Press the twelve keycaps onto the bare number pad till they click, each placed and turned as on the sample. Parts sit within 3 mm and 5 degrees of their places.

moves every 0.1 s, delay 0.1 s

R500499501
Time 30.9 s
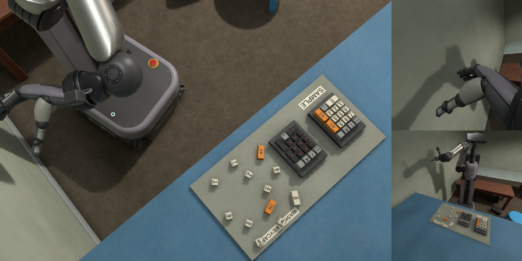C573 R427648295445534424419501559081t513490603i518589604m503590605r489590602e439621380

B503502499
B510507496
B520514492
B531521488
B540526485
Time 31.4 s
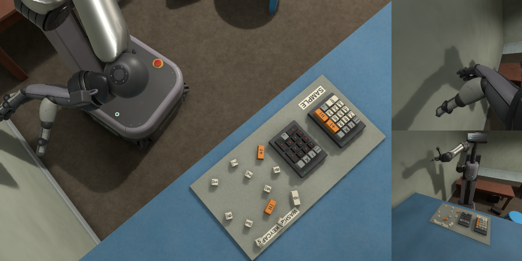C573 R430648295444535425420501560081t513490603i518589604m503590605r489590602e444621380

B546530483
B550533481
B552535480
B553536479
B552534480
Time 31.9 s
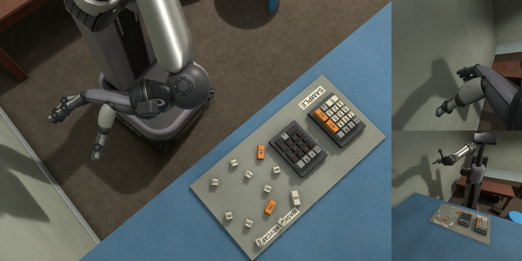C573 R454648293439534429425501566081t513490603i518589604m503590605r489590602e471621377

B548532482
B542528484
B534523486
B525517490
B515510494
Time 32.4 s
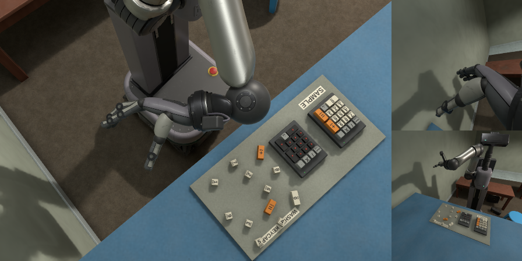C573 R474648291434534433429500570081t513490603i518589604m503590605r489590602e497621373

B506504498
hold
hold
hold
hold
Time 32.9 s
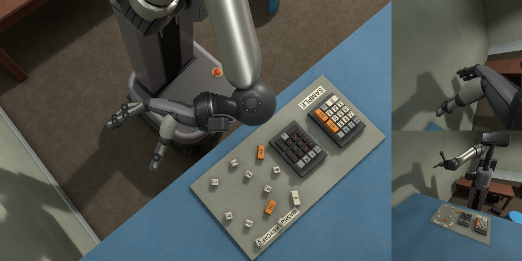C573 R475648290434534433429501571081t513490603i518589604m503590605r489590602e501621372

hold
Ri499500500m500493500r500498500
Ri497500500m500474495r500479500
Ri496500500m501455478r501453487
Ri496500500m502456461r502449465
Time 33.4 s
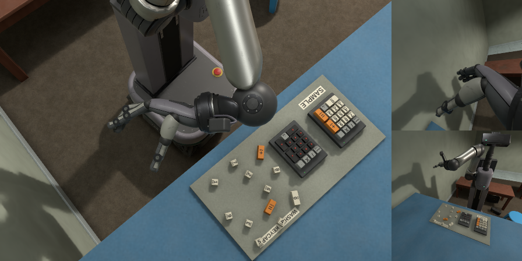C573 R476648290434534433429501571079t513490603i516589604m503573603r489578603e501621372

Rm501473463r502466454
Rr501489468
Rr501498485
Rr500500495
R502502500t500504501i500495501m500500499
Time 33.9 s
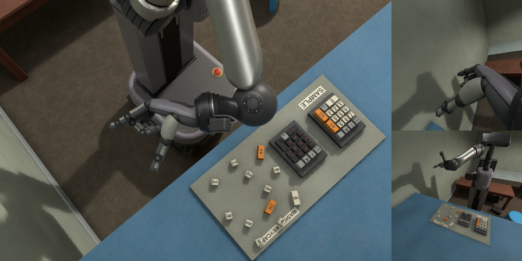C573 R476648290434534433429501571060t513489603i513588604m505537563r492534558e501621372

R510512497503498497500t500509500i500489496
R521525493506496494500t500511496i500488492
R535543487510493491500t500513490i500491489
R546557482514490488500t500512487i500492488
R552566479516489487500t500511490i500490493
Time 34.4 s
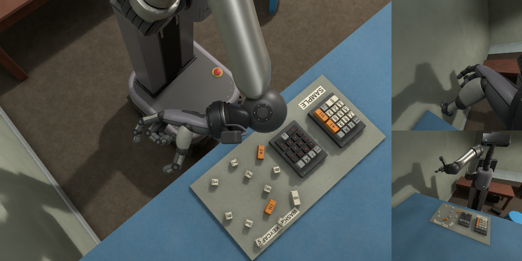C573 R484658287440544433426501567038t513504598i513573597m505537563r491534556e502622369

R555569479518488486500t501511494i501489496
R555569479518488487500t501511498i501491499e516524460
R555569479519488487500t501511499e517529459
R554569479519489488500i501495500e518535457
R554569479519489488500t500501500i500499500e518541456
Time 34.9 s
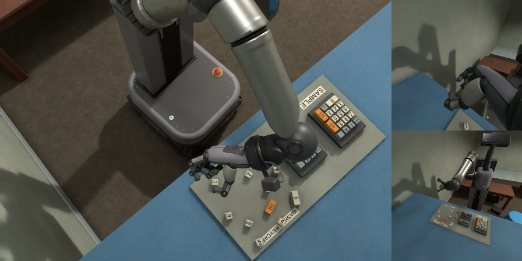C573 R507688278462570440416500554015t514520591i514559591m505537563r491534556e508631353

R554570478519489489500t500501499i501493498m500500498r500500498e518549457
R552567479519488490500t500499500i500498500m501500500r500499500e515555457
R543556483516490492500t500501500i500499500e510552463
R531540488512493494500t501506498i501494498m500500499r500500499
R517522494t500501500i500500501m500500501r500500501
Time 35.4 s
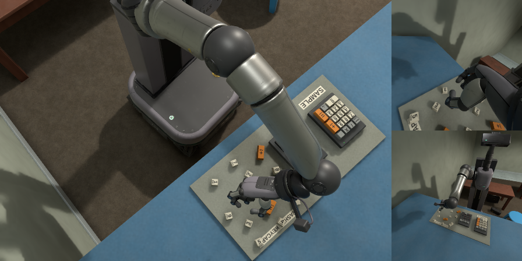C573 R529716270480588457409499540012t514522590i514556591m506537562r491533555e515651334

R508509498503498498500t501504499i501496499m500500499r500501499
Rt500498501i499504501m500500501r500500501
hold
Ri499503501
hold
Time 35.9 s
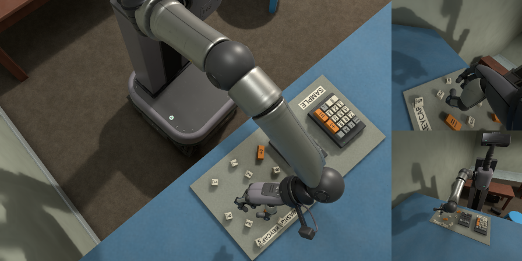C573 R533720268484591461408500538010t514523590i514556591m505537562r491534555e516658331

hold
hold
R500497502
hold
hold
R500498502
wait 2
R501510498
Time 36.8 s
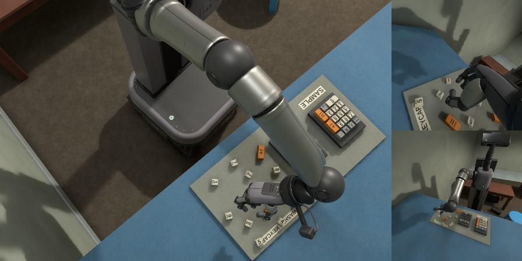C573 R533720269484591461407500538011t514523590i514556591m505537562r491534555e516658331

R502521495
R501528491
R499527490
R497522492
R497517494
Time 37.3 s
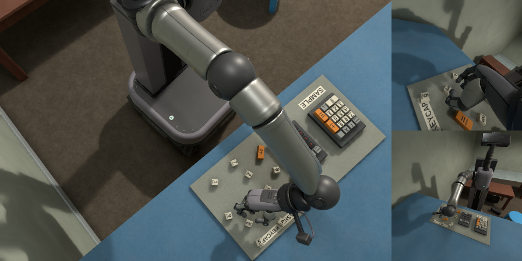C573 R533729265483591461408500538011t514523590i514556591m505537562r491534555e518665328

R498511496
R499507498499499500500t500504500i500496500
Rt500505500i500495500
hold
R500499501i501495500
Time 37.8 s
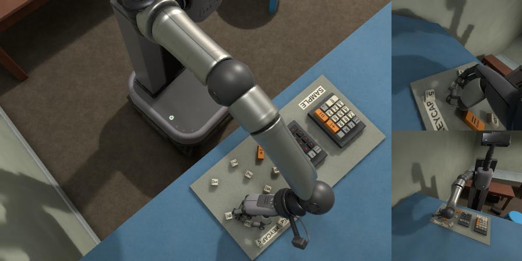C573 R532733264484590460407500537006t514526590i515553592m505537562r491534555e518669327

Rt500498500i500499500
Rt500499499i500498499m500500498r500500498
Rm500500497
Rt501503499i501497499r500500497
R500498501i500498499m500500497
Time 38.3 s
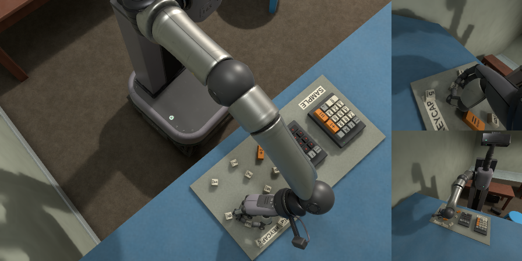C573 R532733263484590460407500537006t514525590i515551591m506537560r491534554e518669327

R500495501r500501498
R500490502500499500500i500498499
R502481507500492500500r500501499
R505474513500483500500
R510472521500470500500e493440528
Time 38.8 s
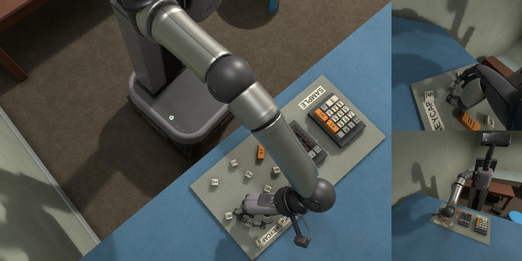C573 R532730264486590460406500533005t515526590i515551592m506537558r491535551e517666328

R512475528500460500500
R514483532500453500500
R514492533500451500500
R515498534501450500500
R515500534501450501500e484465532
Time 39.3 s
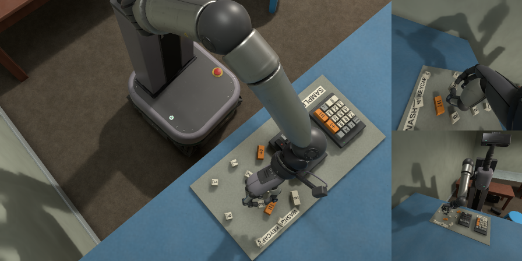C573 R539722275512590458404500473005t515526590i515551592m506537558r491535551e513642340

R516500534501450501500
R516500533500450501500
R517500532500450500500
R517500532501450500500
R517500533502450500500e477486506
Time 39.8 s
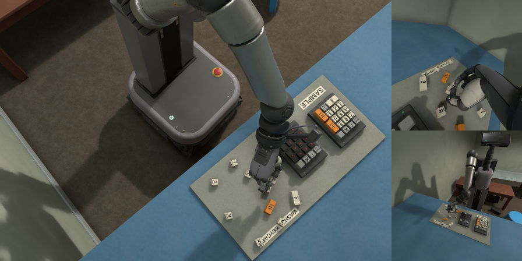C573 R547722289536590476447499415005t515526590i515551592m506537558r491535551e507629353

R517501533502450501500e461490483
R517501533501450501500
R518500532500449500500
R519499531500449499500
R519499530500451499500
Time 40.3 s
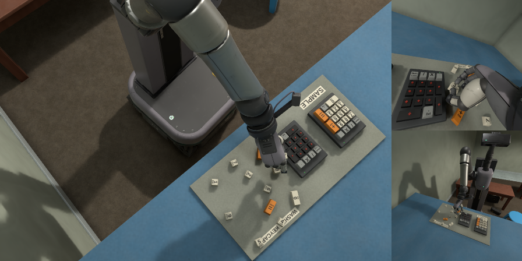C573 R554723303542591508518500402005t515526590i515551592m506537558r491535551e491626347

R516503525499459499500
R512507519499469500500
R507507511500481500500
hold
hold
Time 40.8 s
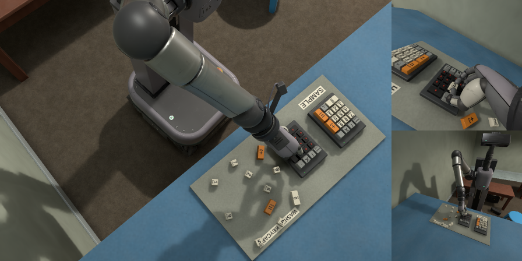C573 R559725312533590527562500422005t515526590i515551592m506537558r491535551e479633334

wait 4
R501500501
hold
hold
R501500501
hold
hold
R501502501500499500500
R501504500500498500500
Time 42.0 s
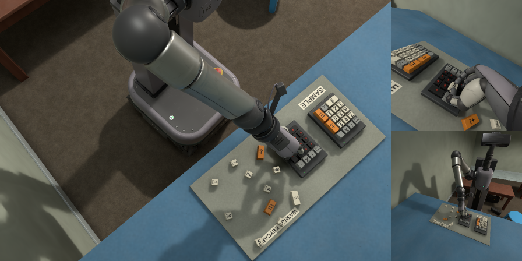C573 R560725312533590527563500422005t515526590i515551592m506537558r491535551e479634332

R501505500
R501506500
R501505501
R501504501t499502499
Rt500501500i500499500
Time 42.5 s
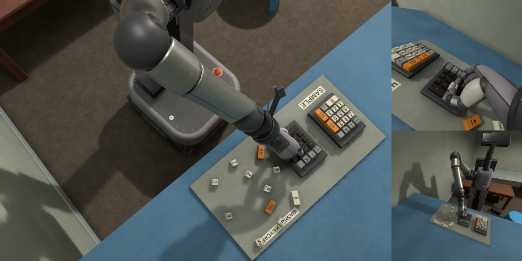C573 R560727312533590528564500424005t515526590i515551592m506537558r491535551e479636330

Rt500499500i500501500
Rt500498500i500502500
hold
hold
R500499502
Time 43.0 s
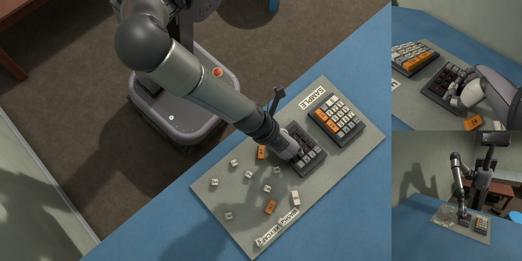C573 R560728312533590528564500424007t515525590i515553592m506537558r491535551e479636330

R500493502t500498501
R500487502
R501487501t500500501i500501500m500500501r500500501
R501491501t500501500m500500503r500499503e495498502
Rm500500504e492503496
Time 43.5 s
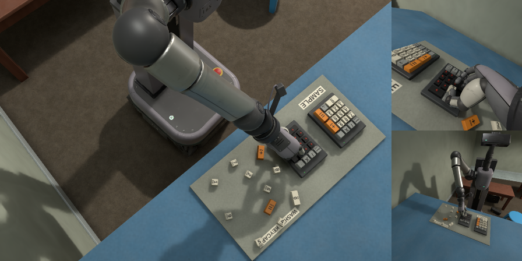C573 R560725312533590528565500424009t515523591i515553592m506537558r491535551e479634332

Rr500499503e490506492
Re490508491
Re488510490
Re487512489
Re484515486
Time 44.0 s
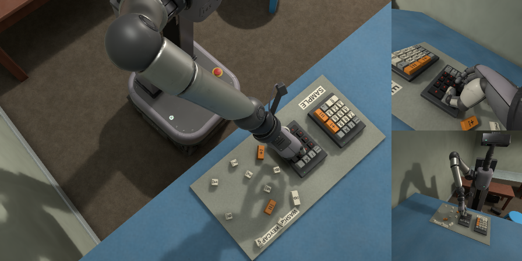C573 R560724312533590528564500424008t515524591i515554592m506537562r491534555e475636329

Rm500500501e481520483
Re477526481
Re475533479
Re475538479
Re477541480
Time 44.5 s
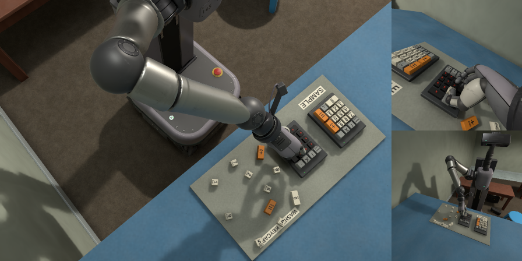C573 R560724312533590528564500424008t515524591i515554592m506537563r491534555e467646322

Re479543482
Re482542485
R499499500t499499500i499502500e484540488
R489496497499502500500e478532495
R475494492499505500500
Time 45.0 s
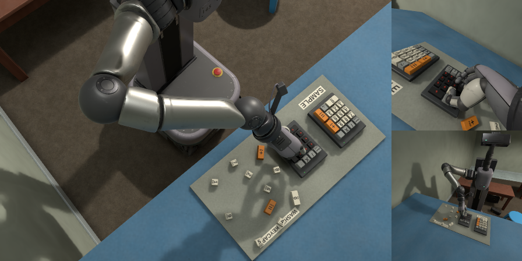C573 R560724312532590528565501424009t515524590i515554592m506537563r491534555e459663315

R456494485499509501500t500499500
R440496480499513501500
R431498477499515502500
R429500476499516502500
R439507480499513502500
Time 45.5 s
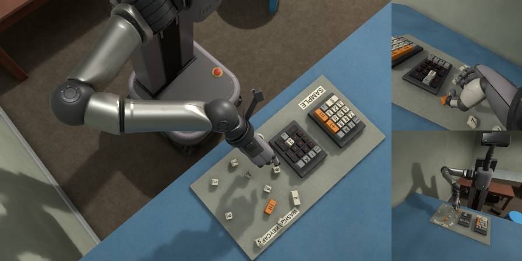C573 R541722305535591522553500415011t514523590i514556592m506537563r491534555e438678320

R453514485499510502500
R471514492
R486509496500503501500
R496503499
hold
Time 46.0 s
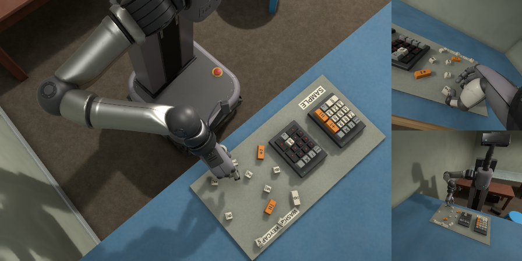C573 R523726299536592516542500409011t514523590i514556592m506537563r491534555e424698332

hold
R504507502
R506514503
R507517503
R507516503
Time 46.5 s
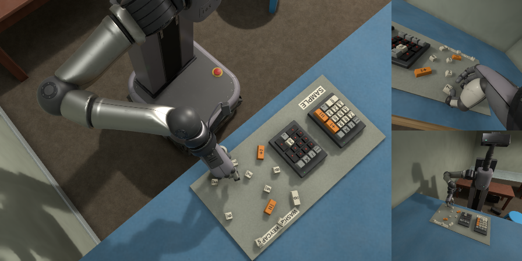C573 R524729299536592516541500409011t514523590i514556592m506537563r491534555e425697331

R505512503
R504507502t500504500i501495500
Rt500505500
R502501501i501495500
Ri500495500
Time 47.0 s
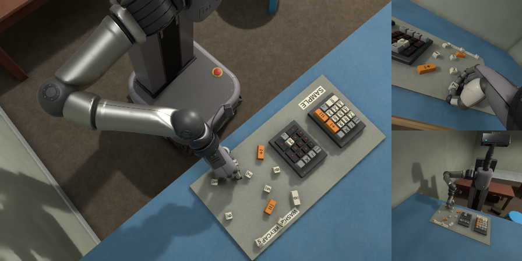C573 R525733300536592516541500409006t514526590i515552592m506537563r491534555e425696330

Rt500498500i500498499
Rt500500499i500497498m500500498r500500498
Rt501502498i501497498m500500497
Rr500500497
R501499501t500503499m500500497
R500495501r500501498
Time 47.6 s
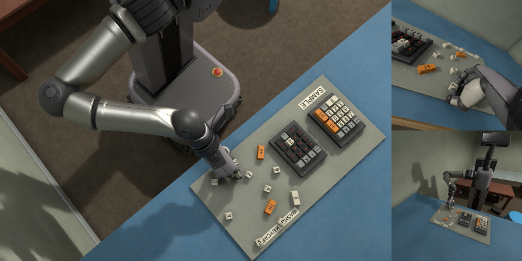C573 R525733300536592516541500409006t515525590i515550592m506537560r491534553e426696330

R502491501500501500500m500500498
R510482503500508500500
R521475506500516500500
R534474509500526501500
R545477511500535501500e572419461
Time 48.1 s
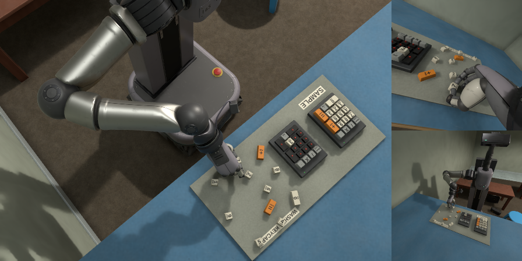C573 R528729301537592514534500406006t514526590i515550592m506537558r491535551e428691327

R552484514499541500500
R558492516499544499500
R560497518499545498500
R561499518499545499500
R560499519499545499500
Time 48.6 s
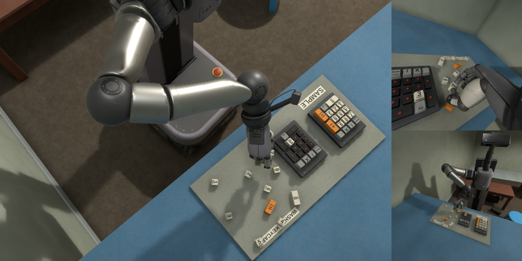C573 R548723304537592492478500403006t514526590i515550592m506537558r491535551e467660315

R559500520499543499500
R550504518499537499500
R538508514499528499500
R522507509500517499500
hold
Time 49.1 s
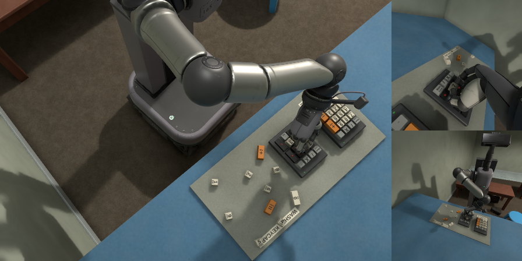C573 R571724310527592471427500431006t514526590i515550592m506537558r491535551e508659324

R503500502
hold
hold
hold
R499502501500501500500
R499504501
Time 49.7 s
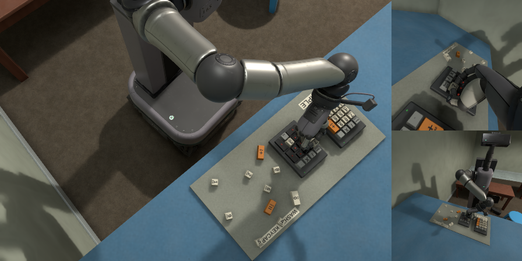C573 R573725311525592470423500437006t514526590i515550592m506537558r491535551e512661326

R499507501
R500507501500501500500
R500506501
R500505501
R500503501
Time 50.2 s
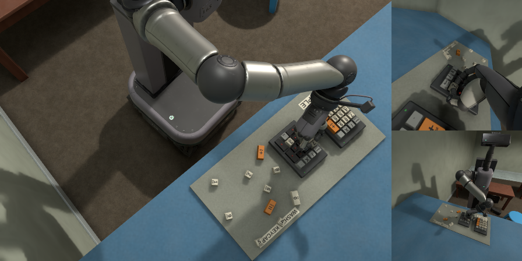C573 R573728311525592469422500438006t514526590i515550592m506537558r491535551e513662326

R500502501t501502499i500498499
Rt500501500i500499500
R500500501t500499500i500501500
Rt500497500i500502500
Rt500498500
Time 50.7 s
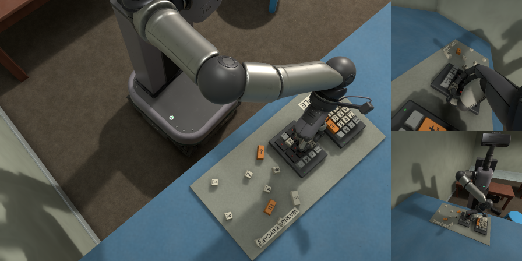C573 R573729311525592469422500438006t515526590i515551592m506537558r491535551e513663326

hold
R500498501t500501500i500502500m500500502r500500502
R500492501m500500503r500499503
R499485500t500499500i499503500m500500503
R492482494499497500500m500500503r500499502e486492494
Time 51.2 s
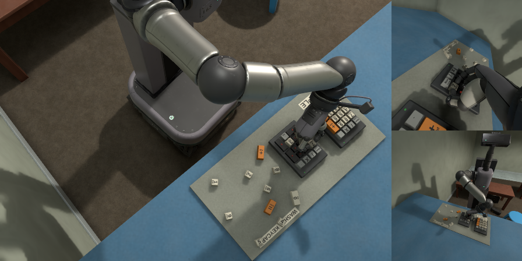C573 R573728311525592469422500438008t515524590i515554592m506537559r491534553e513663326

R483483487499493500500e474491487
R471489476499487500500r500500501
R462494468499483500500
R456498463499481500500
R453499462499480499500
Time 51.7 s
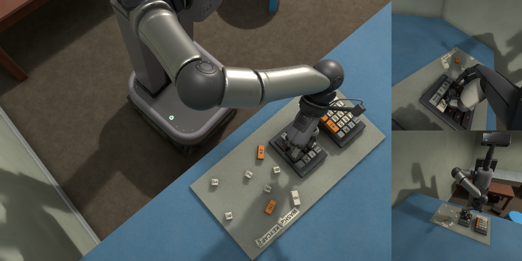C573 R565723304528592472430500429011t515523590i514556592m506537562r491534555e500659320

R453499462500480499500
R455500464500480499500
R462507470500483500500
R472514478499487500500
R484513488
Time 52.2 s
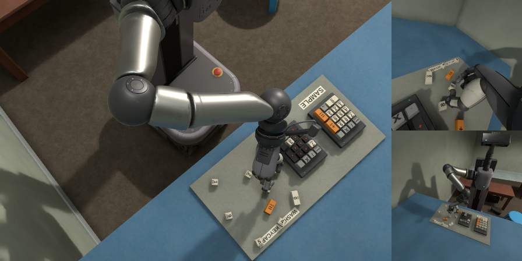C573 R546723288537591481453500412011t515523590i514556592m506537562r491534555e470661314

R493508494
R498502499500499500500
hold
hold
hold
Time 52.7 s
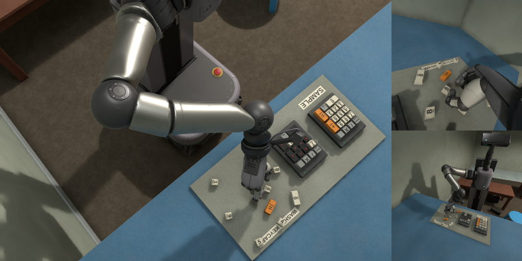C573 R542727285538591483459500409011t515523590i514556592m506537562r491534555e464664314

R503506500
R506513498
R507517498
R507516498
R505511499
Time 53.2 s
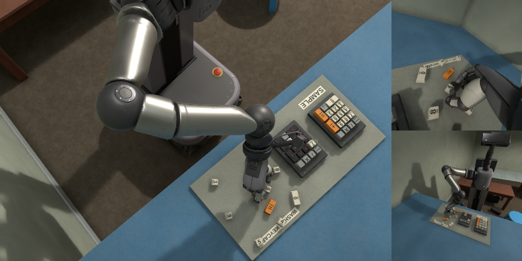C573 R544731284538591483459500409011t515523590i514556592m506537562r491534555e466664313

R503507500t500504500i501495500
R502503500t500505500
Ri501495500
Ri500495500
Rt500498500i500498499
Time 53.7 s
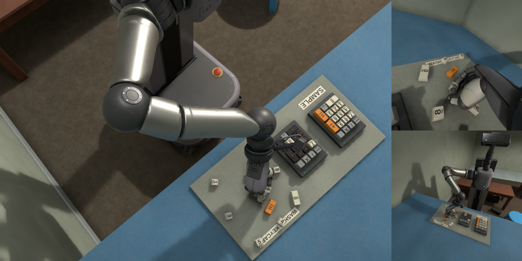C573 R545733284538591483459500409005t515527591i515552592m506537562r491534555e469665313

Rt500499499i500497498m500500498r500500499
Rt500501499i501497498m500500497r500500498
Rt500503499
R500498501m500500497r500500498
R500495501r500501498
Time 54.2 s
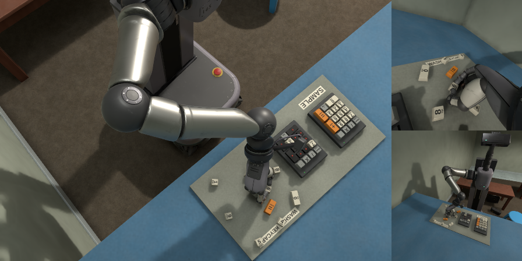C573 R545733284538591483459500409006t514525590i515550592m506537559r491534553e469665313

R501490502e496501500
R506482509500504500500
R513475519500509500500
R523473532500516500500
R531476543499522500500
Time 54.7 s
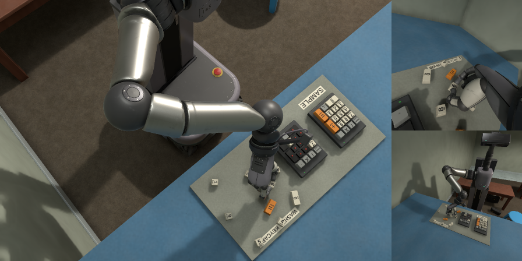C573 R547727287537591481453500411006t514525590i515550592m506537558r491535552e470664313

R535485549500526500500
R535494550500526500500
R530502543500522500500
R522507534500516500500
R513507521500510500500
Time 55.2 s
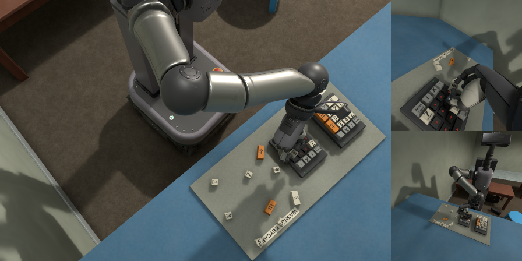C573 R560723305528591469426500433006t514525590i515550592m506537558r491535552e496658319

hold
hold
R500500501500500500500
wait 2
R500502501
R499504501500501500500
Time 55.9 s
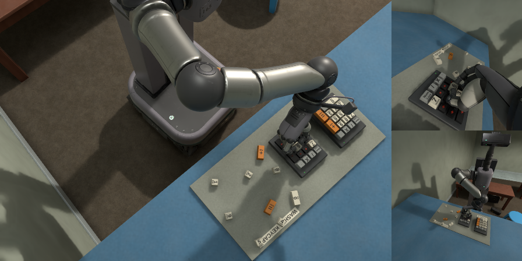C573 R563725309526591468422500437006t514525590i515550592m506537558r491535552e503660321

R499506501
R500507500
R500507501
R500506501
hold
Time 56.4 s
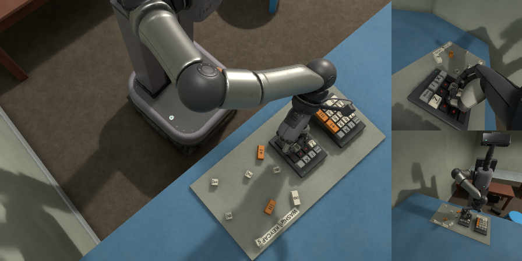C573 R563728308526591467422500438006t514525590i515550592m506537558r491535552e504661321

R500502501t501502499i500498500
Rt500501500i500499500
Rt500499500i500501500
Rt500498500i500502499
hold
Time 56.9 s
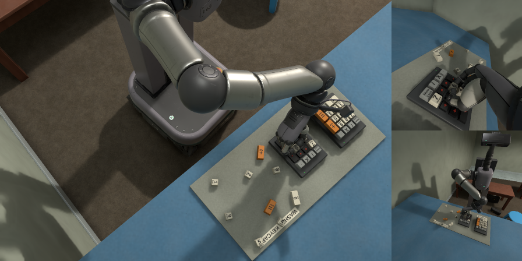C573 R563729308526591467422500438006t515525591i515551592m506537558r491535552e504661321

hold
R500498501i500501500
R500492501t500499500
R499485499t499494500i499505500
R494482490500496500500t498489500i498512500m500500502r500499502
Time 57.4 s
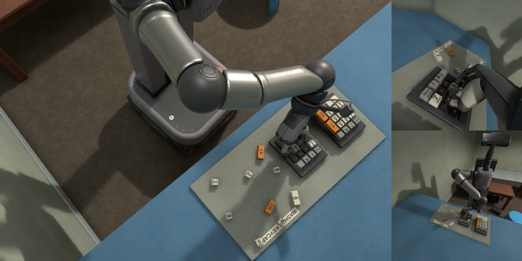C573 R563728308526591467422500438009t515524590i515553591m506537558r491535552e504661321

R486483477500492500500t499492500m500500504r500499503
R476488459499487500500t499495500i499508500
R468493445499483500500t500498500r500500502e440503482
R463497436499480500500m500500501
R462500435499479500500
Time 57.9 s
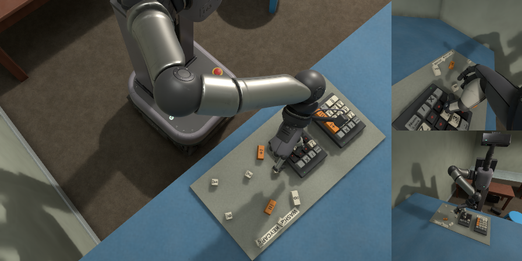C573 R556723297530591471430500428024t513514590i513565591m506537561r491534554e490658317

R468507445499482500500
R476514459499487500500m500500501
R486512477499492500500
R494507490
hold
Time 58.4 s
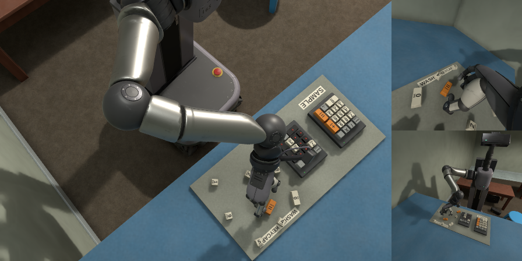C573 R544726275536591478449500414025t513514590i513565591m506537562r491534555e469664313

R500500500
hold
hold
R503506499
R506513498
R507517497
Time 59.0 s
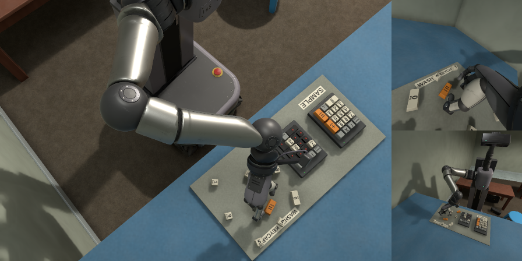C573 R544727274537590478450500413025t513514590i513565591m506537562r491534555e468664313

R507516498
R505511498
R503507500t500503500i500496500
Rt500504500i500495500
hold
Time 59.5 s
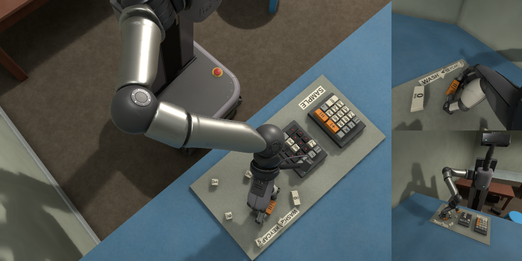C573 R546733273537591478450499413024t513514590i513564591m506537562r491534555e472666312

Rt501503500i501495500
Rt500498500i500499500
Rt500500499i500498499m500500498r500500499
Rm500500497r500500498
Rt500503499i500498499
R500498501t500502500m500500497r500500498
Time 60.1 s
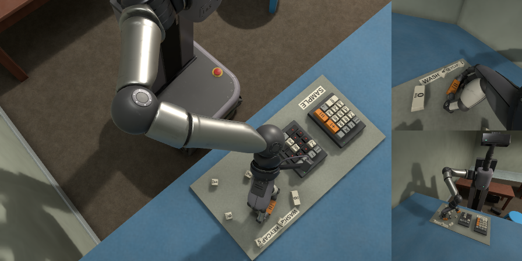C573 R546734273537590478450499413020t513516590i514560591m506537560r491534554e473666312

R500495501t500502500r500500498
R501490502500499500500i500497500
R502482508500494500500m500500499r500501498
R504475516500486500500
R506473527500475500500
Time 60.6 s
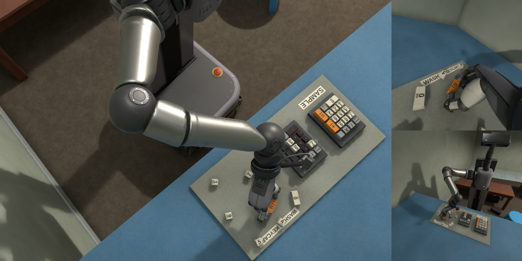C573 R547730274537591480453500412019t514517591i514560592m506537558r491534551e472665312

R508475536500467500500
R509483542500461500500e464507504
R510491545500459500500
R511497545500458500500
R511499545500459500500
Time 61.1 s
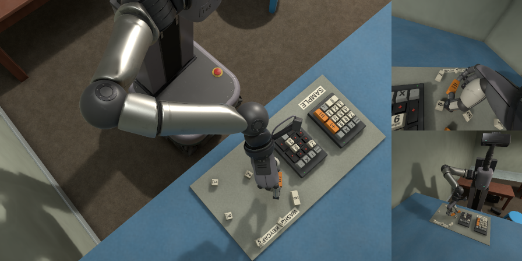C573 R550722290542591501502500400019t514517591i514560592m506537558r491535551e459665314

R511499545500459500500
R511500543500460500500
R509504537500466500500
R507508528500474500500
R505507517501484500500
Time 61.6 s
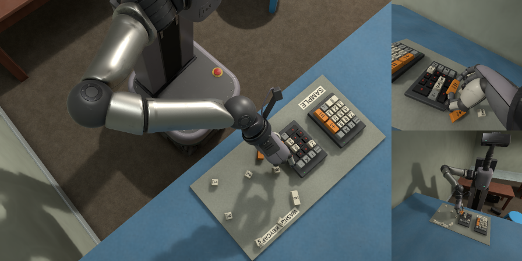C573 R554723308535591523555500416019t514517591i514560592m506537558r491535551e452668315

hold
R501501503
hold
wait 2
R500502501500499500500
R500505501500498500500
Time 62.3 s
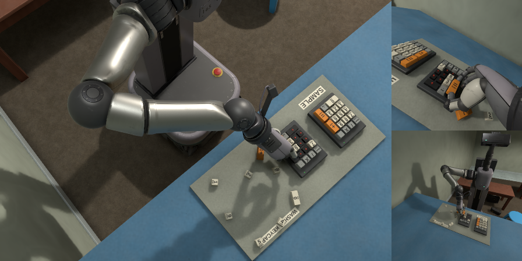C573 R555725311533590527563500422019t514517591i514560592m506537558r491535551e452668315

R500507501
R500507501
R500506501499499500500
R500506501
hold
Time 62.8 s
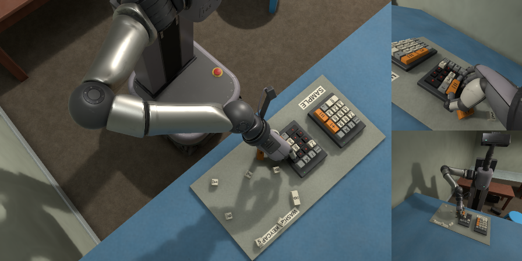C573 R555727311532591528565500424019t514517591i514560592m506537558r491535551e452669315

R501502501500500500500
Rt500501500i500499500
R501500501t500499500i500501500
Rt500497500i500502500
Ri500502500
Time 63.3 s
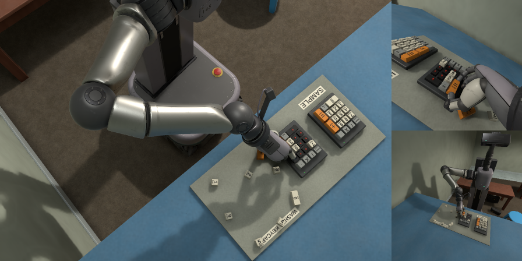C573 R555729311532591527565500424019t514517591i514561592m506537558r491535551e453669315

hold
R500498501t500501500i500502500m500500502r500499502
R500492501t500501500m500500503r500499503
R500486501m500500504r500499504
R500487501e499488504
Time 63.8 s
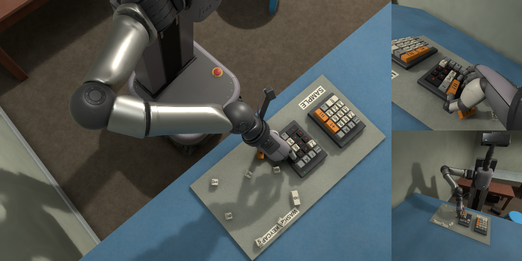C573 R555728311532591527565500424023t514515591i514564592m506537559r491534552e453669315

Rr500500502e504480505
R501497501i500499499e509471507
Re512466509
Re515462512
R500499500e518461514
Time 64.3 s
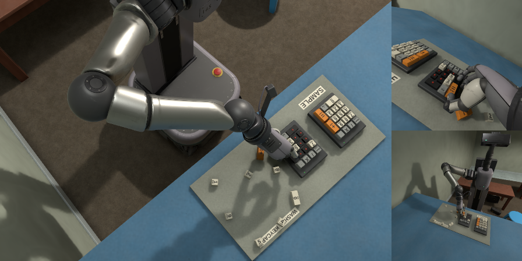C573 R555725311532590528565500424022t514515591i514563591m506537562r491534555e455660317

Re520461516
Re522464517
R499499499t500503500i500497500e523467518
R499496490500498500500t500505500i500495501e528465523
R498492477500496500500e541459530
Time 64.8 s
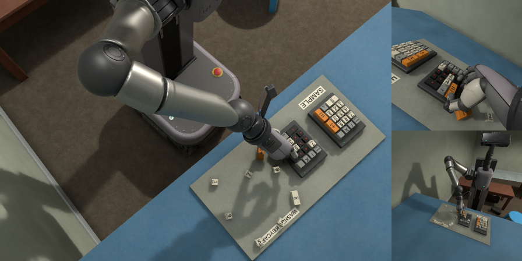C573 R555725311532590528565500424022t514515591i514563591m506537562r491534555e463645324

R497491457500493500500t501504500i501495500e558464532
R497492440500490499500e563482521
R496495431500488500500e556504503
R495498429500487500500t500502500i500499500e542524486
R495499428500487500500t499499499i500498499e531537474
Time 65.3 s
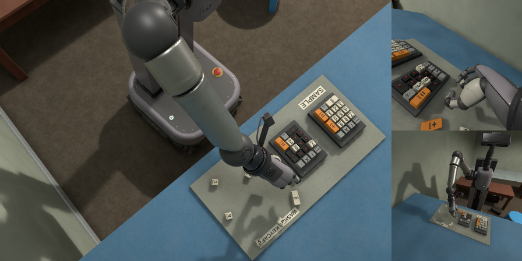C573 R554722292530590531572499431013t515521591i515556591m506537562r491534555e484634333

R495500429500487500500t499500499i500497499m500500498r500500498
R496506440500489500500t500499500i500499500m500500501r500500501
R496514454500492500500t500502500i500499500m500500499r500500499
R497513473i500502501m500500502r500500501
R498507488499498500500
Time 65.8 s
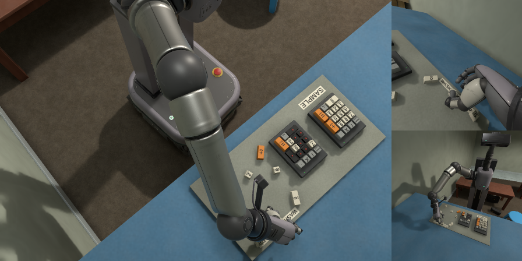C573 R551725265524590537583501445011t514521590i515554591m506537562r491534555e495653321

hold
hold
hold
hold
R503506503
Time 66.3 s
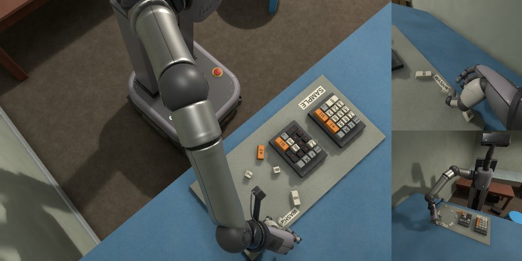C573 R551727262523590537584500446010t514523590i515556592m506537563r491534555e495657319

R504512506
R505516507
R504514507
R503510506
R502506505t500504500i500496500
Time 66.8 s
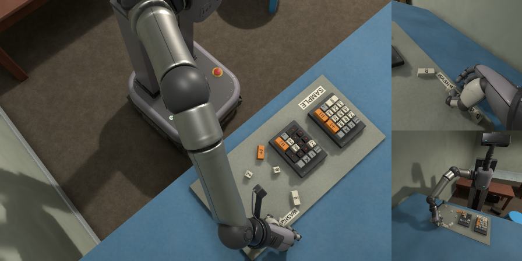C573 R552732263523590537584500446010t514523590i515556592m506537563r491534555e496659318

R501503503i500495500
Ri500495500
Rt501503500i501495500
Rt500497500i500499499
Rt500500499i500498498m500500498r500500499
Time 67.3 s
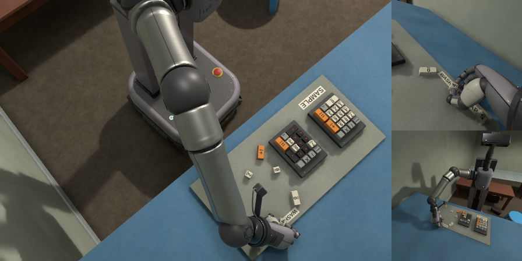C573 R553733264523590536584500446005t514526591i515551592m506537563r491534555e496659318

Rm500500497r500500498
Rt500502499
R500498501i500498500m500500497r500500498
R500495501r500500498
R501490502500501500500m500500498
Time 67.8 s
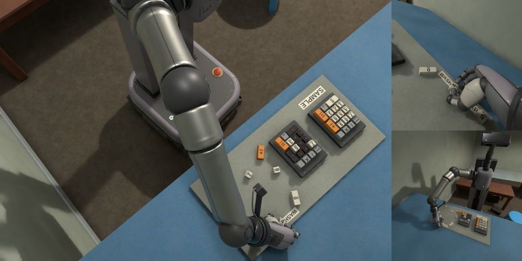C573 R553733264523590537584500446006t514526590i515551591m506537559r491534553e496659318

R503482509500508500500t500502499r500501498
R506474517500516500500
R509472528500528499500e495447532
R511475537500536499500
R510484539500540500500
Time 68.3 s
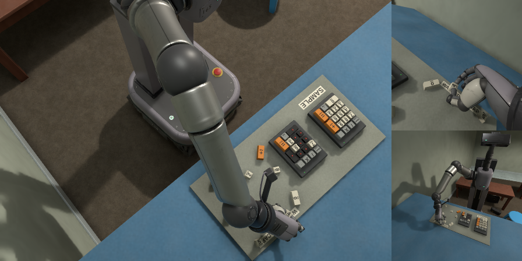C573 R556725269532590531571499429005t514526590i515551592m506537558r491535551e495648324

R508493539500539501500
R508500539501538502500e460492496
R509501542501540502500e470501491
R512498544500543501500
R514496545498545500500
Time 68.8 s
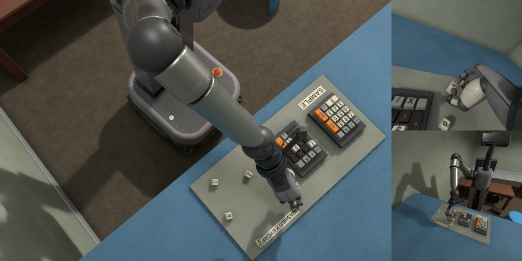C573 R560723285543590510520502402005t514526590i515551592m506537558r491535551e484637330

R515497546498546500500
R515499545499547500500
R514500545499547500500
R514501546500547500500
R513503543500542501500
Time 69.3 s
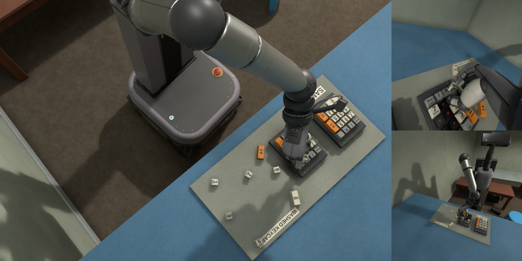C573 R567722303539590479454500411005t514526590i515551592m506537558r491535551e501635339

R511507536500534501500
R508508525500524501500
R504506514
hold
hold
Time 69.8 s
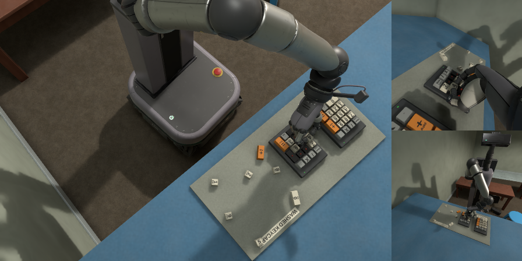C573 R570725314527590466423499437005t514526590i515551592m506537558r491535551e517641347

hold
hold
R500502501500501500500
R500504502
R500506502
R500506501
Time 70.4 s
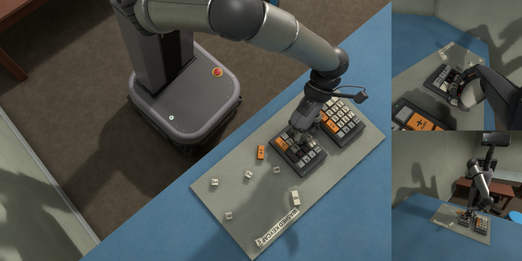C573 R570726315527590466422499438005t514526590i515551592m506537558r491535551e518642347

R499505501
R499504500t500501500
Ri500499500
Rt500499500i500501500
Rt500498500i500502500
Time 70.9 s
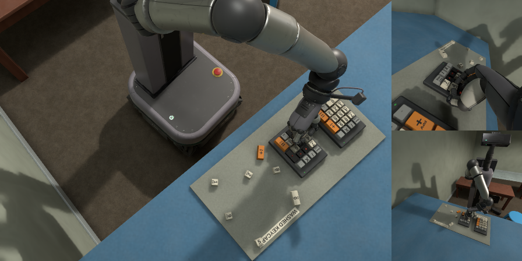C573 R570728315527590466422499438006t514526590i515551592m506537558r491535551e519643347

hold
hold
R500498501t500501500i499502500m500500502r500499502
R500492501m500500503r500499503
R499486499t500499501i499503500m500500504r500499504
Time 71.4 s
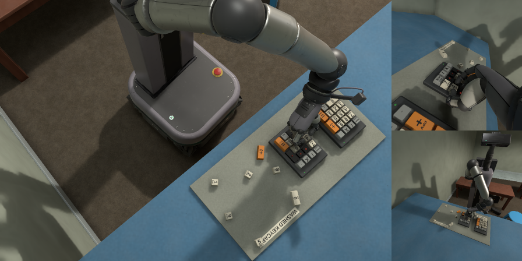C573 R570728315527590466422499438008t514524590i515553592m506537559r491534552e519643347

R493484490500502499500i500502500
R486487477500503499500t500499500
R477491458500505500500r500500501
R469496443500507500500
R464498434500508500500
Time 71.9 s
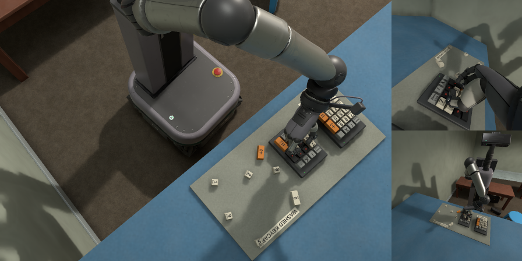C573 R565723305526590465419500441010t514523590i515556592m506537562r491534555e514640344

R461499431500509500500
R460499430500508500500
R460499430499508500500e479511476
R461499430499508500500e482514478
R462500433499508500500
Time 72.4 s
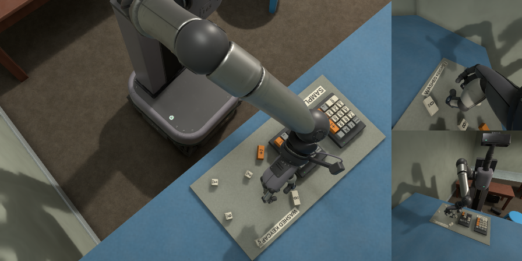C573 R548722275522590462413500451010t514523590i515556592m506537562r491534555e503643332

R468507444499507500500
R475513458499505500500
R486512476
R494507489
R498501498499501500500
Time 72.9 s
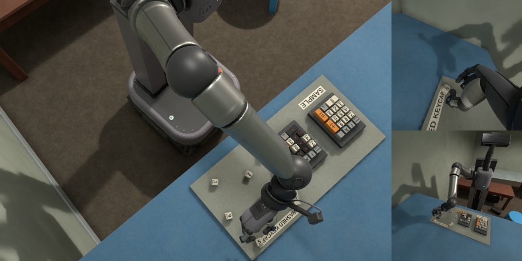C573 R537726255518590460409500458010t514523590i515556592m506537562r491534555e499651324

hold
hold
hold
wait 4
R502505499
R503512496
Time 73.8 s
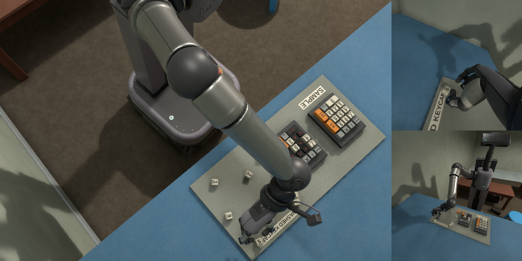C573 R537727255518590460409500459010t514523590i515556592m506537562r491534555e499651324

R504516494
R503515494
R502511496500500500500
R502506498t500504500i500495500
R501503500t501505500
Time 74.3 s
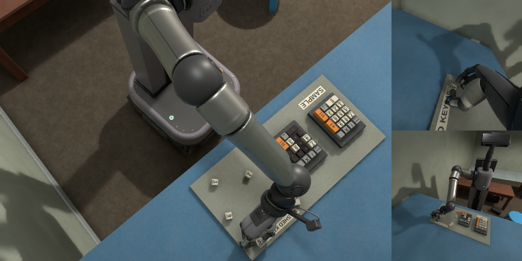C573 R538732253518590460409500459010t514523590i515556592m506537562r491534555e502656322

Ri501495500
Ri501494499
Rt500498500i501498499
Rt499500499i500497498m500500498r500500498
Rt500502498m500500497
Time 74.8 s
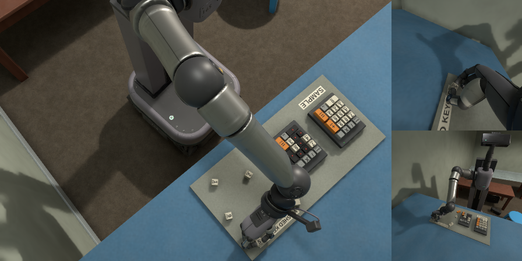C573 R538733252518590460409500459005t515526591i515551592m506537562r491534555e502657322

Ri500498499r500500497
R500498501m500500498
R500495501m500500498r500501498
R501490502500499500500
R502481506500492500500
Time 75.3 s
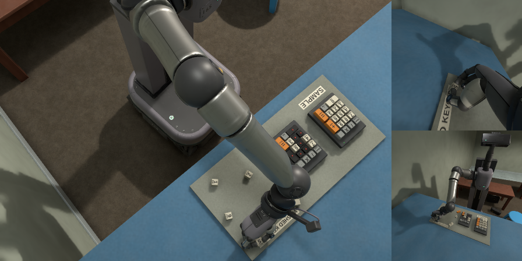C573 R538733252518590460409500459005t515526590i515551592m506537558r491534552e502657322

R504474511500483500500
R507472518500471500500
R510476524500461500500
R512484527500455500500
R513491529500453500500
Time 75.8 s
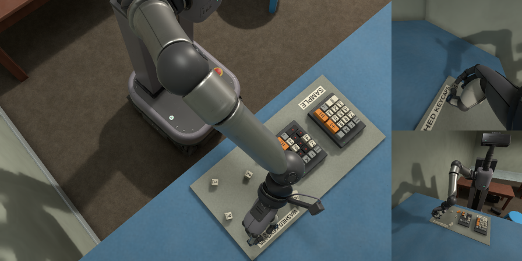C573 R541724257529590467424500435005t515526590i515551592m506537557r491535551e493647325

R513497529500452500500
R514499530500452500500
R514500530500451500500
R515499529500452500500
R512499525500458500500
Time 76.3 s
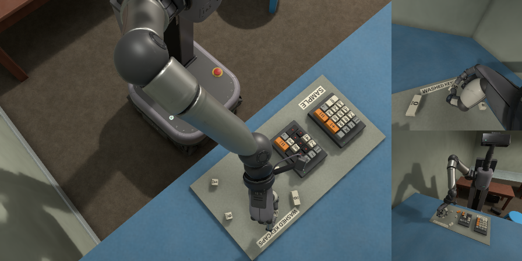C573 R547722270543590493484500401005t515526590i515551592m506537557r491535551e477641326

R511499521500465500500
R509500518501470500500
R511499518500469500500e551476527
R514496521499463499500e555483525
R515497527500456500500
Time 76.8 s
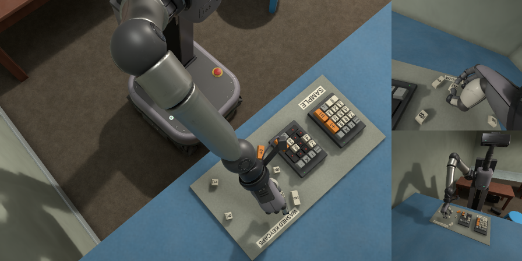C573 R551723279541590516537500407005t515526590i515551592m506537557r491535551e480636330

R514499530501453501500
R514500531501452501500
R515500531501451500500
R516500531501451500500e521520490
R515500531501452500500e524522491
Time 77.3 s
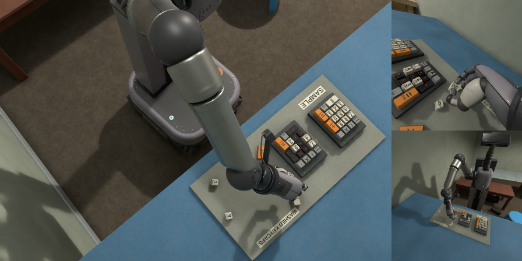C573 R557722291522590537587500450005t515526590i515551592m506537557r491535551e493638332

R515500531501452500500
R515499532501452500500
R515499531500452500500
R515499532500452500500
R514502529500457500500
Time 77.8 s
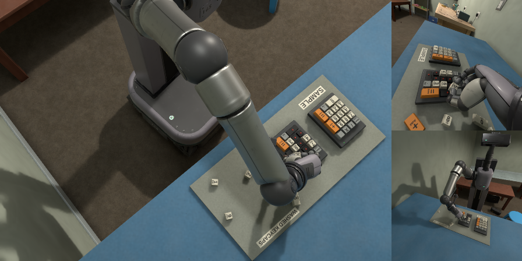C573 R563722304492590543598500519005t515526590i515551592m506537557r491535551e504648329

R511506524501465501500
R507507517501476500500
hold
R501502505
R500500502
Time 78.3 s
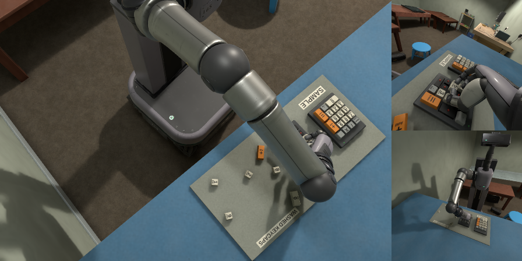C573 R567724312473590535578500562005t515526590i515551592m506537557r491535551e514658329

hold
hold
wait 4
R500501500499498500500
R500503500499497500500
R500505500500497500500
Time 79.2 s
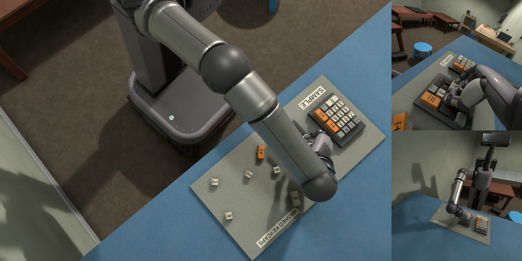C573 R567725312472590534577500564005t515526590i515551592m506537557r491535551e514658329

R500505501500498500500
R500504501
hold
R500501502t500501500i500499500
Rt500499500i500501500
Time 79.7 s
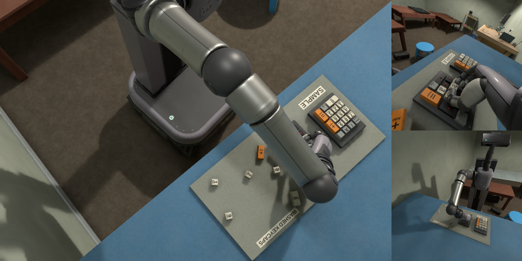C573 R567727312472590533576500565005t515526590i515551592m506537557r491535551e515660328

Rt500498500i500502500
R500499501
hold
R500498501t500501500i500502500m500500501r500500501
R500492501m500500503r500499502
R499486500500501500500t500499501i500503500m500500504r500499503
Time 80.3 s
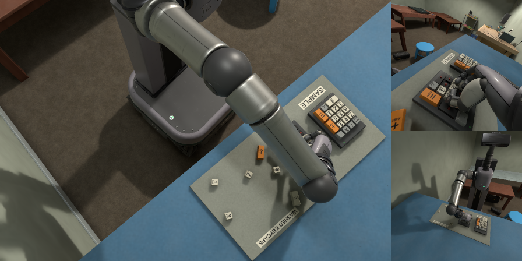C573 R567727312472590533576500565008t515524590i515553592m506537558r491535552e515660328

R493485495500508500500e492485502
R485488488500518500500m499500502r500500502
R473493477499531500500
R464496469499541500500
R459498464499547500500
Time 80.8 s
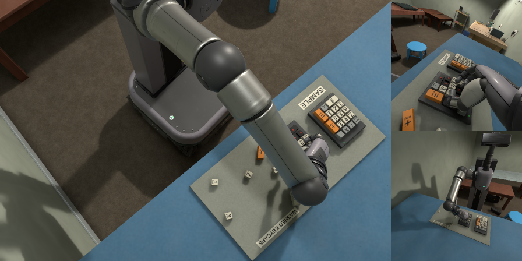C573 R563723308478590537586500551010t515523591i515556592m505537562r491534555e510654328

R457499463499549500500e453469500
R457499463499550500500e455472504
R456499463499550500500e458474507
R456499463499550500500e461477509
R456499464499550500500e464480510
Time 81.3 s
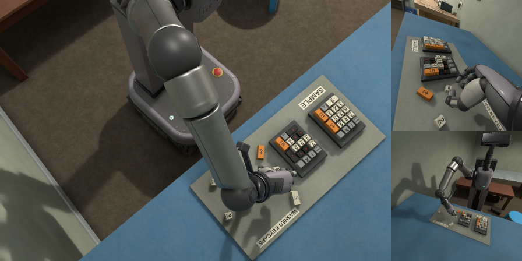C573 R546722293508590542598500482011t515523591i515556592m505537562r491534555e490641328

R456499464499550500500e468483511
R457499464499550501500
R457499464500551501500
R458500465499549501500
R464507471499541500500
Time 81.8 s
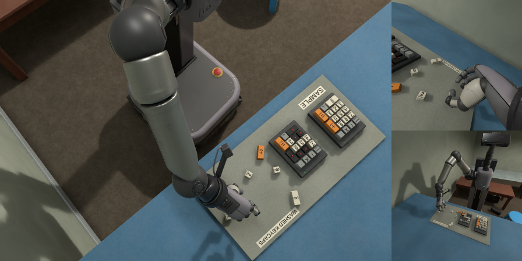C573 R528722276534591526561500420011t515523591i515556592m505537562r491534555e477634332

R473514479499531501500
R484514489500519501500
hold
hold
hold
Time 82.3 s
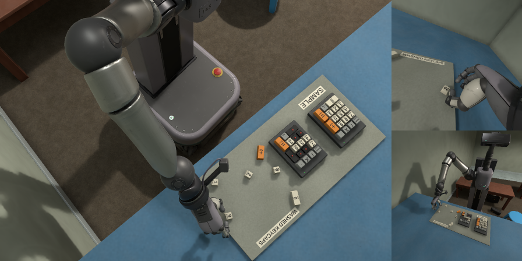C573 R518727267541591509522500402011t515523591i515556592m505537562r491534555e458639330

hold
hold
R504507501
R507514502
R509517502
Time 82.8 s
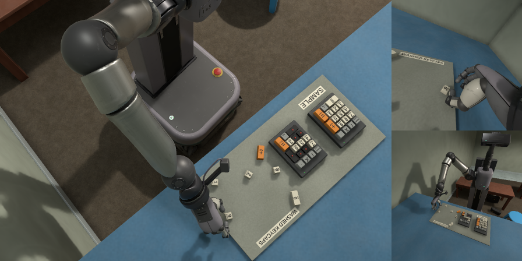C573 R518727267541591509521500402011t515523591i515556592m505537562r491534555e456640329

R507515502
R506510502
R504506502t500505500i500496500
Ri500495500
R501501501i500495500
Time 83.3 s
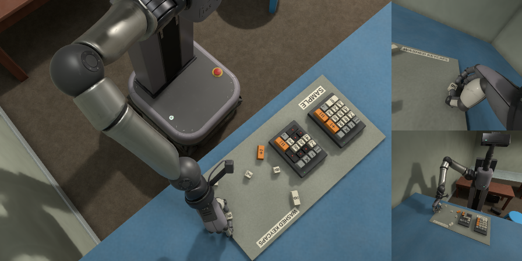C573 R521733267541591509521500402010t515524591i515555592m505537562r491534555e449650324

R501500501i500495500
Rt500498499i500498499
Rt500500498i500497498m500500499r500500499
Rm500500498r500500498
Rt500503499m500500497
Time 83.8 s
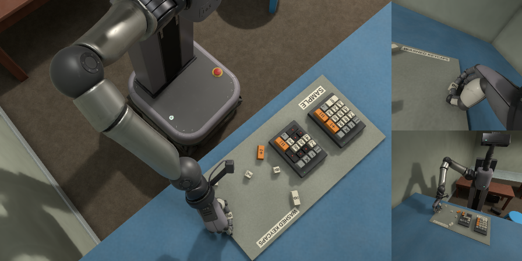C573 R521733268541591509521500402005t515526591i515551592m505536562r491534555e449651324

Rr500500498
R500495501m500500498r500500498
R502491502500501500500
R509482508500506500500i500497499r500501498
R520475517500513500500m500500499
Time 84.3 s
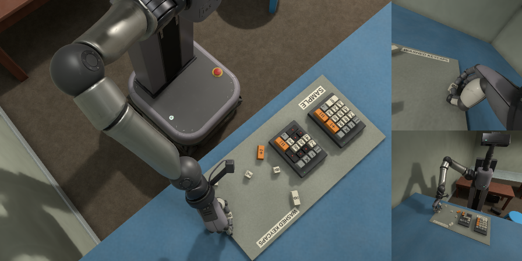C573 R521732268541591508521500402005t514526590i515551591m505536558r491534552e450650324

R533473529500522500500
R543475538500531500500
R550483543500536500500
R554491546499537500500
R555498547499538499500
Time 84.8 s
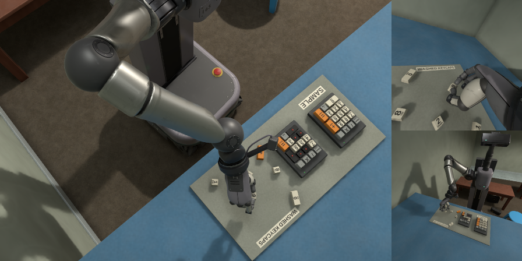C573 R537722280541591493483500402004t514526590i515550592m505536557r491535551e457645325

R555500548499538499500
R554500548500538499500
R553501548500536500500
R545505542500531500500
R534509532500523500500
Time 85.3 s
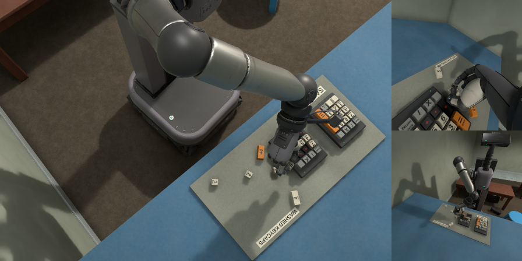C573 R559722298531591472434500425004t514526590i515550592m505536557r491535551e496641330

R520508520500514499500
hold
hold
hold
hold
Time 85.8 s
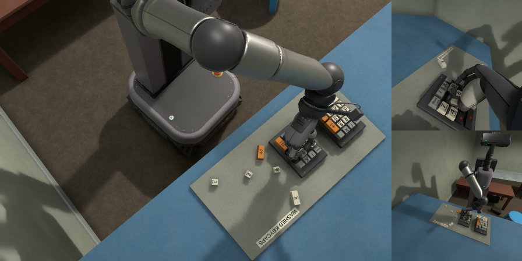C573 R566725305527591467422500437004t514526590i515550592m505536557r491535551e510646334

R500501501500499500500
R499502501500498500500
R499504501
R499505501
R500505501
R500505501
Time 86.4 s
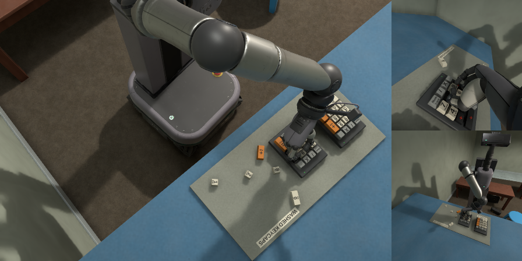C573 R566726305527591468423500436004t514526590i515550592m505536557r491535551e510646334

R500503501
R500502501i500498499
Rt500501500i500499500
Rt500499500i500501500
Rt500497500i500502500
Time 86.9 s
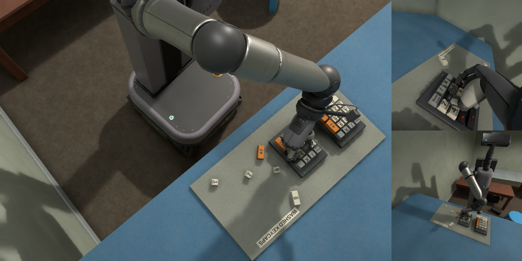C573 R566728305527591468423500436004t514526591i515550592m505536557r491535551e511647334

hold
Rt500499500i499503500m500500502r500499502
R500498501m500500504r500499503
R500492501i500502500r500499504
R498486501500499500500t500496500i500505500m500500502
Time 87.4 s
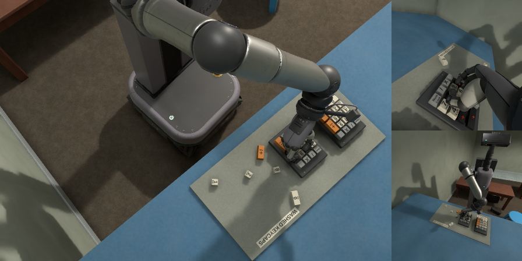C573 R566728305527591468423500436008t514524590i515553592m505536559r491534552e511647334

R491483501500493501500t499489501i499511500m500500502r500500502
R481486501500485501500t499490501
R467491501500474501500t499492501
R455495502501465501500t499497499
R448498503501459501500t500499499
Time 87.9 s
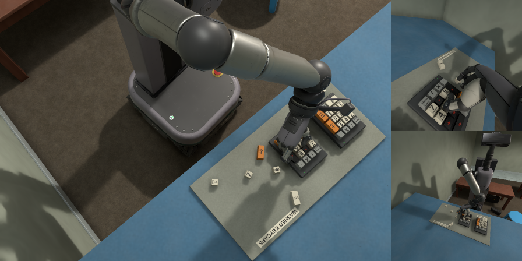C573 R561723305531591472434499425023t514515591i514564592m505536562r491534555e502641333

R448500504501458501500
R457508506501464501500
R468515506501472501500
R482514505500483501500
R492508503500492501500
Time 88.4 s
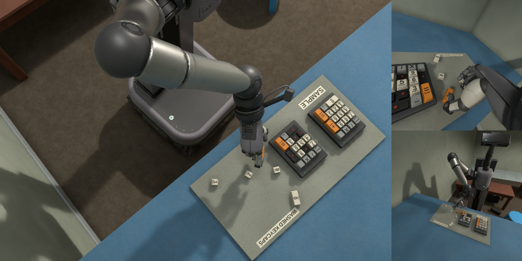C573 R541724306540591493482500402024t513514591i514565592m505536562r491534555e469639327

hold
hold
hold
R504507500
R507514500
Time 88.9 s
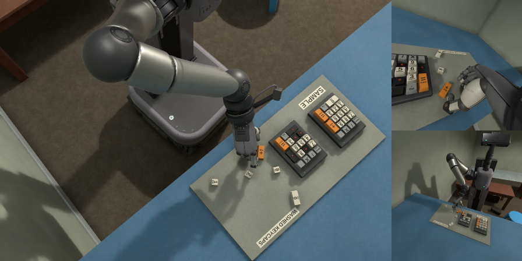C573 R539726307540592496489500401024t513514591i514565592m505536562r491534555e466640327

R509517500
R508516500
R505511500
R503507501t500504500i500496500
R502503501t500505500i500495500
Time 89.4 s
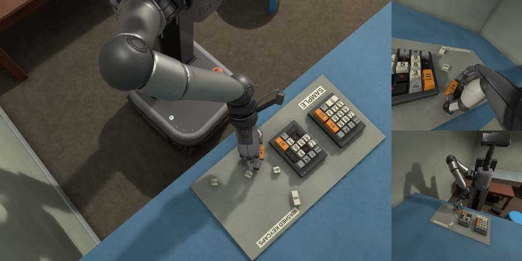C573 R542733307539592496489500401024t513514591i514565592m505536562r491534555e472643324

Ri500495500
Ri501495500
Rt500499500i500498499
Ri500498499m500500498r500500498
Rt500501499i500496498m500500497
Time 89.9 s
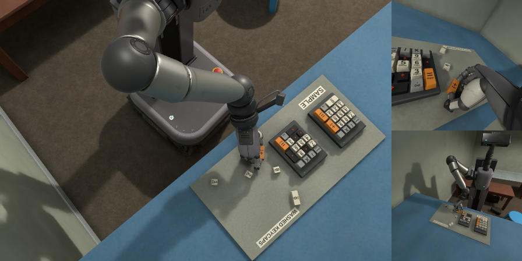C573 R542733307540592496489500401019t513517591i514560592m505536562r491534555e473643323

Rt500503499i500497499r500500497
R500498501m500500498
R500495501m500500498r500501498
R502491500500499500500
R507483499500492500500
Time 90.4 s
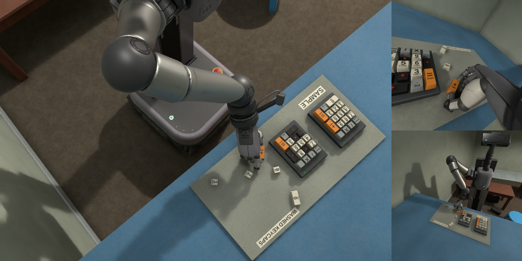C573 R542733307540592496489500401019t514517591i514560592m505536559r491534552e472643324

R514475498500484500500e482493507
R523473496500473500500
R531476495500464500500
R536484493500457500500
R537492493499456500500
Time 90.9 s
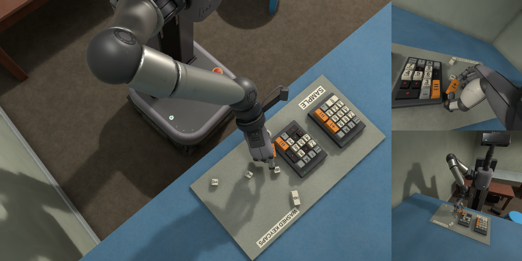C573 R549725306539592507516501401019t514517591i514561592m505536558r491535551e467641326

R532500494499462499500
R525506496499471499500
R515506498500483499500
hold
hold
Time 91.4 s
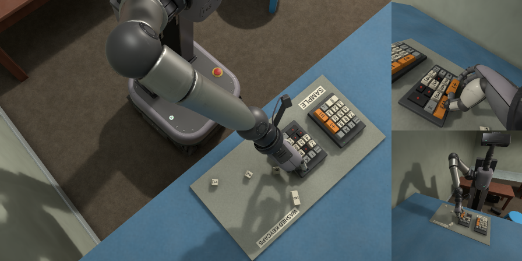C573 R561724304531592524561500421019t514517591i514561592m505536558r491535551e476638328

hold
hold
hold
R500502501
R499504501500499500500
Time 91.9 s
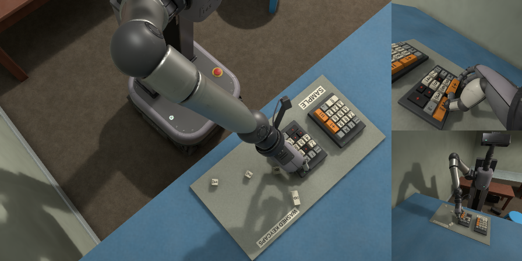C573 R561725304531592525563500422019t514517591i514561592m505536558r491535551e477638328

R499506501
R500505501
R500504501
R501503501i500497500
Rt500501500i500499500
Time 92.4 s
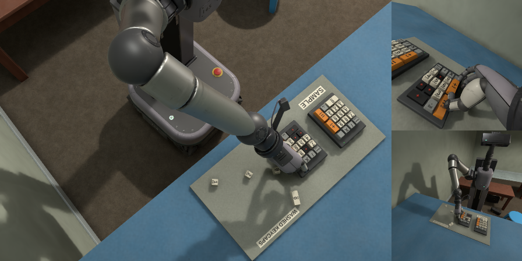C573 R561727304531592526563500423019t514517591i514561592m505536558r491535551e476640326

Rt500499500i500501500
Rt500497500i500502500
hold
hold
R500499501i500501500
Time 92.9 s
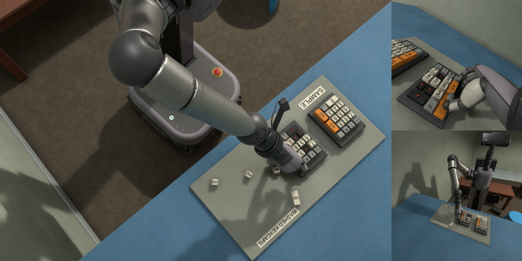C573 R561727304531592525563500423022t514515590i514562592m505536558r491535551e476641325

R500493502
R498486500500502500500t500504500i500496500m500500505r500499504
R488484492500513500500t500505500i500495500e482496504
R475488484500527500500i500495500e463509494
R466501479500535499500t500504500i500496500
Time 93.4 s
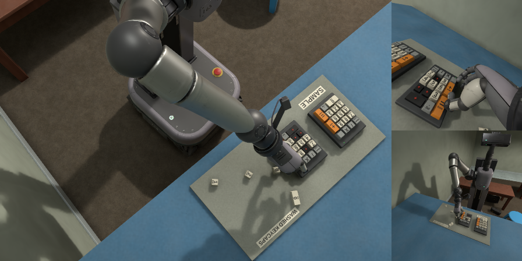C573 R559724302533592523557500418017t514518591i514559592m505536562r491534555e475638328

R466510478500536499500
R477511485499525499500t500502500i500498500
R490506493499514499500t501502500
Rt500499500i500498499m500500499
R499500500500501500500t500501499i500497498m500500498r500500498
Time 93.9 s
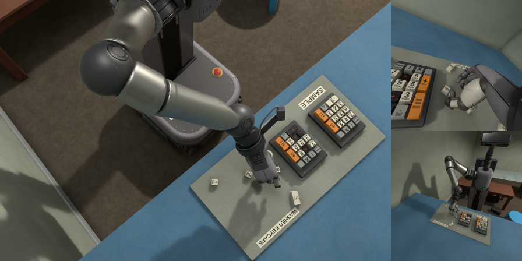C573 R549726295540591509522500403012t514522591i514556592m505536563r491534555e463646323

Ri500499500m500501500r500500501
Rt500502500i500501500r500500501
Rm500500501r500500501
R503503502i500501500
R506510502
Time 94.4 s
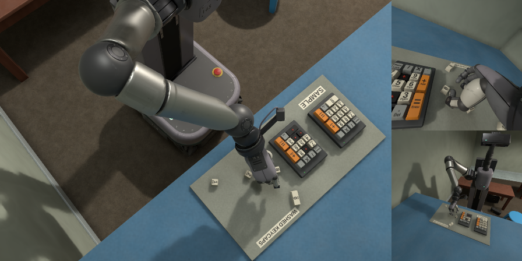C573 R548727295540591509522500402011t514523590i515556591m505537562r491534556e463646323

R508516503
R508517503
R506514502
R504509502
R503505502t500505500i500495500
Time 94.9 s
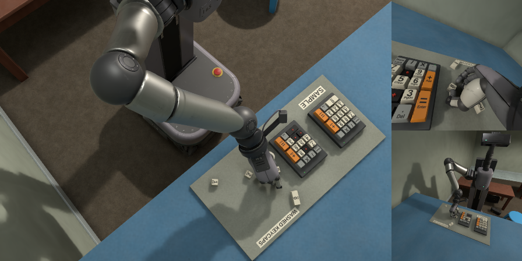C573 R551733295540591509522500402010t514523590i515556591m505536562r491534555e467649320

hold
hold
Ri501495500
Rt500499499i500498499
Rm500500498r500500498
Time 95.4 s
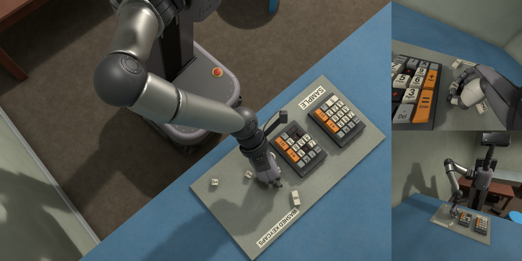C573 R552733295540591509522500402005t514526591i515552592m505536562r491534555e468650320

Rt501502498i500497498
Rm500500497r500500497
R500497501
R500493501m500500498r500500498
R502486503500504500500r500501498
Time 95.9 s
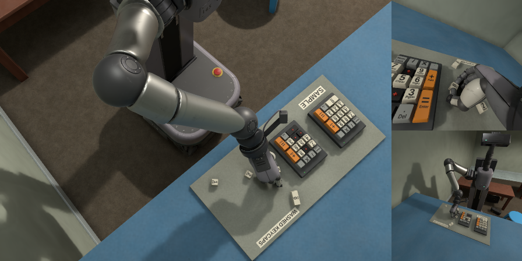C573 R551733295540591509522500402005t515526590i515551591m505536559r491534552e468650320

R507478506500512500500m500501498
R514473511500523500500
R520474515500534500500
R525480519500542500500
R527489521500546500500
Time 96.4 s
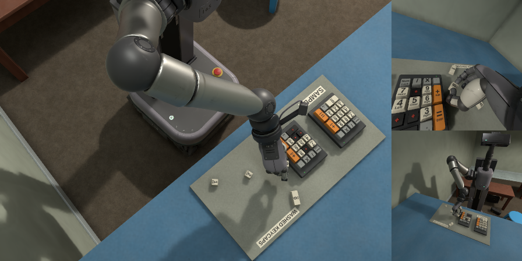C573 R556724298541591498494500400006t515526590i515551591m505537557r491535551e475643324

R528495523500548500500
R528499523500548500500
R525502522500543500500
R521507519500534500500
R514508513500523500500
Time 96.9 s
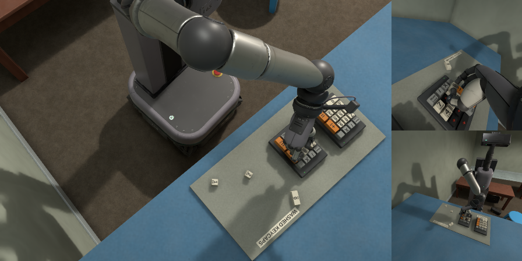C573 R567723306531591472433500426006t515526590i515551591m505537557r491535551e504642333

R507506507
R502503503500505500500
hold
hold
hold
R500502501500498500500
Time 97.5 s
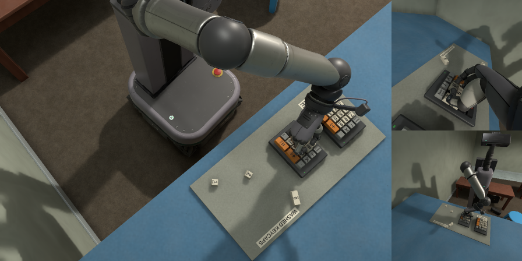C573 R569725308526591468422500437006t515526590i515551591m505537557r491535551e513647336

R499504501500497500500
R499505501
R499504501
R500503501
Rt500502500
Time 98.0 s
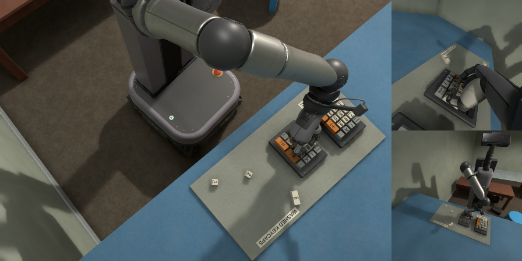C573 R569727308527591469424500435006t515526590i515551591m505537557r491535551e513647335

R500501501t500501500i500499500
R500499501t500499500i500501500
R500492501t500498500i500502500
R500486500t500499500i500501500
R497485492500505500500t500499500i500501500
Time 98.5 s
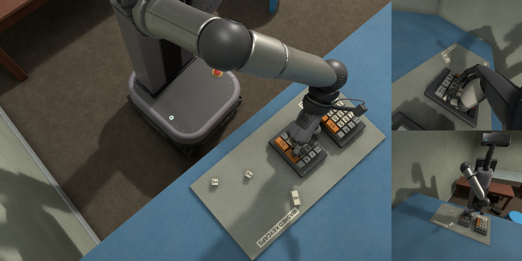C573 R569727308527591469424500435007t515525590i515552591m505537557r491535551e513647336

R494488482499511500500t500499500i500503500m500500502r500499502
R490493469499519500500m500499504r500499503
R488497459499525500500r500499504
R486499452499529499500m500500503
R485500450498530499500m500500502r500500502
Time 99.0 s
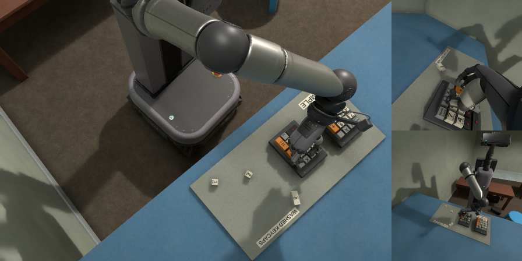C573 R566722299521591464413500450010t515524590i515555591m505536560r491534553e513649334

R487507458498525500500
R490514469499519500500
R494513483499511500500
R497507492
hold
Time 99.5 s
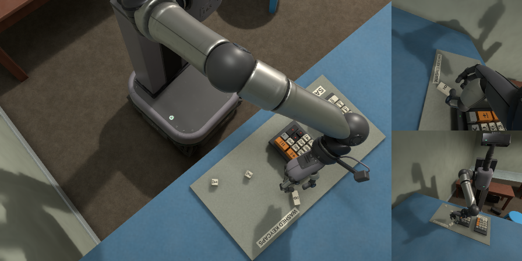C573 R561726282508590458402500482010t515524590i515555592m505536562r491534555e517660330

hold
R500499502500500500500
hold
R501503500
R501509496
R501514494
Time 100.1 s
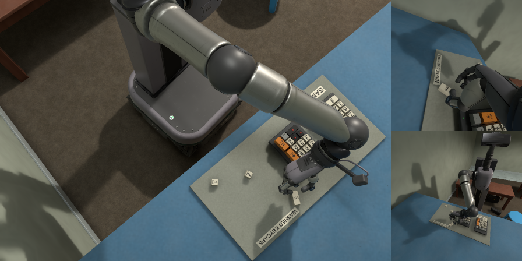C573 R561727281507590458401500484010t515524590i515555592m505536562r491534555e517661330

R501516493
R501513494
R501509496
Rt500505500i500495500
hold
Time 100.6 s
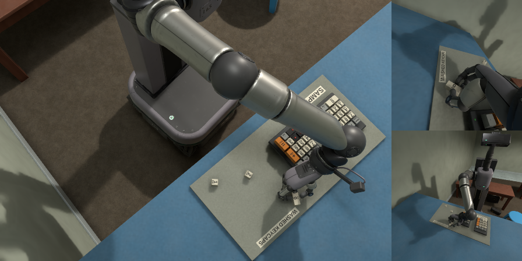C573 R562733278507590458401500484010t515524590i515555592m505536562r491534555e519666329

Ri500495500
Rt500501500
Rt500499499i500498499m500500499r500500499
Rt500500499m500500498r500500498
Rt500501499i500497498m500500497
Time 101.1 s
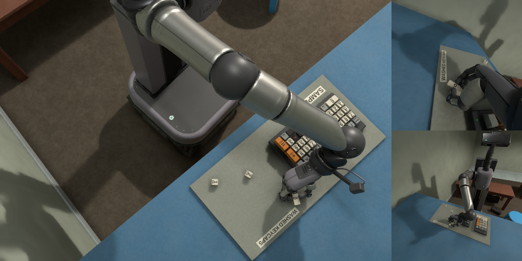C573 R562733278507590458401500483005t514526590i515551592m505536562r491534555e519666329

Rr500500498
R499497501m500500498r500500498
R499494501i500498499m500500498
R500486504500496500500r500501498
R500478509500489500500
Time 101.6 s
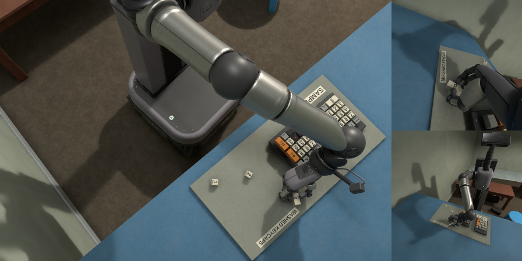C573 R561732278507590458401500483005t514526590i515551591m505536558r491534552e519666329

R499473515500479500500
R498473523500468500500
R498479528500461500500
R499488531500457500500
R499495531500456500500
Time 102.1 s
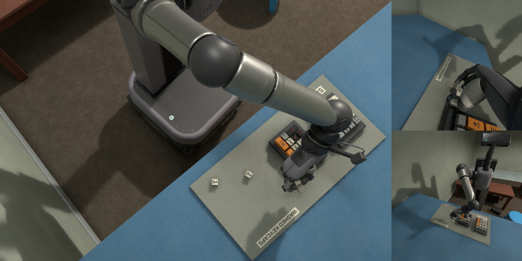C573 R562723286523590463415500447005t514526590i515551591m505536557r491535551e509651329

R499499532500456500500
R499500532500456501500
R499500532501455501500
R500500532501455501500
R500499532501455500500
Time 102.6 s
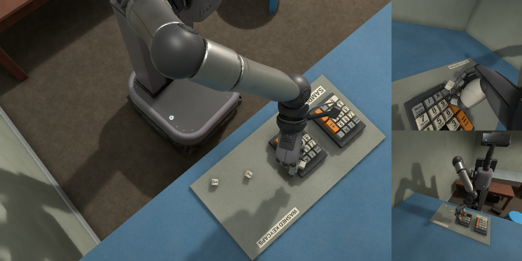C573 R562722299540590485465500406005t514526590i515551591m505536557r491535551e493641329

R501500531500456500500
R501499531500456500500
R501500531500456500500
R501499531500456500500
R501502528500460500500
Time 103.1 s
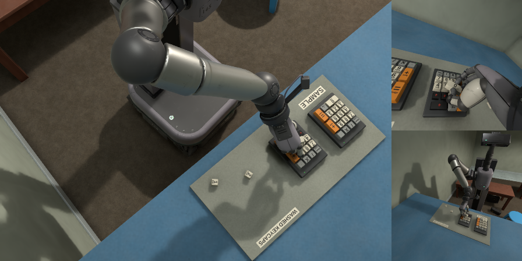C573 R562722313541590512529500404005t514526590i515551591m505536557r491535551e477640326

R501506523500467500500
R501508516500478500500
R501506509501488500500
hold
hold
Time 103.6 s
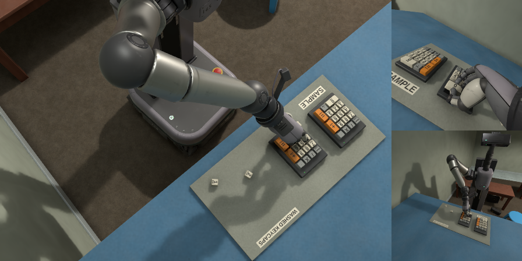C573 R563725321534590527563500422005t514526590i515551591m505536557r491535551e472642325

hold
hold
R500502501
R501504501
R501506501500499500500
R501506501
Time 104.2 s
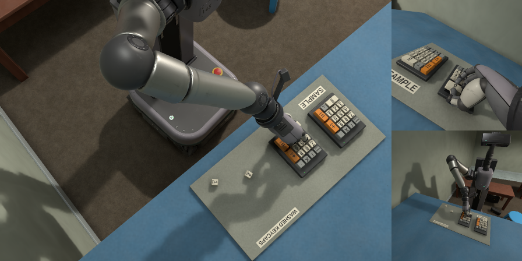C573 R563726321533590527563500422005t514526590i515551591m505536557r491535551e472642324

R501505501
R500504501i500498500
Rt500501500i500499500
R500499501t500499500i500501500
R501492501t500498500i500502500e498496503
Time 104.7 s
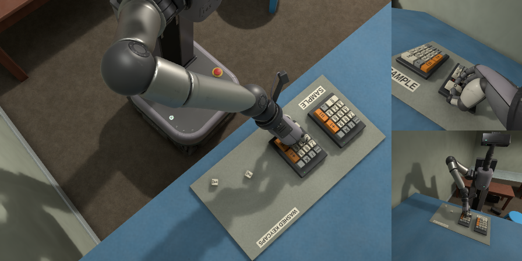C573 R563728321533590528564500423005t514526590i515551592m505536557r491535551e472644323

R499486500499501500500t500499500i500500499e496490508
R490484495499504500500t500499500i500501500e488488510
R478487488499509501500t500499500i500503500m500500502r500499502e478491510
R461491478500516501500m500500504r500499503e463497508
R449496470500521501500t500499500i499503500r500499504
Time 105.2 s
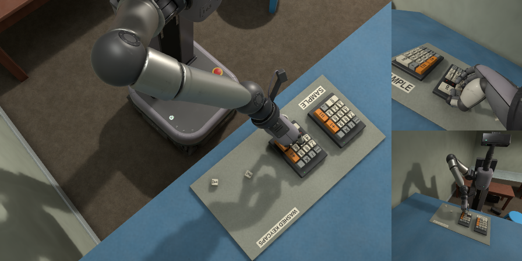C573 R558723318535590525559500419008t514524590i515554592m505536558r491534552e469641325

R445498468500522501500m500500503
R448500470499521501500e459502513
R456500474499519501500e492474528
R465500479499515501500e527452542
R472499484499512501500e543449544
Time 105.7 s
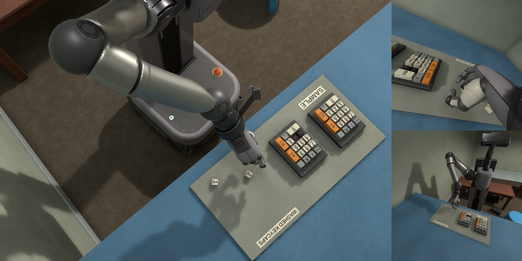C573 R537723305540591513532500405010t514524590i514556592m505536562r492534555e452640331

R475499487500510502500e539462537
R476499488501510502500e529476527
R476499486501510501500e521485520
R468499481500513501500e519488518
R457500474500518501500e517490516
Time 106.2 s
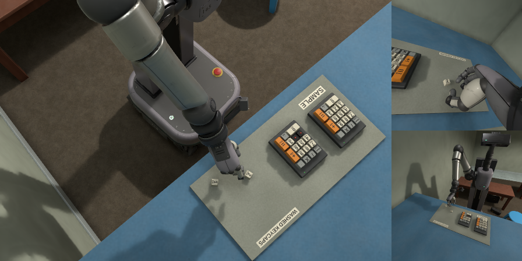C573 R526722298540591507518500402010t514524590i514556592m505536562r492534555e466625345

R454505473500520501500e514495507
R459512476500517501500e509502495
R473514484500512501500
hold
hold
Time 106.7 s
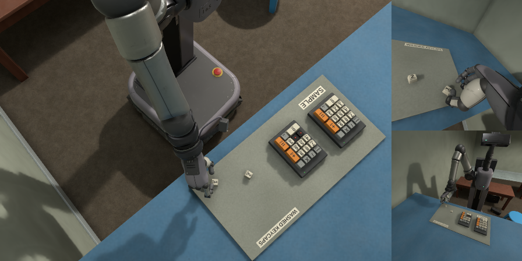C573 R510726288540592499495501400010t514524590i514556592m505536562r492534555e471624347

hold
R500499501499500500500
hold
hold
hold
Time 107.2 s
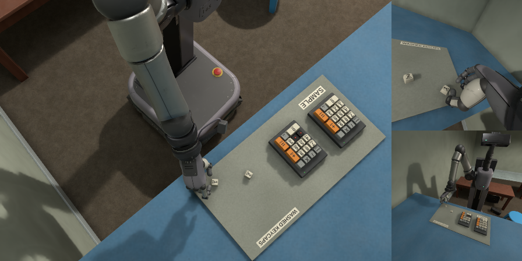C573 R510726288540592497494500400010t514524590i514556592m505536562r492534555e471624346

hold
hold
hold
R502499501
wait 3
R503507500
R506514500
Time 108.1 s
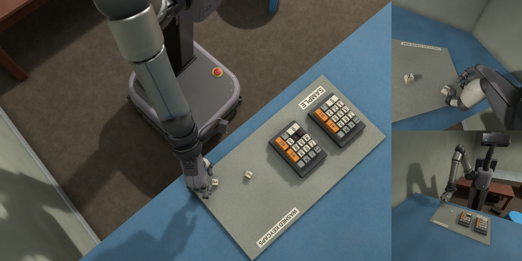C573 R510726288540592497494500400010t514524590i514556592m505536562r492534555e472624346

R508518500
R508516500
R506511501
R504507501t500504500i500496500
Ri500495500
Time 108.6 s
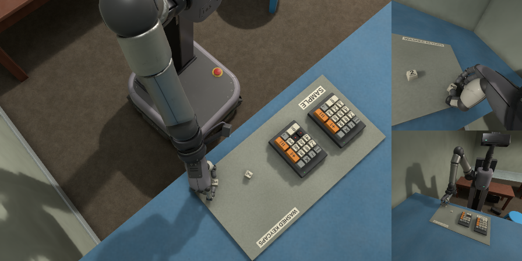C573 R513732288540592497494500400010t514524590i514556592m505536562r492534555e475627340

Rt500504500
Ri501495500
Rt500498500i500499499
Rt500500499i500498498m500500499r500500499
Rm500500498r500500498
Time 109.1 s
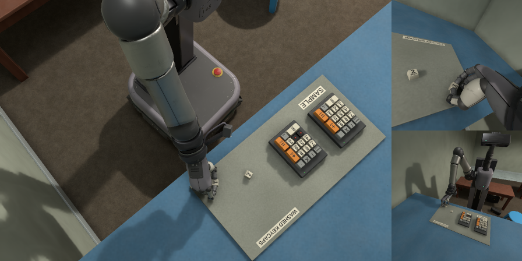C573 R513733288540592497494500400005t514526591i515551592m505536562r492534555e475628339

Rt500502499i500498499m500500497e487503496
Ri500498500r500500498e476506493
Rm500500498r500501498e468509491
Rm500501498e465511491
Re464514490
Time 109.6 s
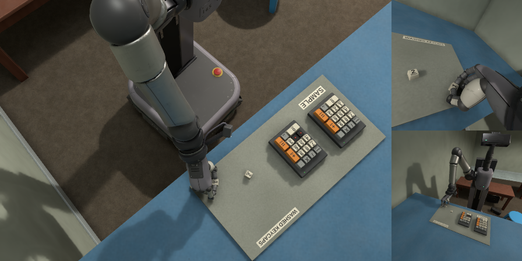C573 R513733288540592497494500400005t514526590i515551591m505536559r491534552e469629338

Rr500500499e462517490
Rt501503499e470515492
hold
R501497501
R501494501
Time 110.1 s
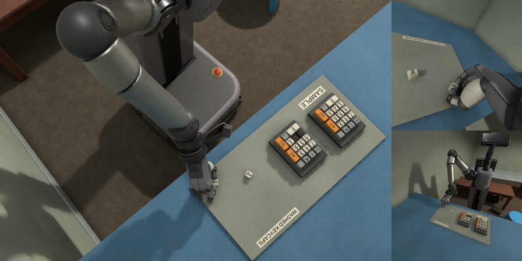C573 R513733288540592497494500400006t515526590i515551592m505537557r492534551e456635334

R506487504500502500500
R516478510500507500500
R532473518500514500500
R548473527500520500500
R559481534500525500500
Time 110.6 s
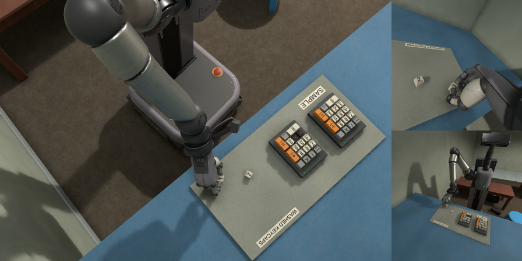C573 R517727290540592495487500401005t515526590i515551592m505537557r492534551e464629340

R564490538500527500500e582491533
R565497540500528500500e574503525
R564501540500528499500
R564501541501529499500
R565501541501529499500
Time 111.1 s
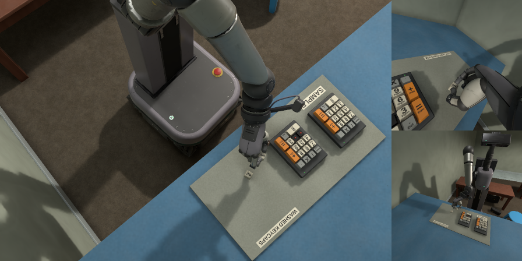C573 R543722304534592479451499413005t515526590i515551592m505537557r492534551e497625353

R559504538502526500500
R547508531501521500500
R531509521501514500500
R516506512
hold
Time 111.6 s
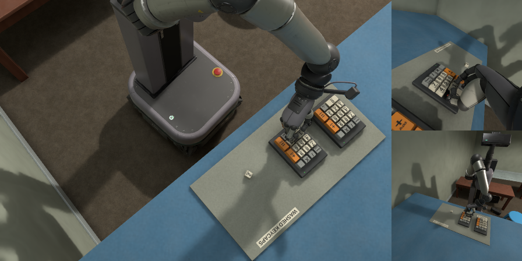C573 R566724317525592469424499435005t515526590i515551592m505537557r492534551e517635356

hold
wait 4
R499500500
hold
R499500500
R499499500
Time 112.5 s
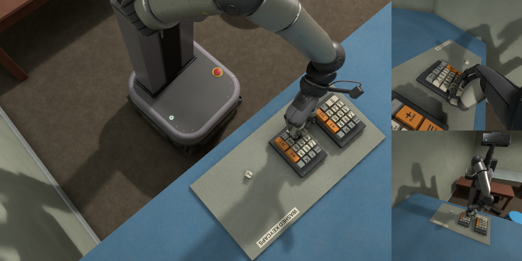C573 R567725318525592469422500437005t515526590i515551592m505537557r492534551e519637356

hold
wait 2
R500502501500499500500
R500504501500498500500
R500506501
R500507501
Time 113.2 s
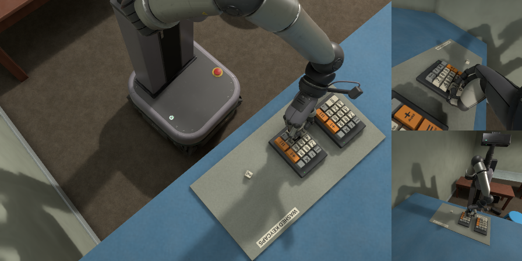C573 R567726318525592469423500436005t515526590i515551592m505537557r492534551e519637356

R500506501
R500504500t500502499
Rt500501500i500499500
Rt500499500i500501500
Rt500498500i500502500
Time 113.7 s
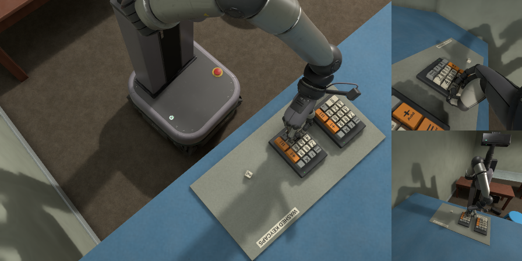C573 R567728318525592470423500436005t515526590i515551592m505537557r492534551e520638356

hold
hold
R500498501t500501500i500502500m500500502r500500502
R500492501t500501500m500500503r500500503
R498486500t500499501i500503500m500500504r500499504
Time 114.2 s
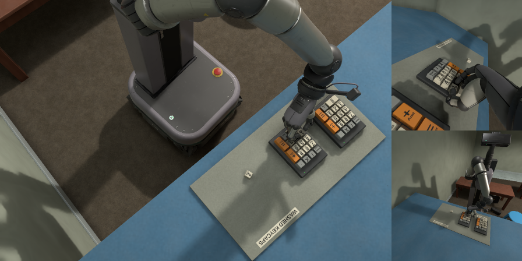C573 R567728318525592470423500436008t515525590i515554592m505537558r492534552e520638356

R491484495500498500500e487488502
R481486488500495500500t500498500r500500502
R467491478500492500500m500500501
R456495471499489500500
R449498466500487500500
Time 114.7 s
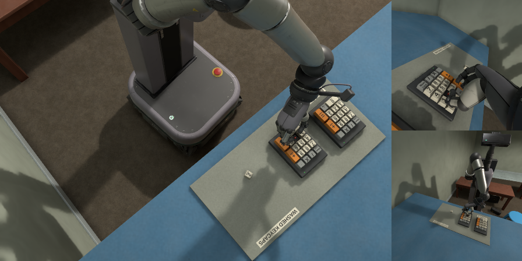C573 R560722313527592471428500431011t515523590i515556592m505537562r492534555e514633355

R446499465500487500500e460482490
R446500465500487500500e460485491
R448501466500487500500e462489492
R456508473500489500500e472495489
R466514480500492500500
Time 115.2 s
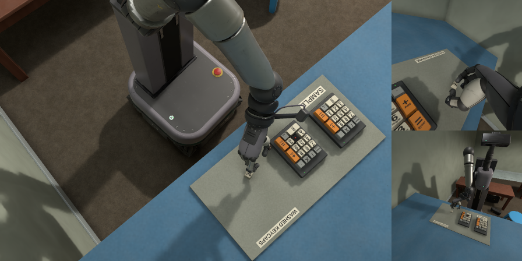C573 R538723298533591477442500418011t515523590i515556592m505537562r492534556e497626351

R480513489500495500500
hold
R498502499
hold
hold
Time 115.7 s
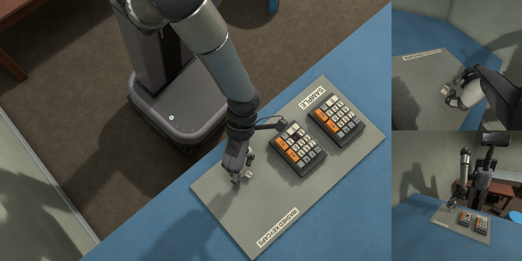C573 R531727294535591479447500415011t515523590i515556592m505537562r492534556e492626347

hold
hold
R501499501
R502499501
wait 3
R503507499
R505513498
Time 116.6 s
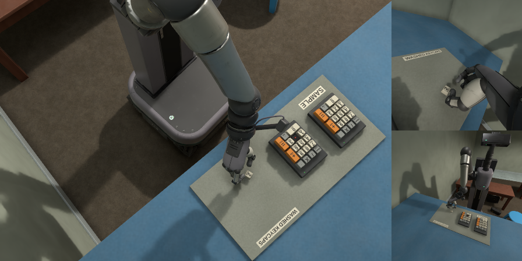C573 R531726294534591479447500415011t515523590i515556592m505537562r492534556e493626347

R507517497
R506516497
R505511498
R503507499t500504501i500496500
Rt500505500i500495500
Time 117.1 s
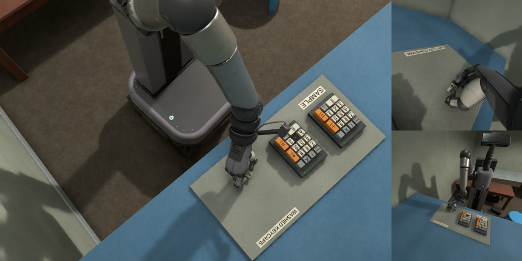C573 R533732293534592479447500415011t515523590i515556592m505537562r492534556e497630343

Ri500495500
Ri501495500
Rt500498499i500499499
Rt500499499i500497498m500500499r500500498
Rt500500499i500498498m500500497
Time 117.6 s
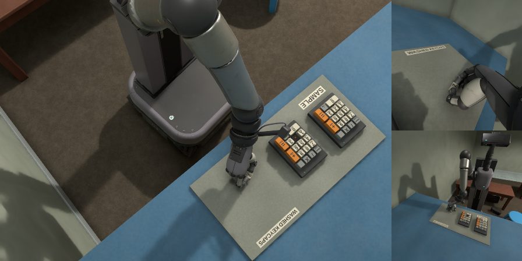C573 R534733292534591479447500415005t515526591i515551592m505537562r492534556e498631343

Rt500502499i500498499r500500497
R500498501m500500497
R500495501r500500498
R502490503
R510482509499503500500m500500499r500501499
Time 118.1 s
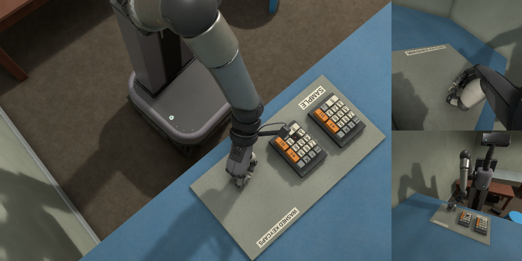C573 R534733292534591479447500415006t515526590i515551591m505537558r492534552e498630343

R522475517499507500500
R537473528500512500500
R549476538500516500500
R556485545500518500500
R557494547501518500500
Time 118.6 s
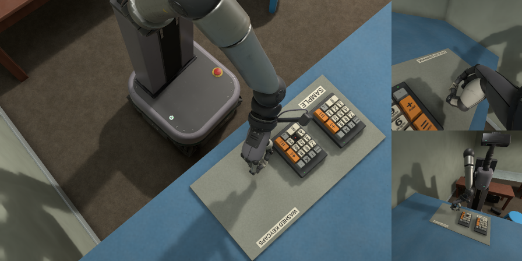C573 R544724300532591474438500422006t515526590i515551591m505537558r492535551e501628350

R549503541501515500500
R537509531501512500500
R521508519
hold
R502501503
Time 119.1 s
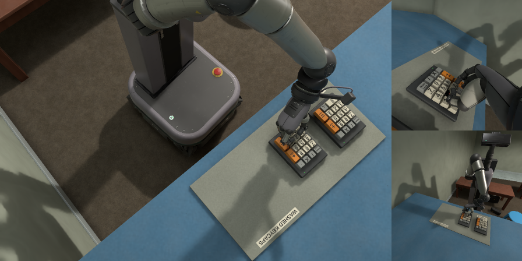C573 R563724315525591469423500436006t515526590i515551591m505537558r492535551e516635355

hold
hold
hold
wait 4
R499502500500501500500
R500504500
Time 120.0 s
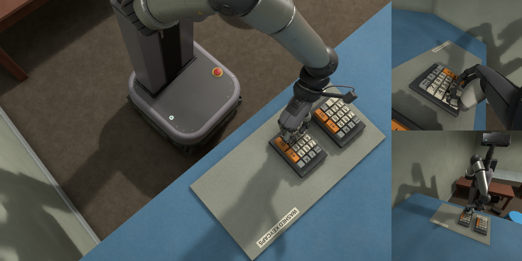C573 R563725315526591469422500437006t515526590i515551591m505537558r492535551e517635355

R500505500
R500504501
R500503501
R500503501
Rt500501500i500499500
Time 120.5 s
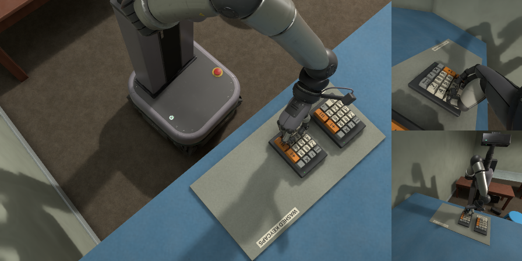C573 R563727315525591468422500438006t515526590i515551591m505537558r492535551e518636355

R500500501t500499500i500501500
R500492501t500498500i500502500
R499486501500499501500
R499485502499494505500i500502500e495492507
R499488504498487510500t500501500m500500502r500499502
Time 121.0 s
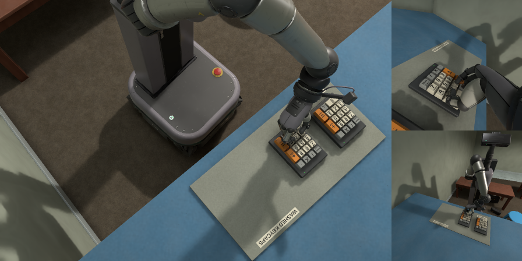C573 R563725315525592469422499437008t515524590i515553591m505537558r492535551e517636355

R499493508495477516500m500500504r500499503
R499496510492470521500r500499503
R498498511489466524500m500500503r500500502e502497512
R498499512486465524500e501499505
R498497512483466522500r500500501e500500503
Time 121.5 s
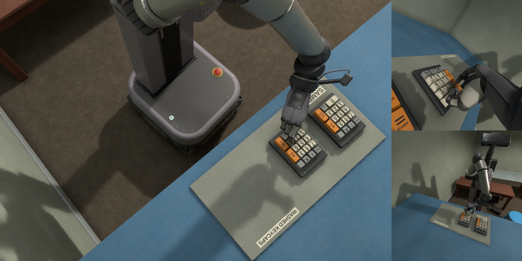C573 R562722318512593466454475415008t515525590i515554592m505537562r492534555e517633360

R499496512482467519500e500500501
R499495510483473515500e501500503
R499496508486480510500e501500500
R500497505492488505500e501501500
R500498503496494502500e500500499
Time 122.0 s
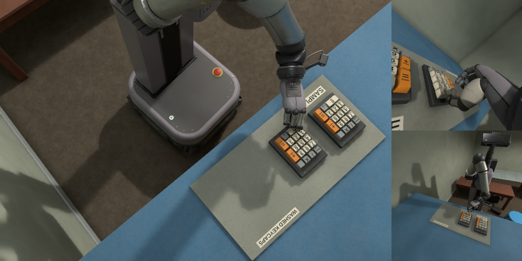C573 R561721322507585449499449414008t515525590i515554592m505537562r492534555e517633361

R500499501
hold
hold
Rt500500501i500501500
Rt510505502i499507503m500500505r500500501
Rt529519500i499531508m498509527r500499513
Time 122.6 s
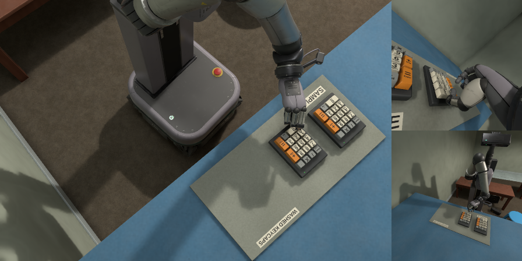C573 R561720322508584447502447415008t515525590i515554592m505537562r492534555e517633361

Rt539534490i502551501m497545543r497521540
Rt531545478i507553490m498582525r495564540
Rt509547470i507535485m500583497r494583517
Rt494534477i506515490m502554480r496568492
Rt490519486i503506494m501513492r499532484
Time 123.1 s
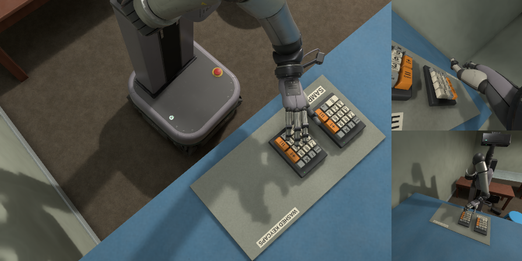C573 R561720322508585447502447415028t557575570i520614587m503617596r486600598e517633361

Rt495504499i499496505m500495504r500509492
Rt497489507i493470519m499461517r501484509
Rt491475512i492440522m500426500r503441511
Rt481464508i495433513m501424473r505420483
Rt473461498i499453503m502449461r505436462
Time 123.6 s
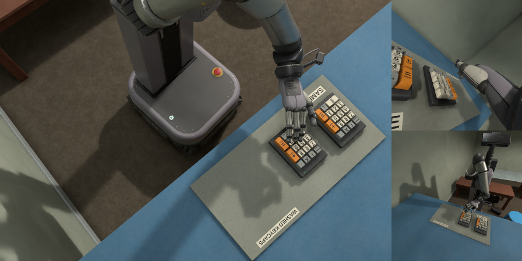C573 R561720322508584447502447415000t543571573i514578607m503569603r487581601e517633361

Rt480473495r503471459
Rt487486496i501490498m501496489
Rt494494498m501499494
R502500500500499500500t497497498r500500497
R509505495500493500500m500500497
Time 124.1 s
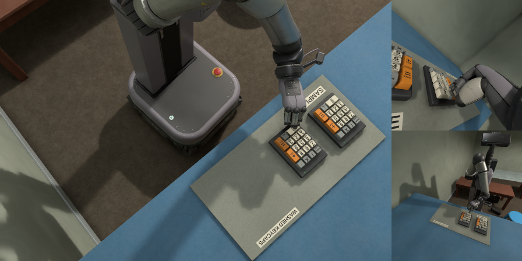C573 R561720322508584447502447415000t519539569i514542605m505536565r492534557e517633361

R516510491500487500500
R514512491500488500500
R509512495
R504507499500504500500
R502504501500513500500e510512494
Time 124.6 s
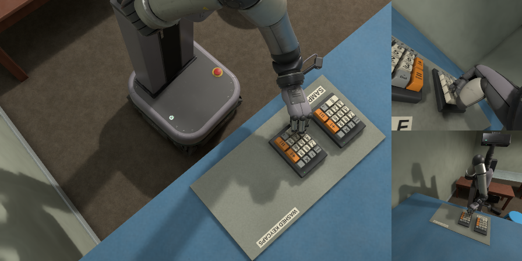C573 R566724319515585449512447416000t518537567i515541605m505537563r491534556e519635359

R502501501500520500500e510515489
R502501501500521500500
R501497501500515500500i500499500
R499494500
R492493494500497500500
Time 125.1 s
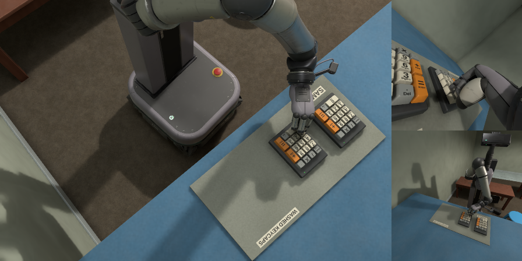C573 R567724319502584447492447416000t518537567i515541605m505537563r491534556e523640356

R484495487500489500500
R478497484500484500500
R478500484500483500500
R485503490500488500500
R492507495
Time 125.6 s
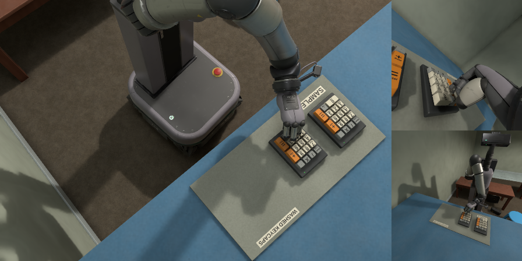C573 R560723314511584448506447416000t518537567i515540605m505537563r491534556e516635354

R498506499500503501500
R500504501500509501500
R501501502500512500500
R501500501500513500500
R501497501500510500500
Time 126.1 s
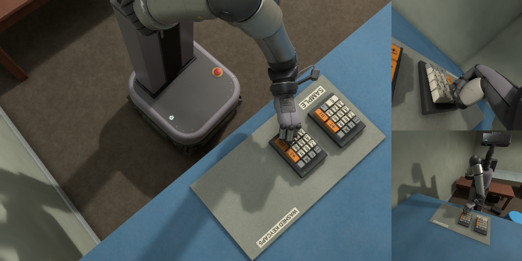C573 R559725313507584447500447415000t518537567i514541605m505537563r491534556e517636353

R501494502500505500500
R503494510500499500500
R504495518500496500500
R505498524500494500500
R506500524500494500500
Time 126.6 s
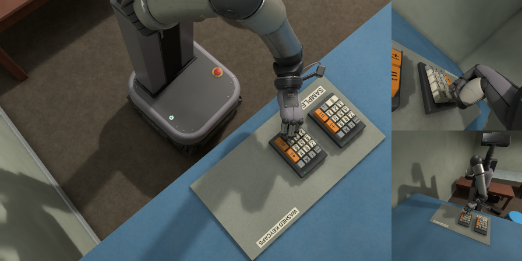C573 R560723317505585447498447415000t518537567i515540605m505537563r491534556e518636355

R505506518
R502512511
R500517507500499500500
R500518505
R500518503
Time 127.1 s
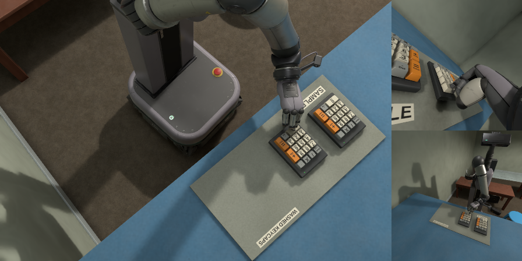C573 R561725323509584446501446416000t518537567i514545606m505537563r491534556e520637357

R500513500i500496499
R500501495i501493498
R500488492i501490498
R499486492i502490497
Ri501493498
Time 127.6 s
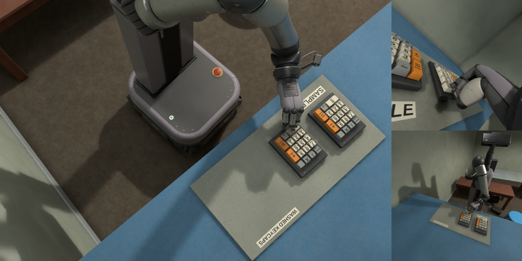C573 R562725322508584447502446416000t518537567i514543605m505536563r491534556e520637358

hold
Ri500501500
hold
hold
R510500496
R518502493i500501500
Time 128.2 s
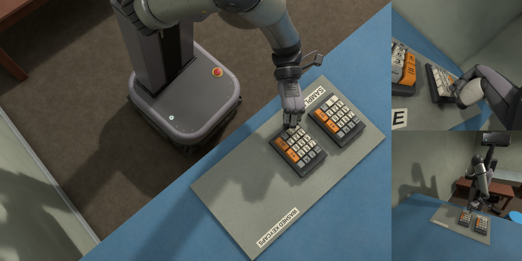C573 R561723322508585447502447415000t518537567i515538604m505537563r491534556e518635357

R518508494i499502501
R510514498
R503517502i500501501
R500518504i500502501
R500518503i500499500
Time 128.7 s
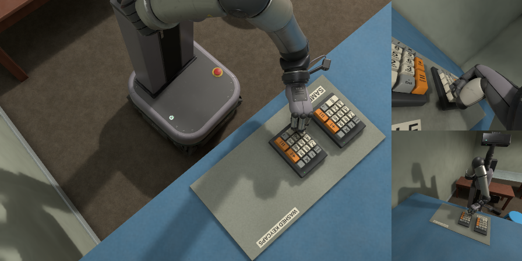C573 R566725320508584447501446416000t518537567i514541605m505537563r491534556e522639357

R501514499
R501501495i500495499
R499489491i501491497
R493488486i502491497
R487492486i501495498
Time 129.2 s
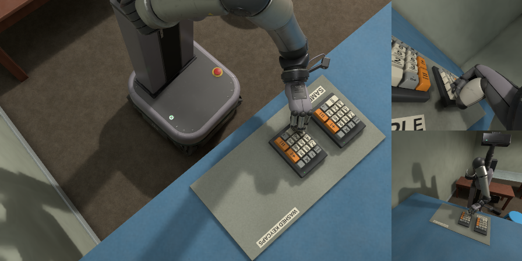C573 R566725321508584446502446416000t518537567i514542605m505536563r491534556e522639357

R487502491
R492511497
R498517501
R500519504
R500518503i500501500
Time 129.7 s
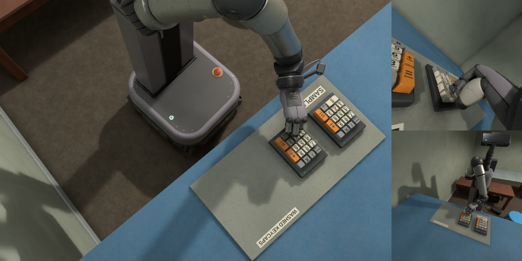C573 R563725317509584446501446416000t518537567i515538604m505536563r491534556e520638355

R500515500i500501500
R500502496i500499500
R502490493
R513488491
R523492494i500499500
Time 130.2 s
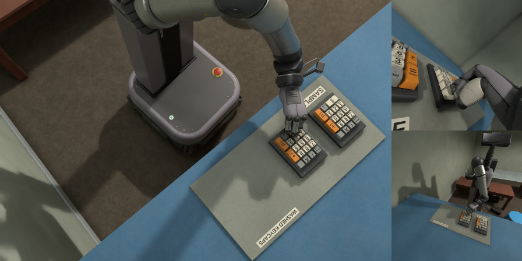C573 R563725318508584447502446416000t518537567i515541605m505536563r491534556e520638355

R522502499
R513512502
R505517503
R501518504
R500518503
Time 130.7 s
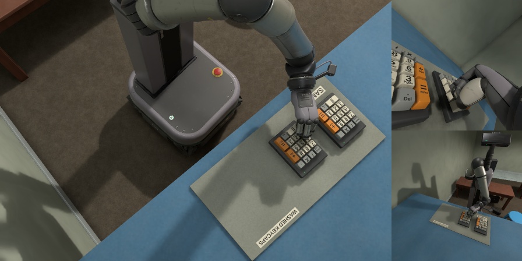C573 R569725317508584446501446416000t518537567i514542605m505537563r491534556e522640355

R500514500i501496499
R500501495i501492498
R501489491i502490497
R506488486i502490497
R511492484
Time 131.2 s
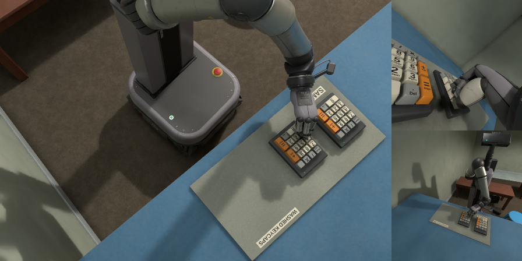C573 R569725317508584446502446416000t518537567i514543605m505536563r491534556e522640355

R510502489i500499500
R506511496i499502501
R502517501
R500518504i499502501
R500518503
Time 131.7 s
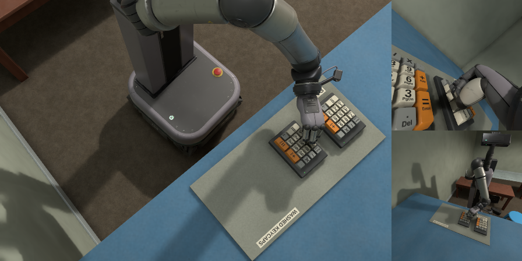C573 R573725313509584447501446416000t518537567i514541605m505536563r491534556e523642354

R500514499
R500501495
R498489493
R487488494i501494498
R476492499i501496499
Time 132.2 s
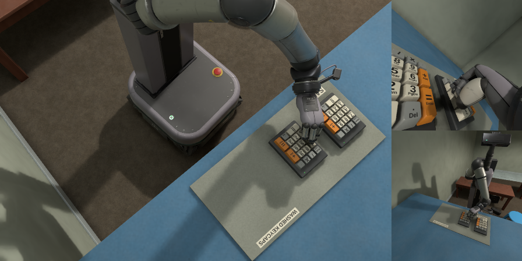C573 R573725313508584447502446416000t518537567i514542605m505536563r491534556e523642354

R477502503i500501500
R486511504i500501500
R495517504i499502501
R499519504
R499519503i500502501
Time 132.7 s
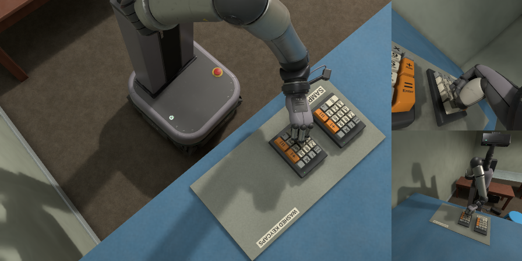C573 R566725314509584446501446416000t518537567i514541605m505537563r491534556e520639353

R499515499
R499501494i501495499
R497489491i500493498
R487488492i500493498
R476492498i501494498
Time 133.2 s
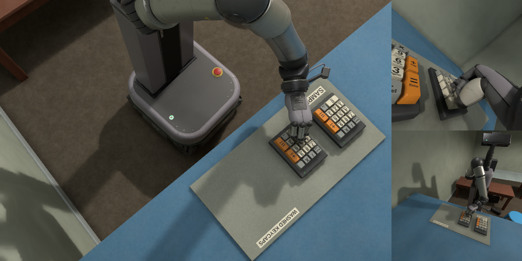C573 R566725314509584447502446416000t518537567i514543606m505536563r491534556e520639354

R478501503i500497499
R487511505i500499500
R496517504i500502501
R499519504
R499517503
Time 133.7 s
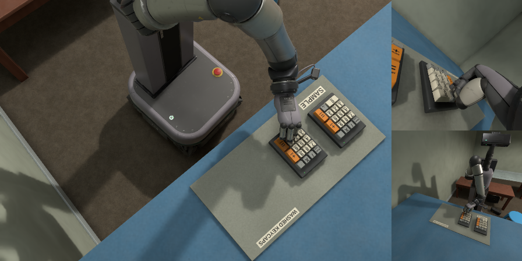C573 R559725314509584447502446416000t518537567i514541605m505536563r491534556e518637353

R500514500i500496499
R500501495i500495499
R500489492
R499487492i501493498
R499489496i501493498
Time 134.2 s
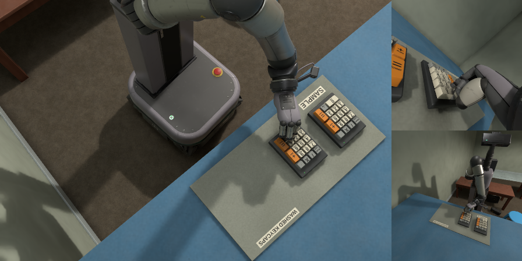C573 R559725315509584447502446416000t518537567i514543606m505536563r491534556e518637353

Ri500498499
Ri500501500
hold
Ri500501501
R495499499i500501501
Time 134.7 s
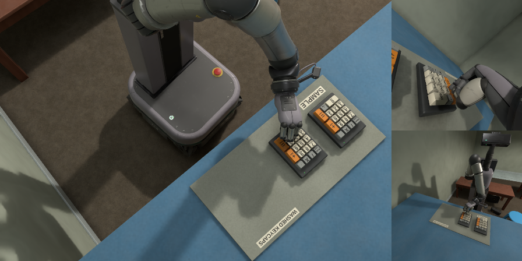C573 R559723313508585447502447415000t518537567i515539604m505536563r491534556e515635353

R486500497
R482505497
R486511499
R493516502
R498519504
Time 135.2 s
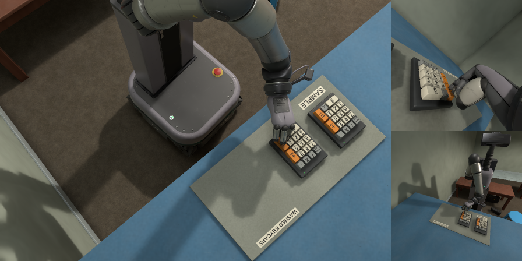C573 R554724312508585447502447415000t518537567i515540604m505536563r491534556e514635352

R500518504
R500517502i500498499
R500507497i500496499
R500493494
R508487490i500494498
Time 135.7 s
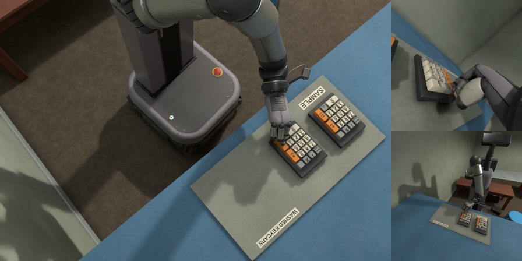C573 R554726314509583445501445416000t518537567i514547606m505536563r491534556e517637352

R523489488i501493498
R529496490i501495498
R522507496i500499500
R511515501
R503518503
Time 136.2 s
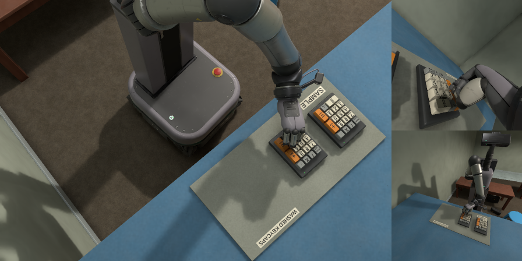C573 R561724310508585447502447415000t518537567i515538604m505536563r491534556e517637352

R501518504
R501517501
R501508497i501496499
R501494493i501493498
R507488491i501491497
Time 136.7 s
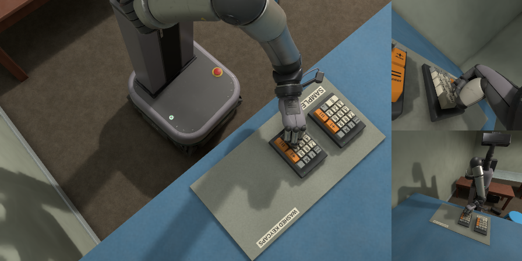C573 R562726312509583445501445416000t518537567i513547606m505536563r491534556e519639352

R520489493
R524496497i501497499
R518507502
R508515503i500501501
R502518504i499502501
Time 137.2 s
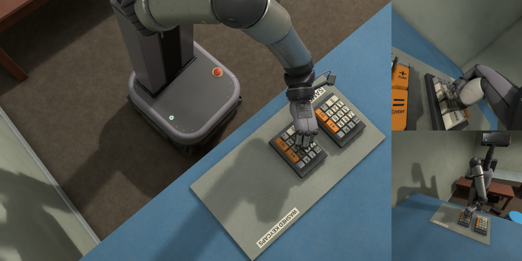C573 R569724309508585447502447415000t518537567i515538604m505536563r491534556e520640352

R500519504
hold
R499508497
R499494493i501493498
R495487488i501491498
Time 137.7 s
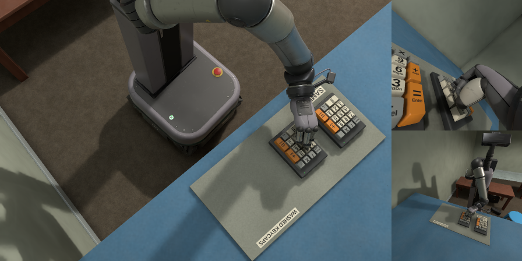C573 R569726311509583445501445416000t518537567i513547606m505536563r491534556e522642353

R489489485i501494498
R486496488i501497499
R490507494i500501500
R496514499
R499519503
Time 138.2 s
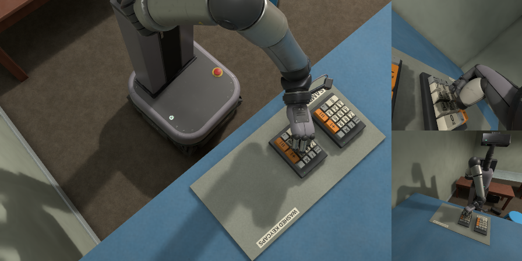C573 R566724307508585447502447415000t518537567i515538604m505536563r491534556e518639351

R499518504i500501500
R499517502
R499509498i500499500
R499495494i500497499
R494488492i500496499
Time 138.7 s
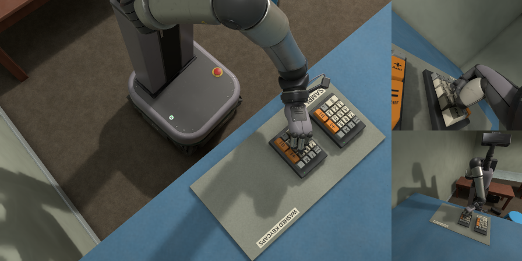C573 R566726308509583445501445416000t518537567i514544606m505536563r491534556e520641351

R484489491i500496499
R481496495
R486507499i500499500
R494515502i500501500
R499519503
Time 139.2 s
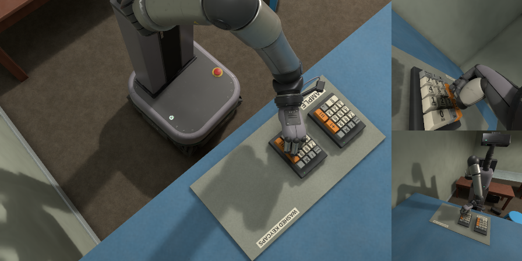C573 R560724305508584447502447415000t518537567i515539604m505536563r491534556e515637350

R499518504
Ri500501500
R500508498i500498500
R500494495i500496499
R500487493
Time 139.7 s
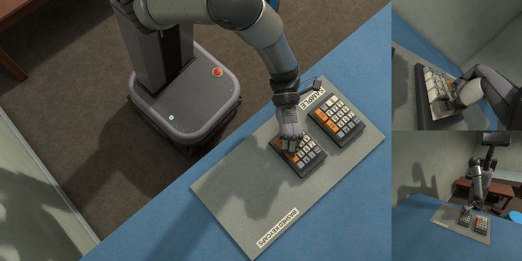C573 R560726307509583445501445416000t518537567i514546606m505536563r491534556e518639350

R500487494i501495498
Ri501496499
Ri500499500
hold
hold
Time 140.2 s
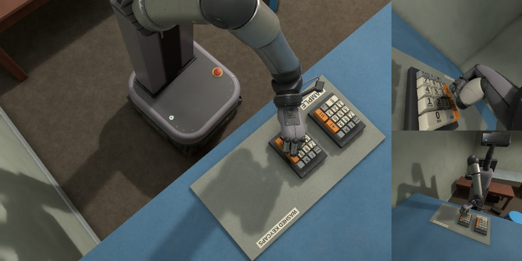C573 R560722305508584447502447415000t518537567i515539604m505536563r491534556e514636350

R499493503502502500500
R497485508504504499500
R493475518507508497500
R488467528509511496500
R483462538511513496500
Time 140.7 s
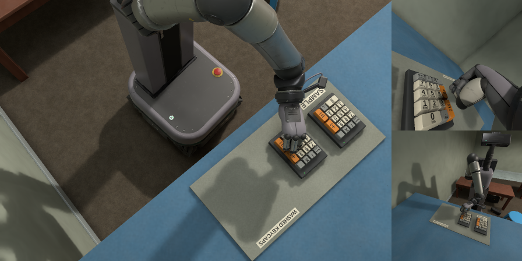C573 R559719307507586450498450413000t518537567i515539604m505536563r491534556e511633351

R481462544511513496500
R482468542510511496500
R486476535507508497500
R491486522504505498500
hold
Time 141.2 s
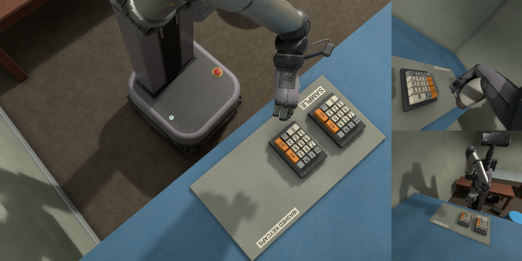C573 R552705323506592462480464409000t518537567i515539604m505536563r491534556e498624355

R499498504501501500500
R500499501
hold
hold
Rt500500502i500503501
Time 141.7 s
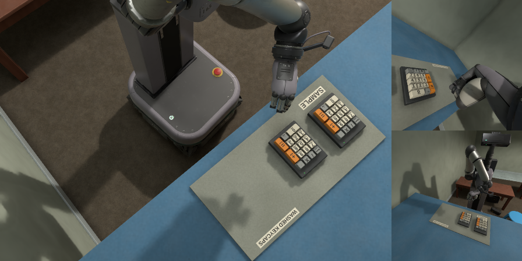C573 R551703326505593464478466409000t518537567i515539604m505536563r491534556e496623356

Rt499499514i499515503m500501509r500499504
Rt497485532i499528504m499508526r500501521
Rt495461535i501542500m498532540r498523542
Rt496457523i503534498m498550533r498546542
Rt498465507m499546517r497554525
Rt499482498i503513496m500525503r500533507
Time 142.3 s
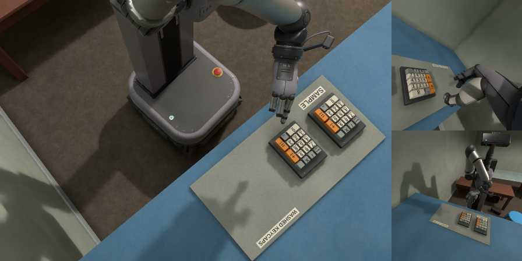C573 R551703326505593464478466409048t513508605i515576608m503562603r490550596e496623356

Rm500510499r501516499
Rr501508499
Rr500506499
Rt500499500
hold
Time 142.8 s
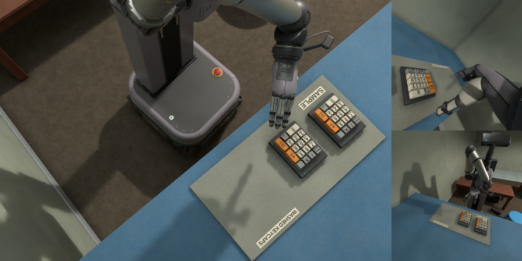C573 R551703326505593464478466409081t512490603i518585605m503589605r490590602e496623356

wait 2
Rt509506502i500505498m500502500
Rt536528499i502519491m500511498r500505498
Rt550553486i503526486m500523493r499510496
Rt540573469i504529481m501531486r497523488
Rt504575459i504521482m501525486r496525483
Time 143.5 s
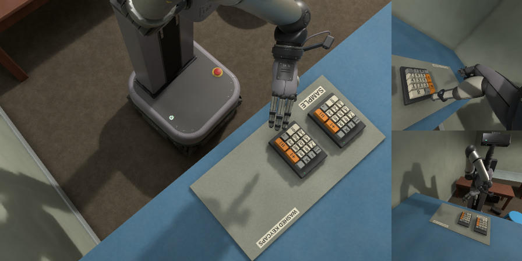C573 R551703326505593464478466409076t545511603i519599600m503600603r489594601e496623356

Rt485553469i502512488m501517487r497519486
Rt484525485i501503497m500507494r499507494
Rt492506498i498497503m500499501r500500501
Rt497491508i493474518m499475515r500487510
Rt492479511i492446523m499431510r503445514
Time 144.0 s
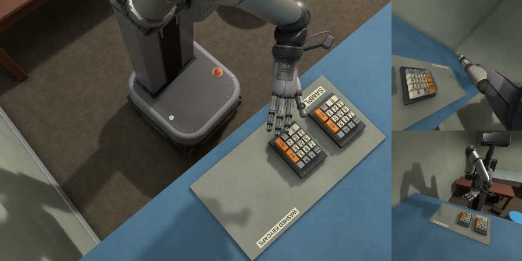C573 R551703326505593464478466409024t551585564i522617586m504626588r486618586e496623356

Rt482468508i495436516m501419481r505420488
Rt472462498i498449505m502437461r505432460
Rt477470495m502473463r503466456
Rt486483494
Rt493492498i500497499
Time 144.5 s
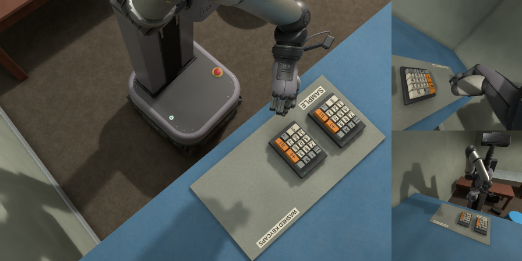C573 R551703326505593464478466409000t525546572i514547606m505538568r491534563e496623356

R501501500t497497498i500496499r500500498
R510516493495495502500i500496499
R521536484490488505500
R530552478486483507500t499499499
R532556477484481507500
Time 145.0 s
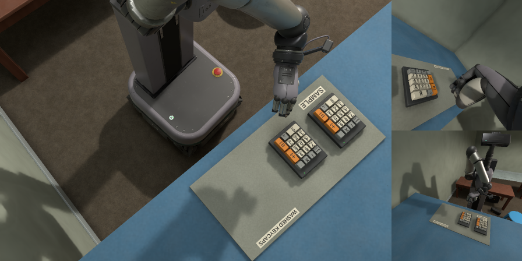C573 R554708324505591460483461410000t518538568i514541605m505536563r491534556e502625356

R524548484488485504500i500499500
R513536493493491502500
R505526500
R501521504
R499518504
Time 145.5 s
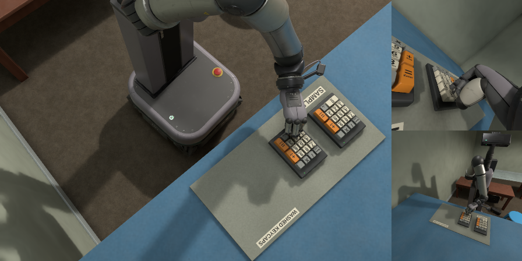C573 R563725317508584447502447415000t518537567i514542605m505536563r491534556e520637357

Ri501496499
R499503496i501494498
R499489492i501491498
R499480492504502500500i501491498
R497475498505504499500i501492497
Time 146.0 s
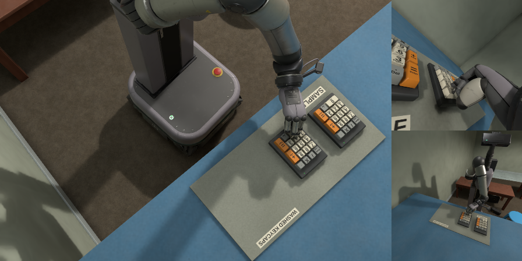C573 R563725318508584446502446416000t518537567i514545606m505536563r491534556e520638357

R492470506507508498500i501496499
R486466512509510497500i500501500
R480462516511512496500i500501500
R476461519511513495500
R476466519510512495500i500501501
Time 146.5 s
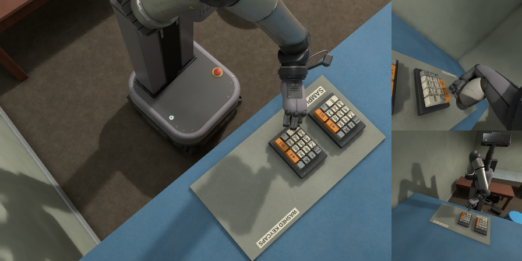C573 R559713320506589455491455411000t517537567i515538604m505536563r491534556e508629356

R480473516507509496500
R487484511505506498500
R494492506i499502501
hold
hold
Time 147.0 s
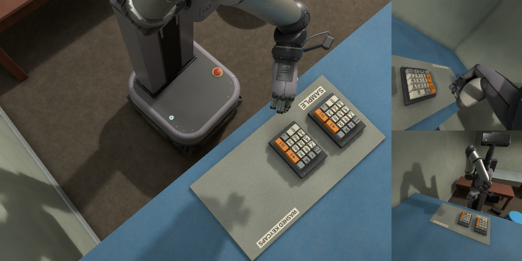C573 R551703326506593464478466409000t517537567i515539604m505536563r491534556e496623356

hold
Rt500500501i500502501
Rt500500510i499512503m500501506r500500502
Rt498488530i500527504m499507523r500498515
Rt496465536i501536502m499529539r499516538
Rt496455525i503534498m498548535r498544544
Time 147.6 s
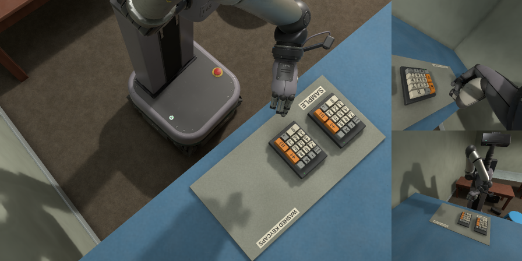C573 R551703326505593464478466409001t517534586i514556608m505538577r492531564e496623356

Rt497465510i504525496m499547520r498556530
Rt499480499i503515496m500524504r499544510
Rt499491498m500512499r500518499
Rr500508499
hold
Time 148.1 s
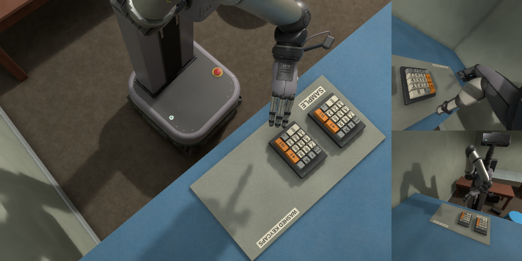C573 R551703326505593464478466409081t513491603i518585606m503586605r489587602e496623356

Rt500499500r500503500
hold
hold
hold
hold
hold
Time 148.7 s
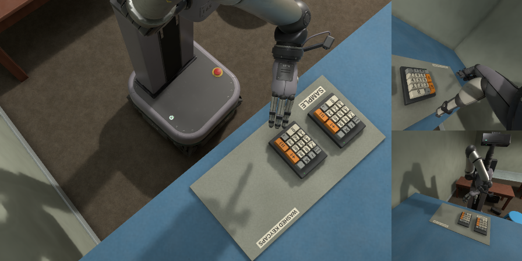C573 R551703326505593464478466409081t512489603i518586605m503589605r489590602e496623356

hold
hold
hold
hold
hold
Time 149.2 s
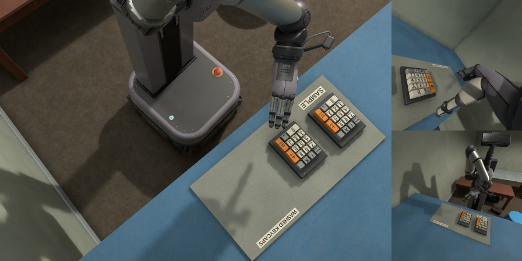C573 R551703326505593464478466409081t512489603i518586605m503589605r489590602e496623356

done
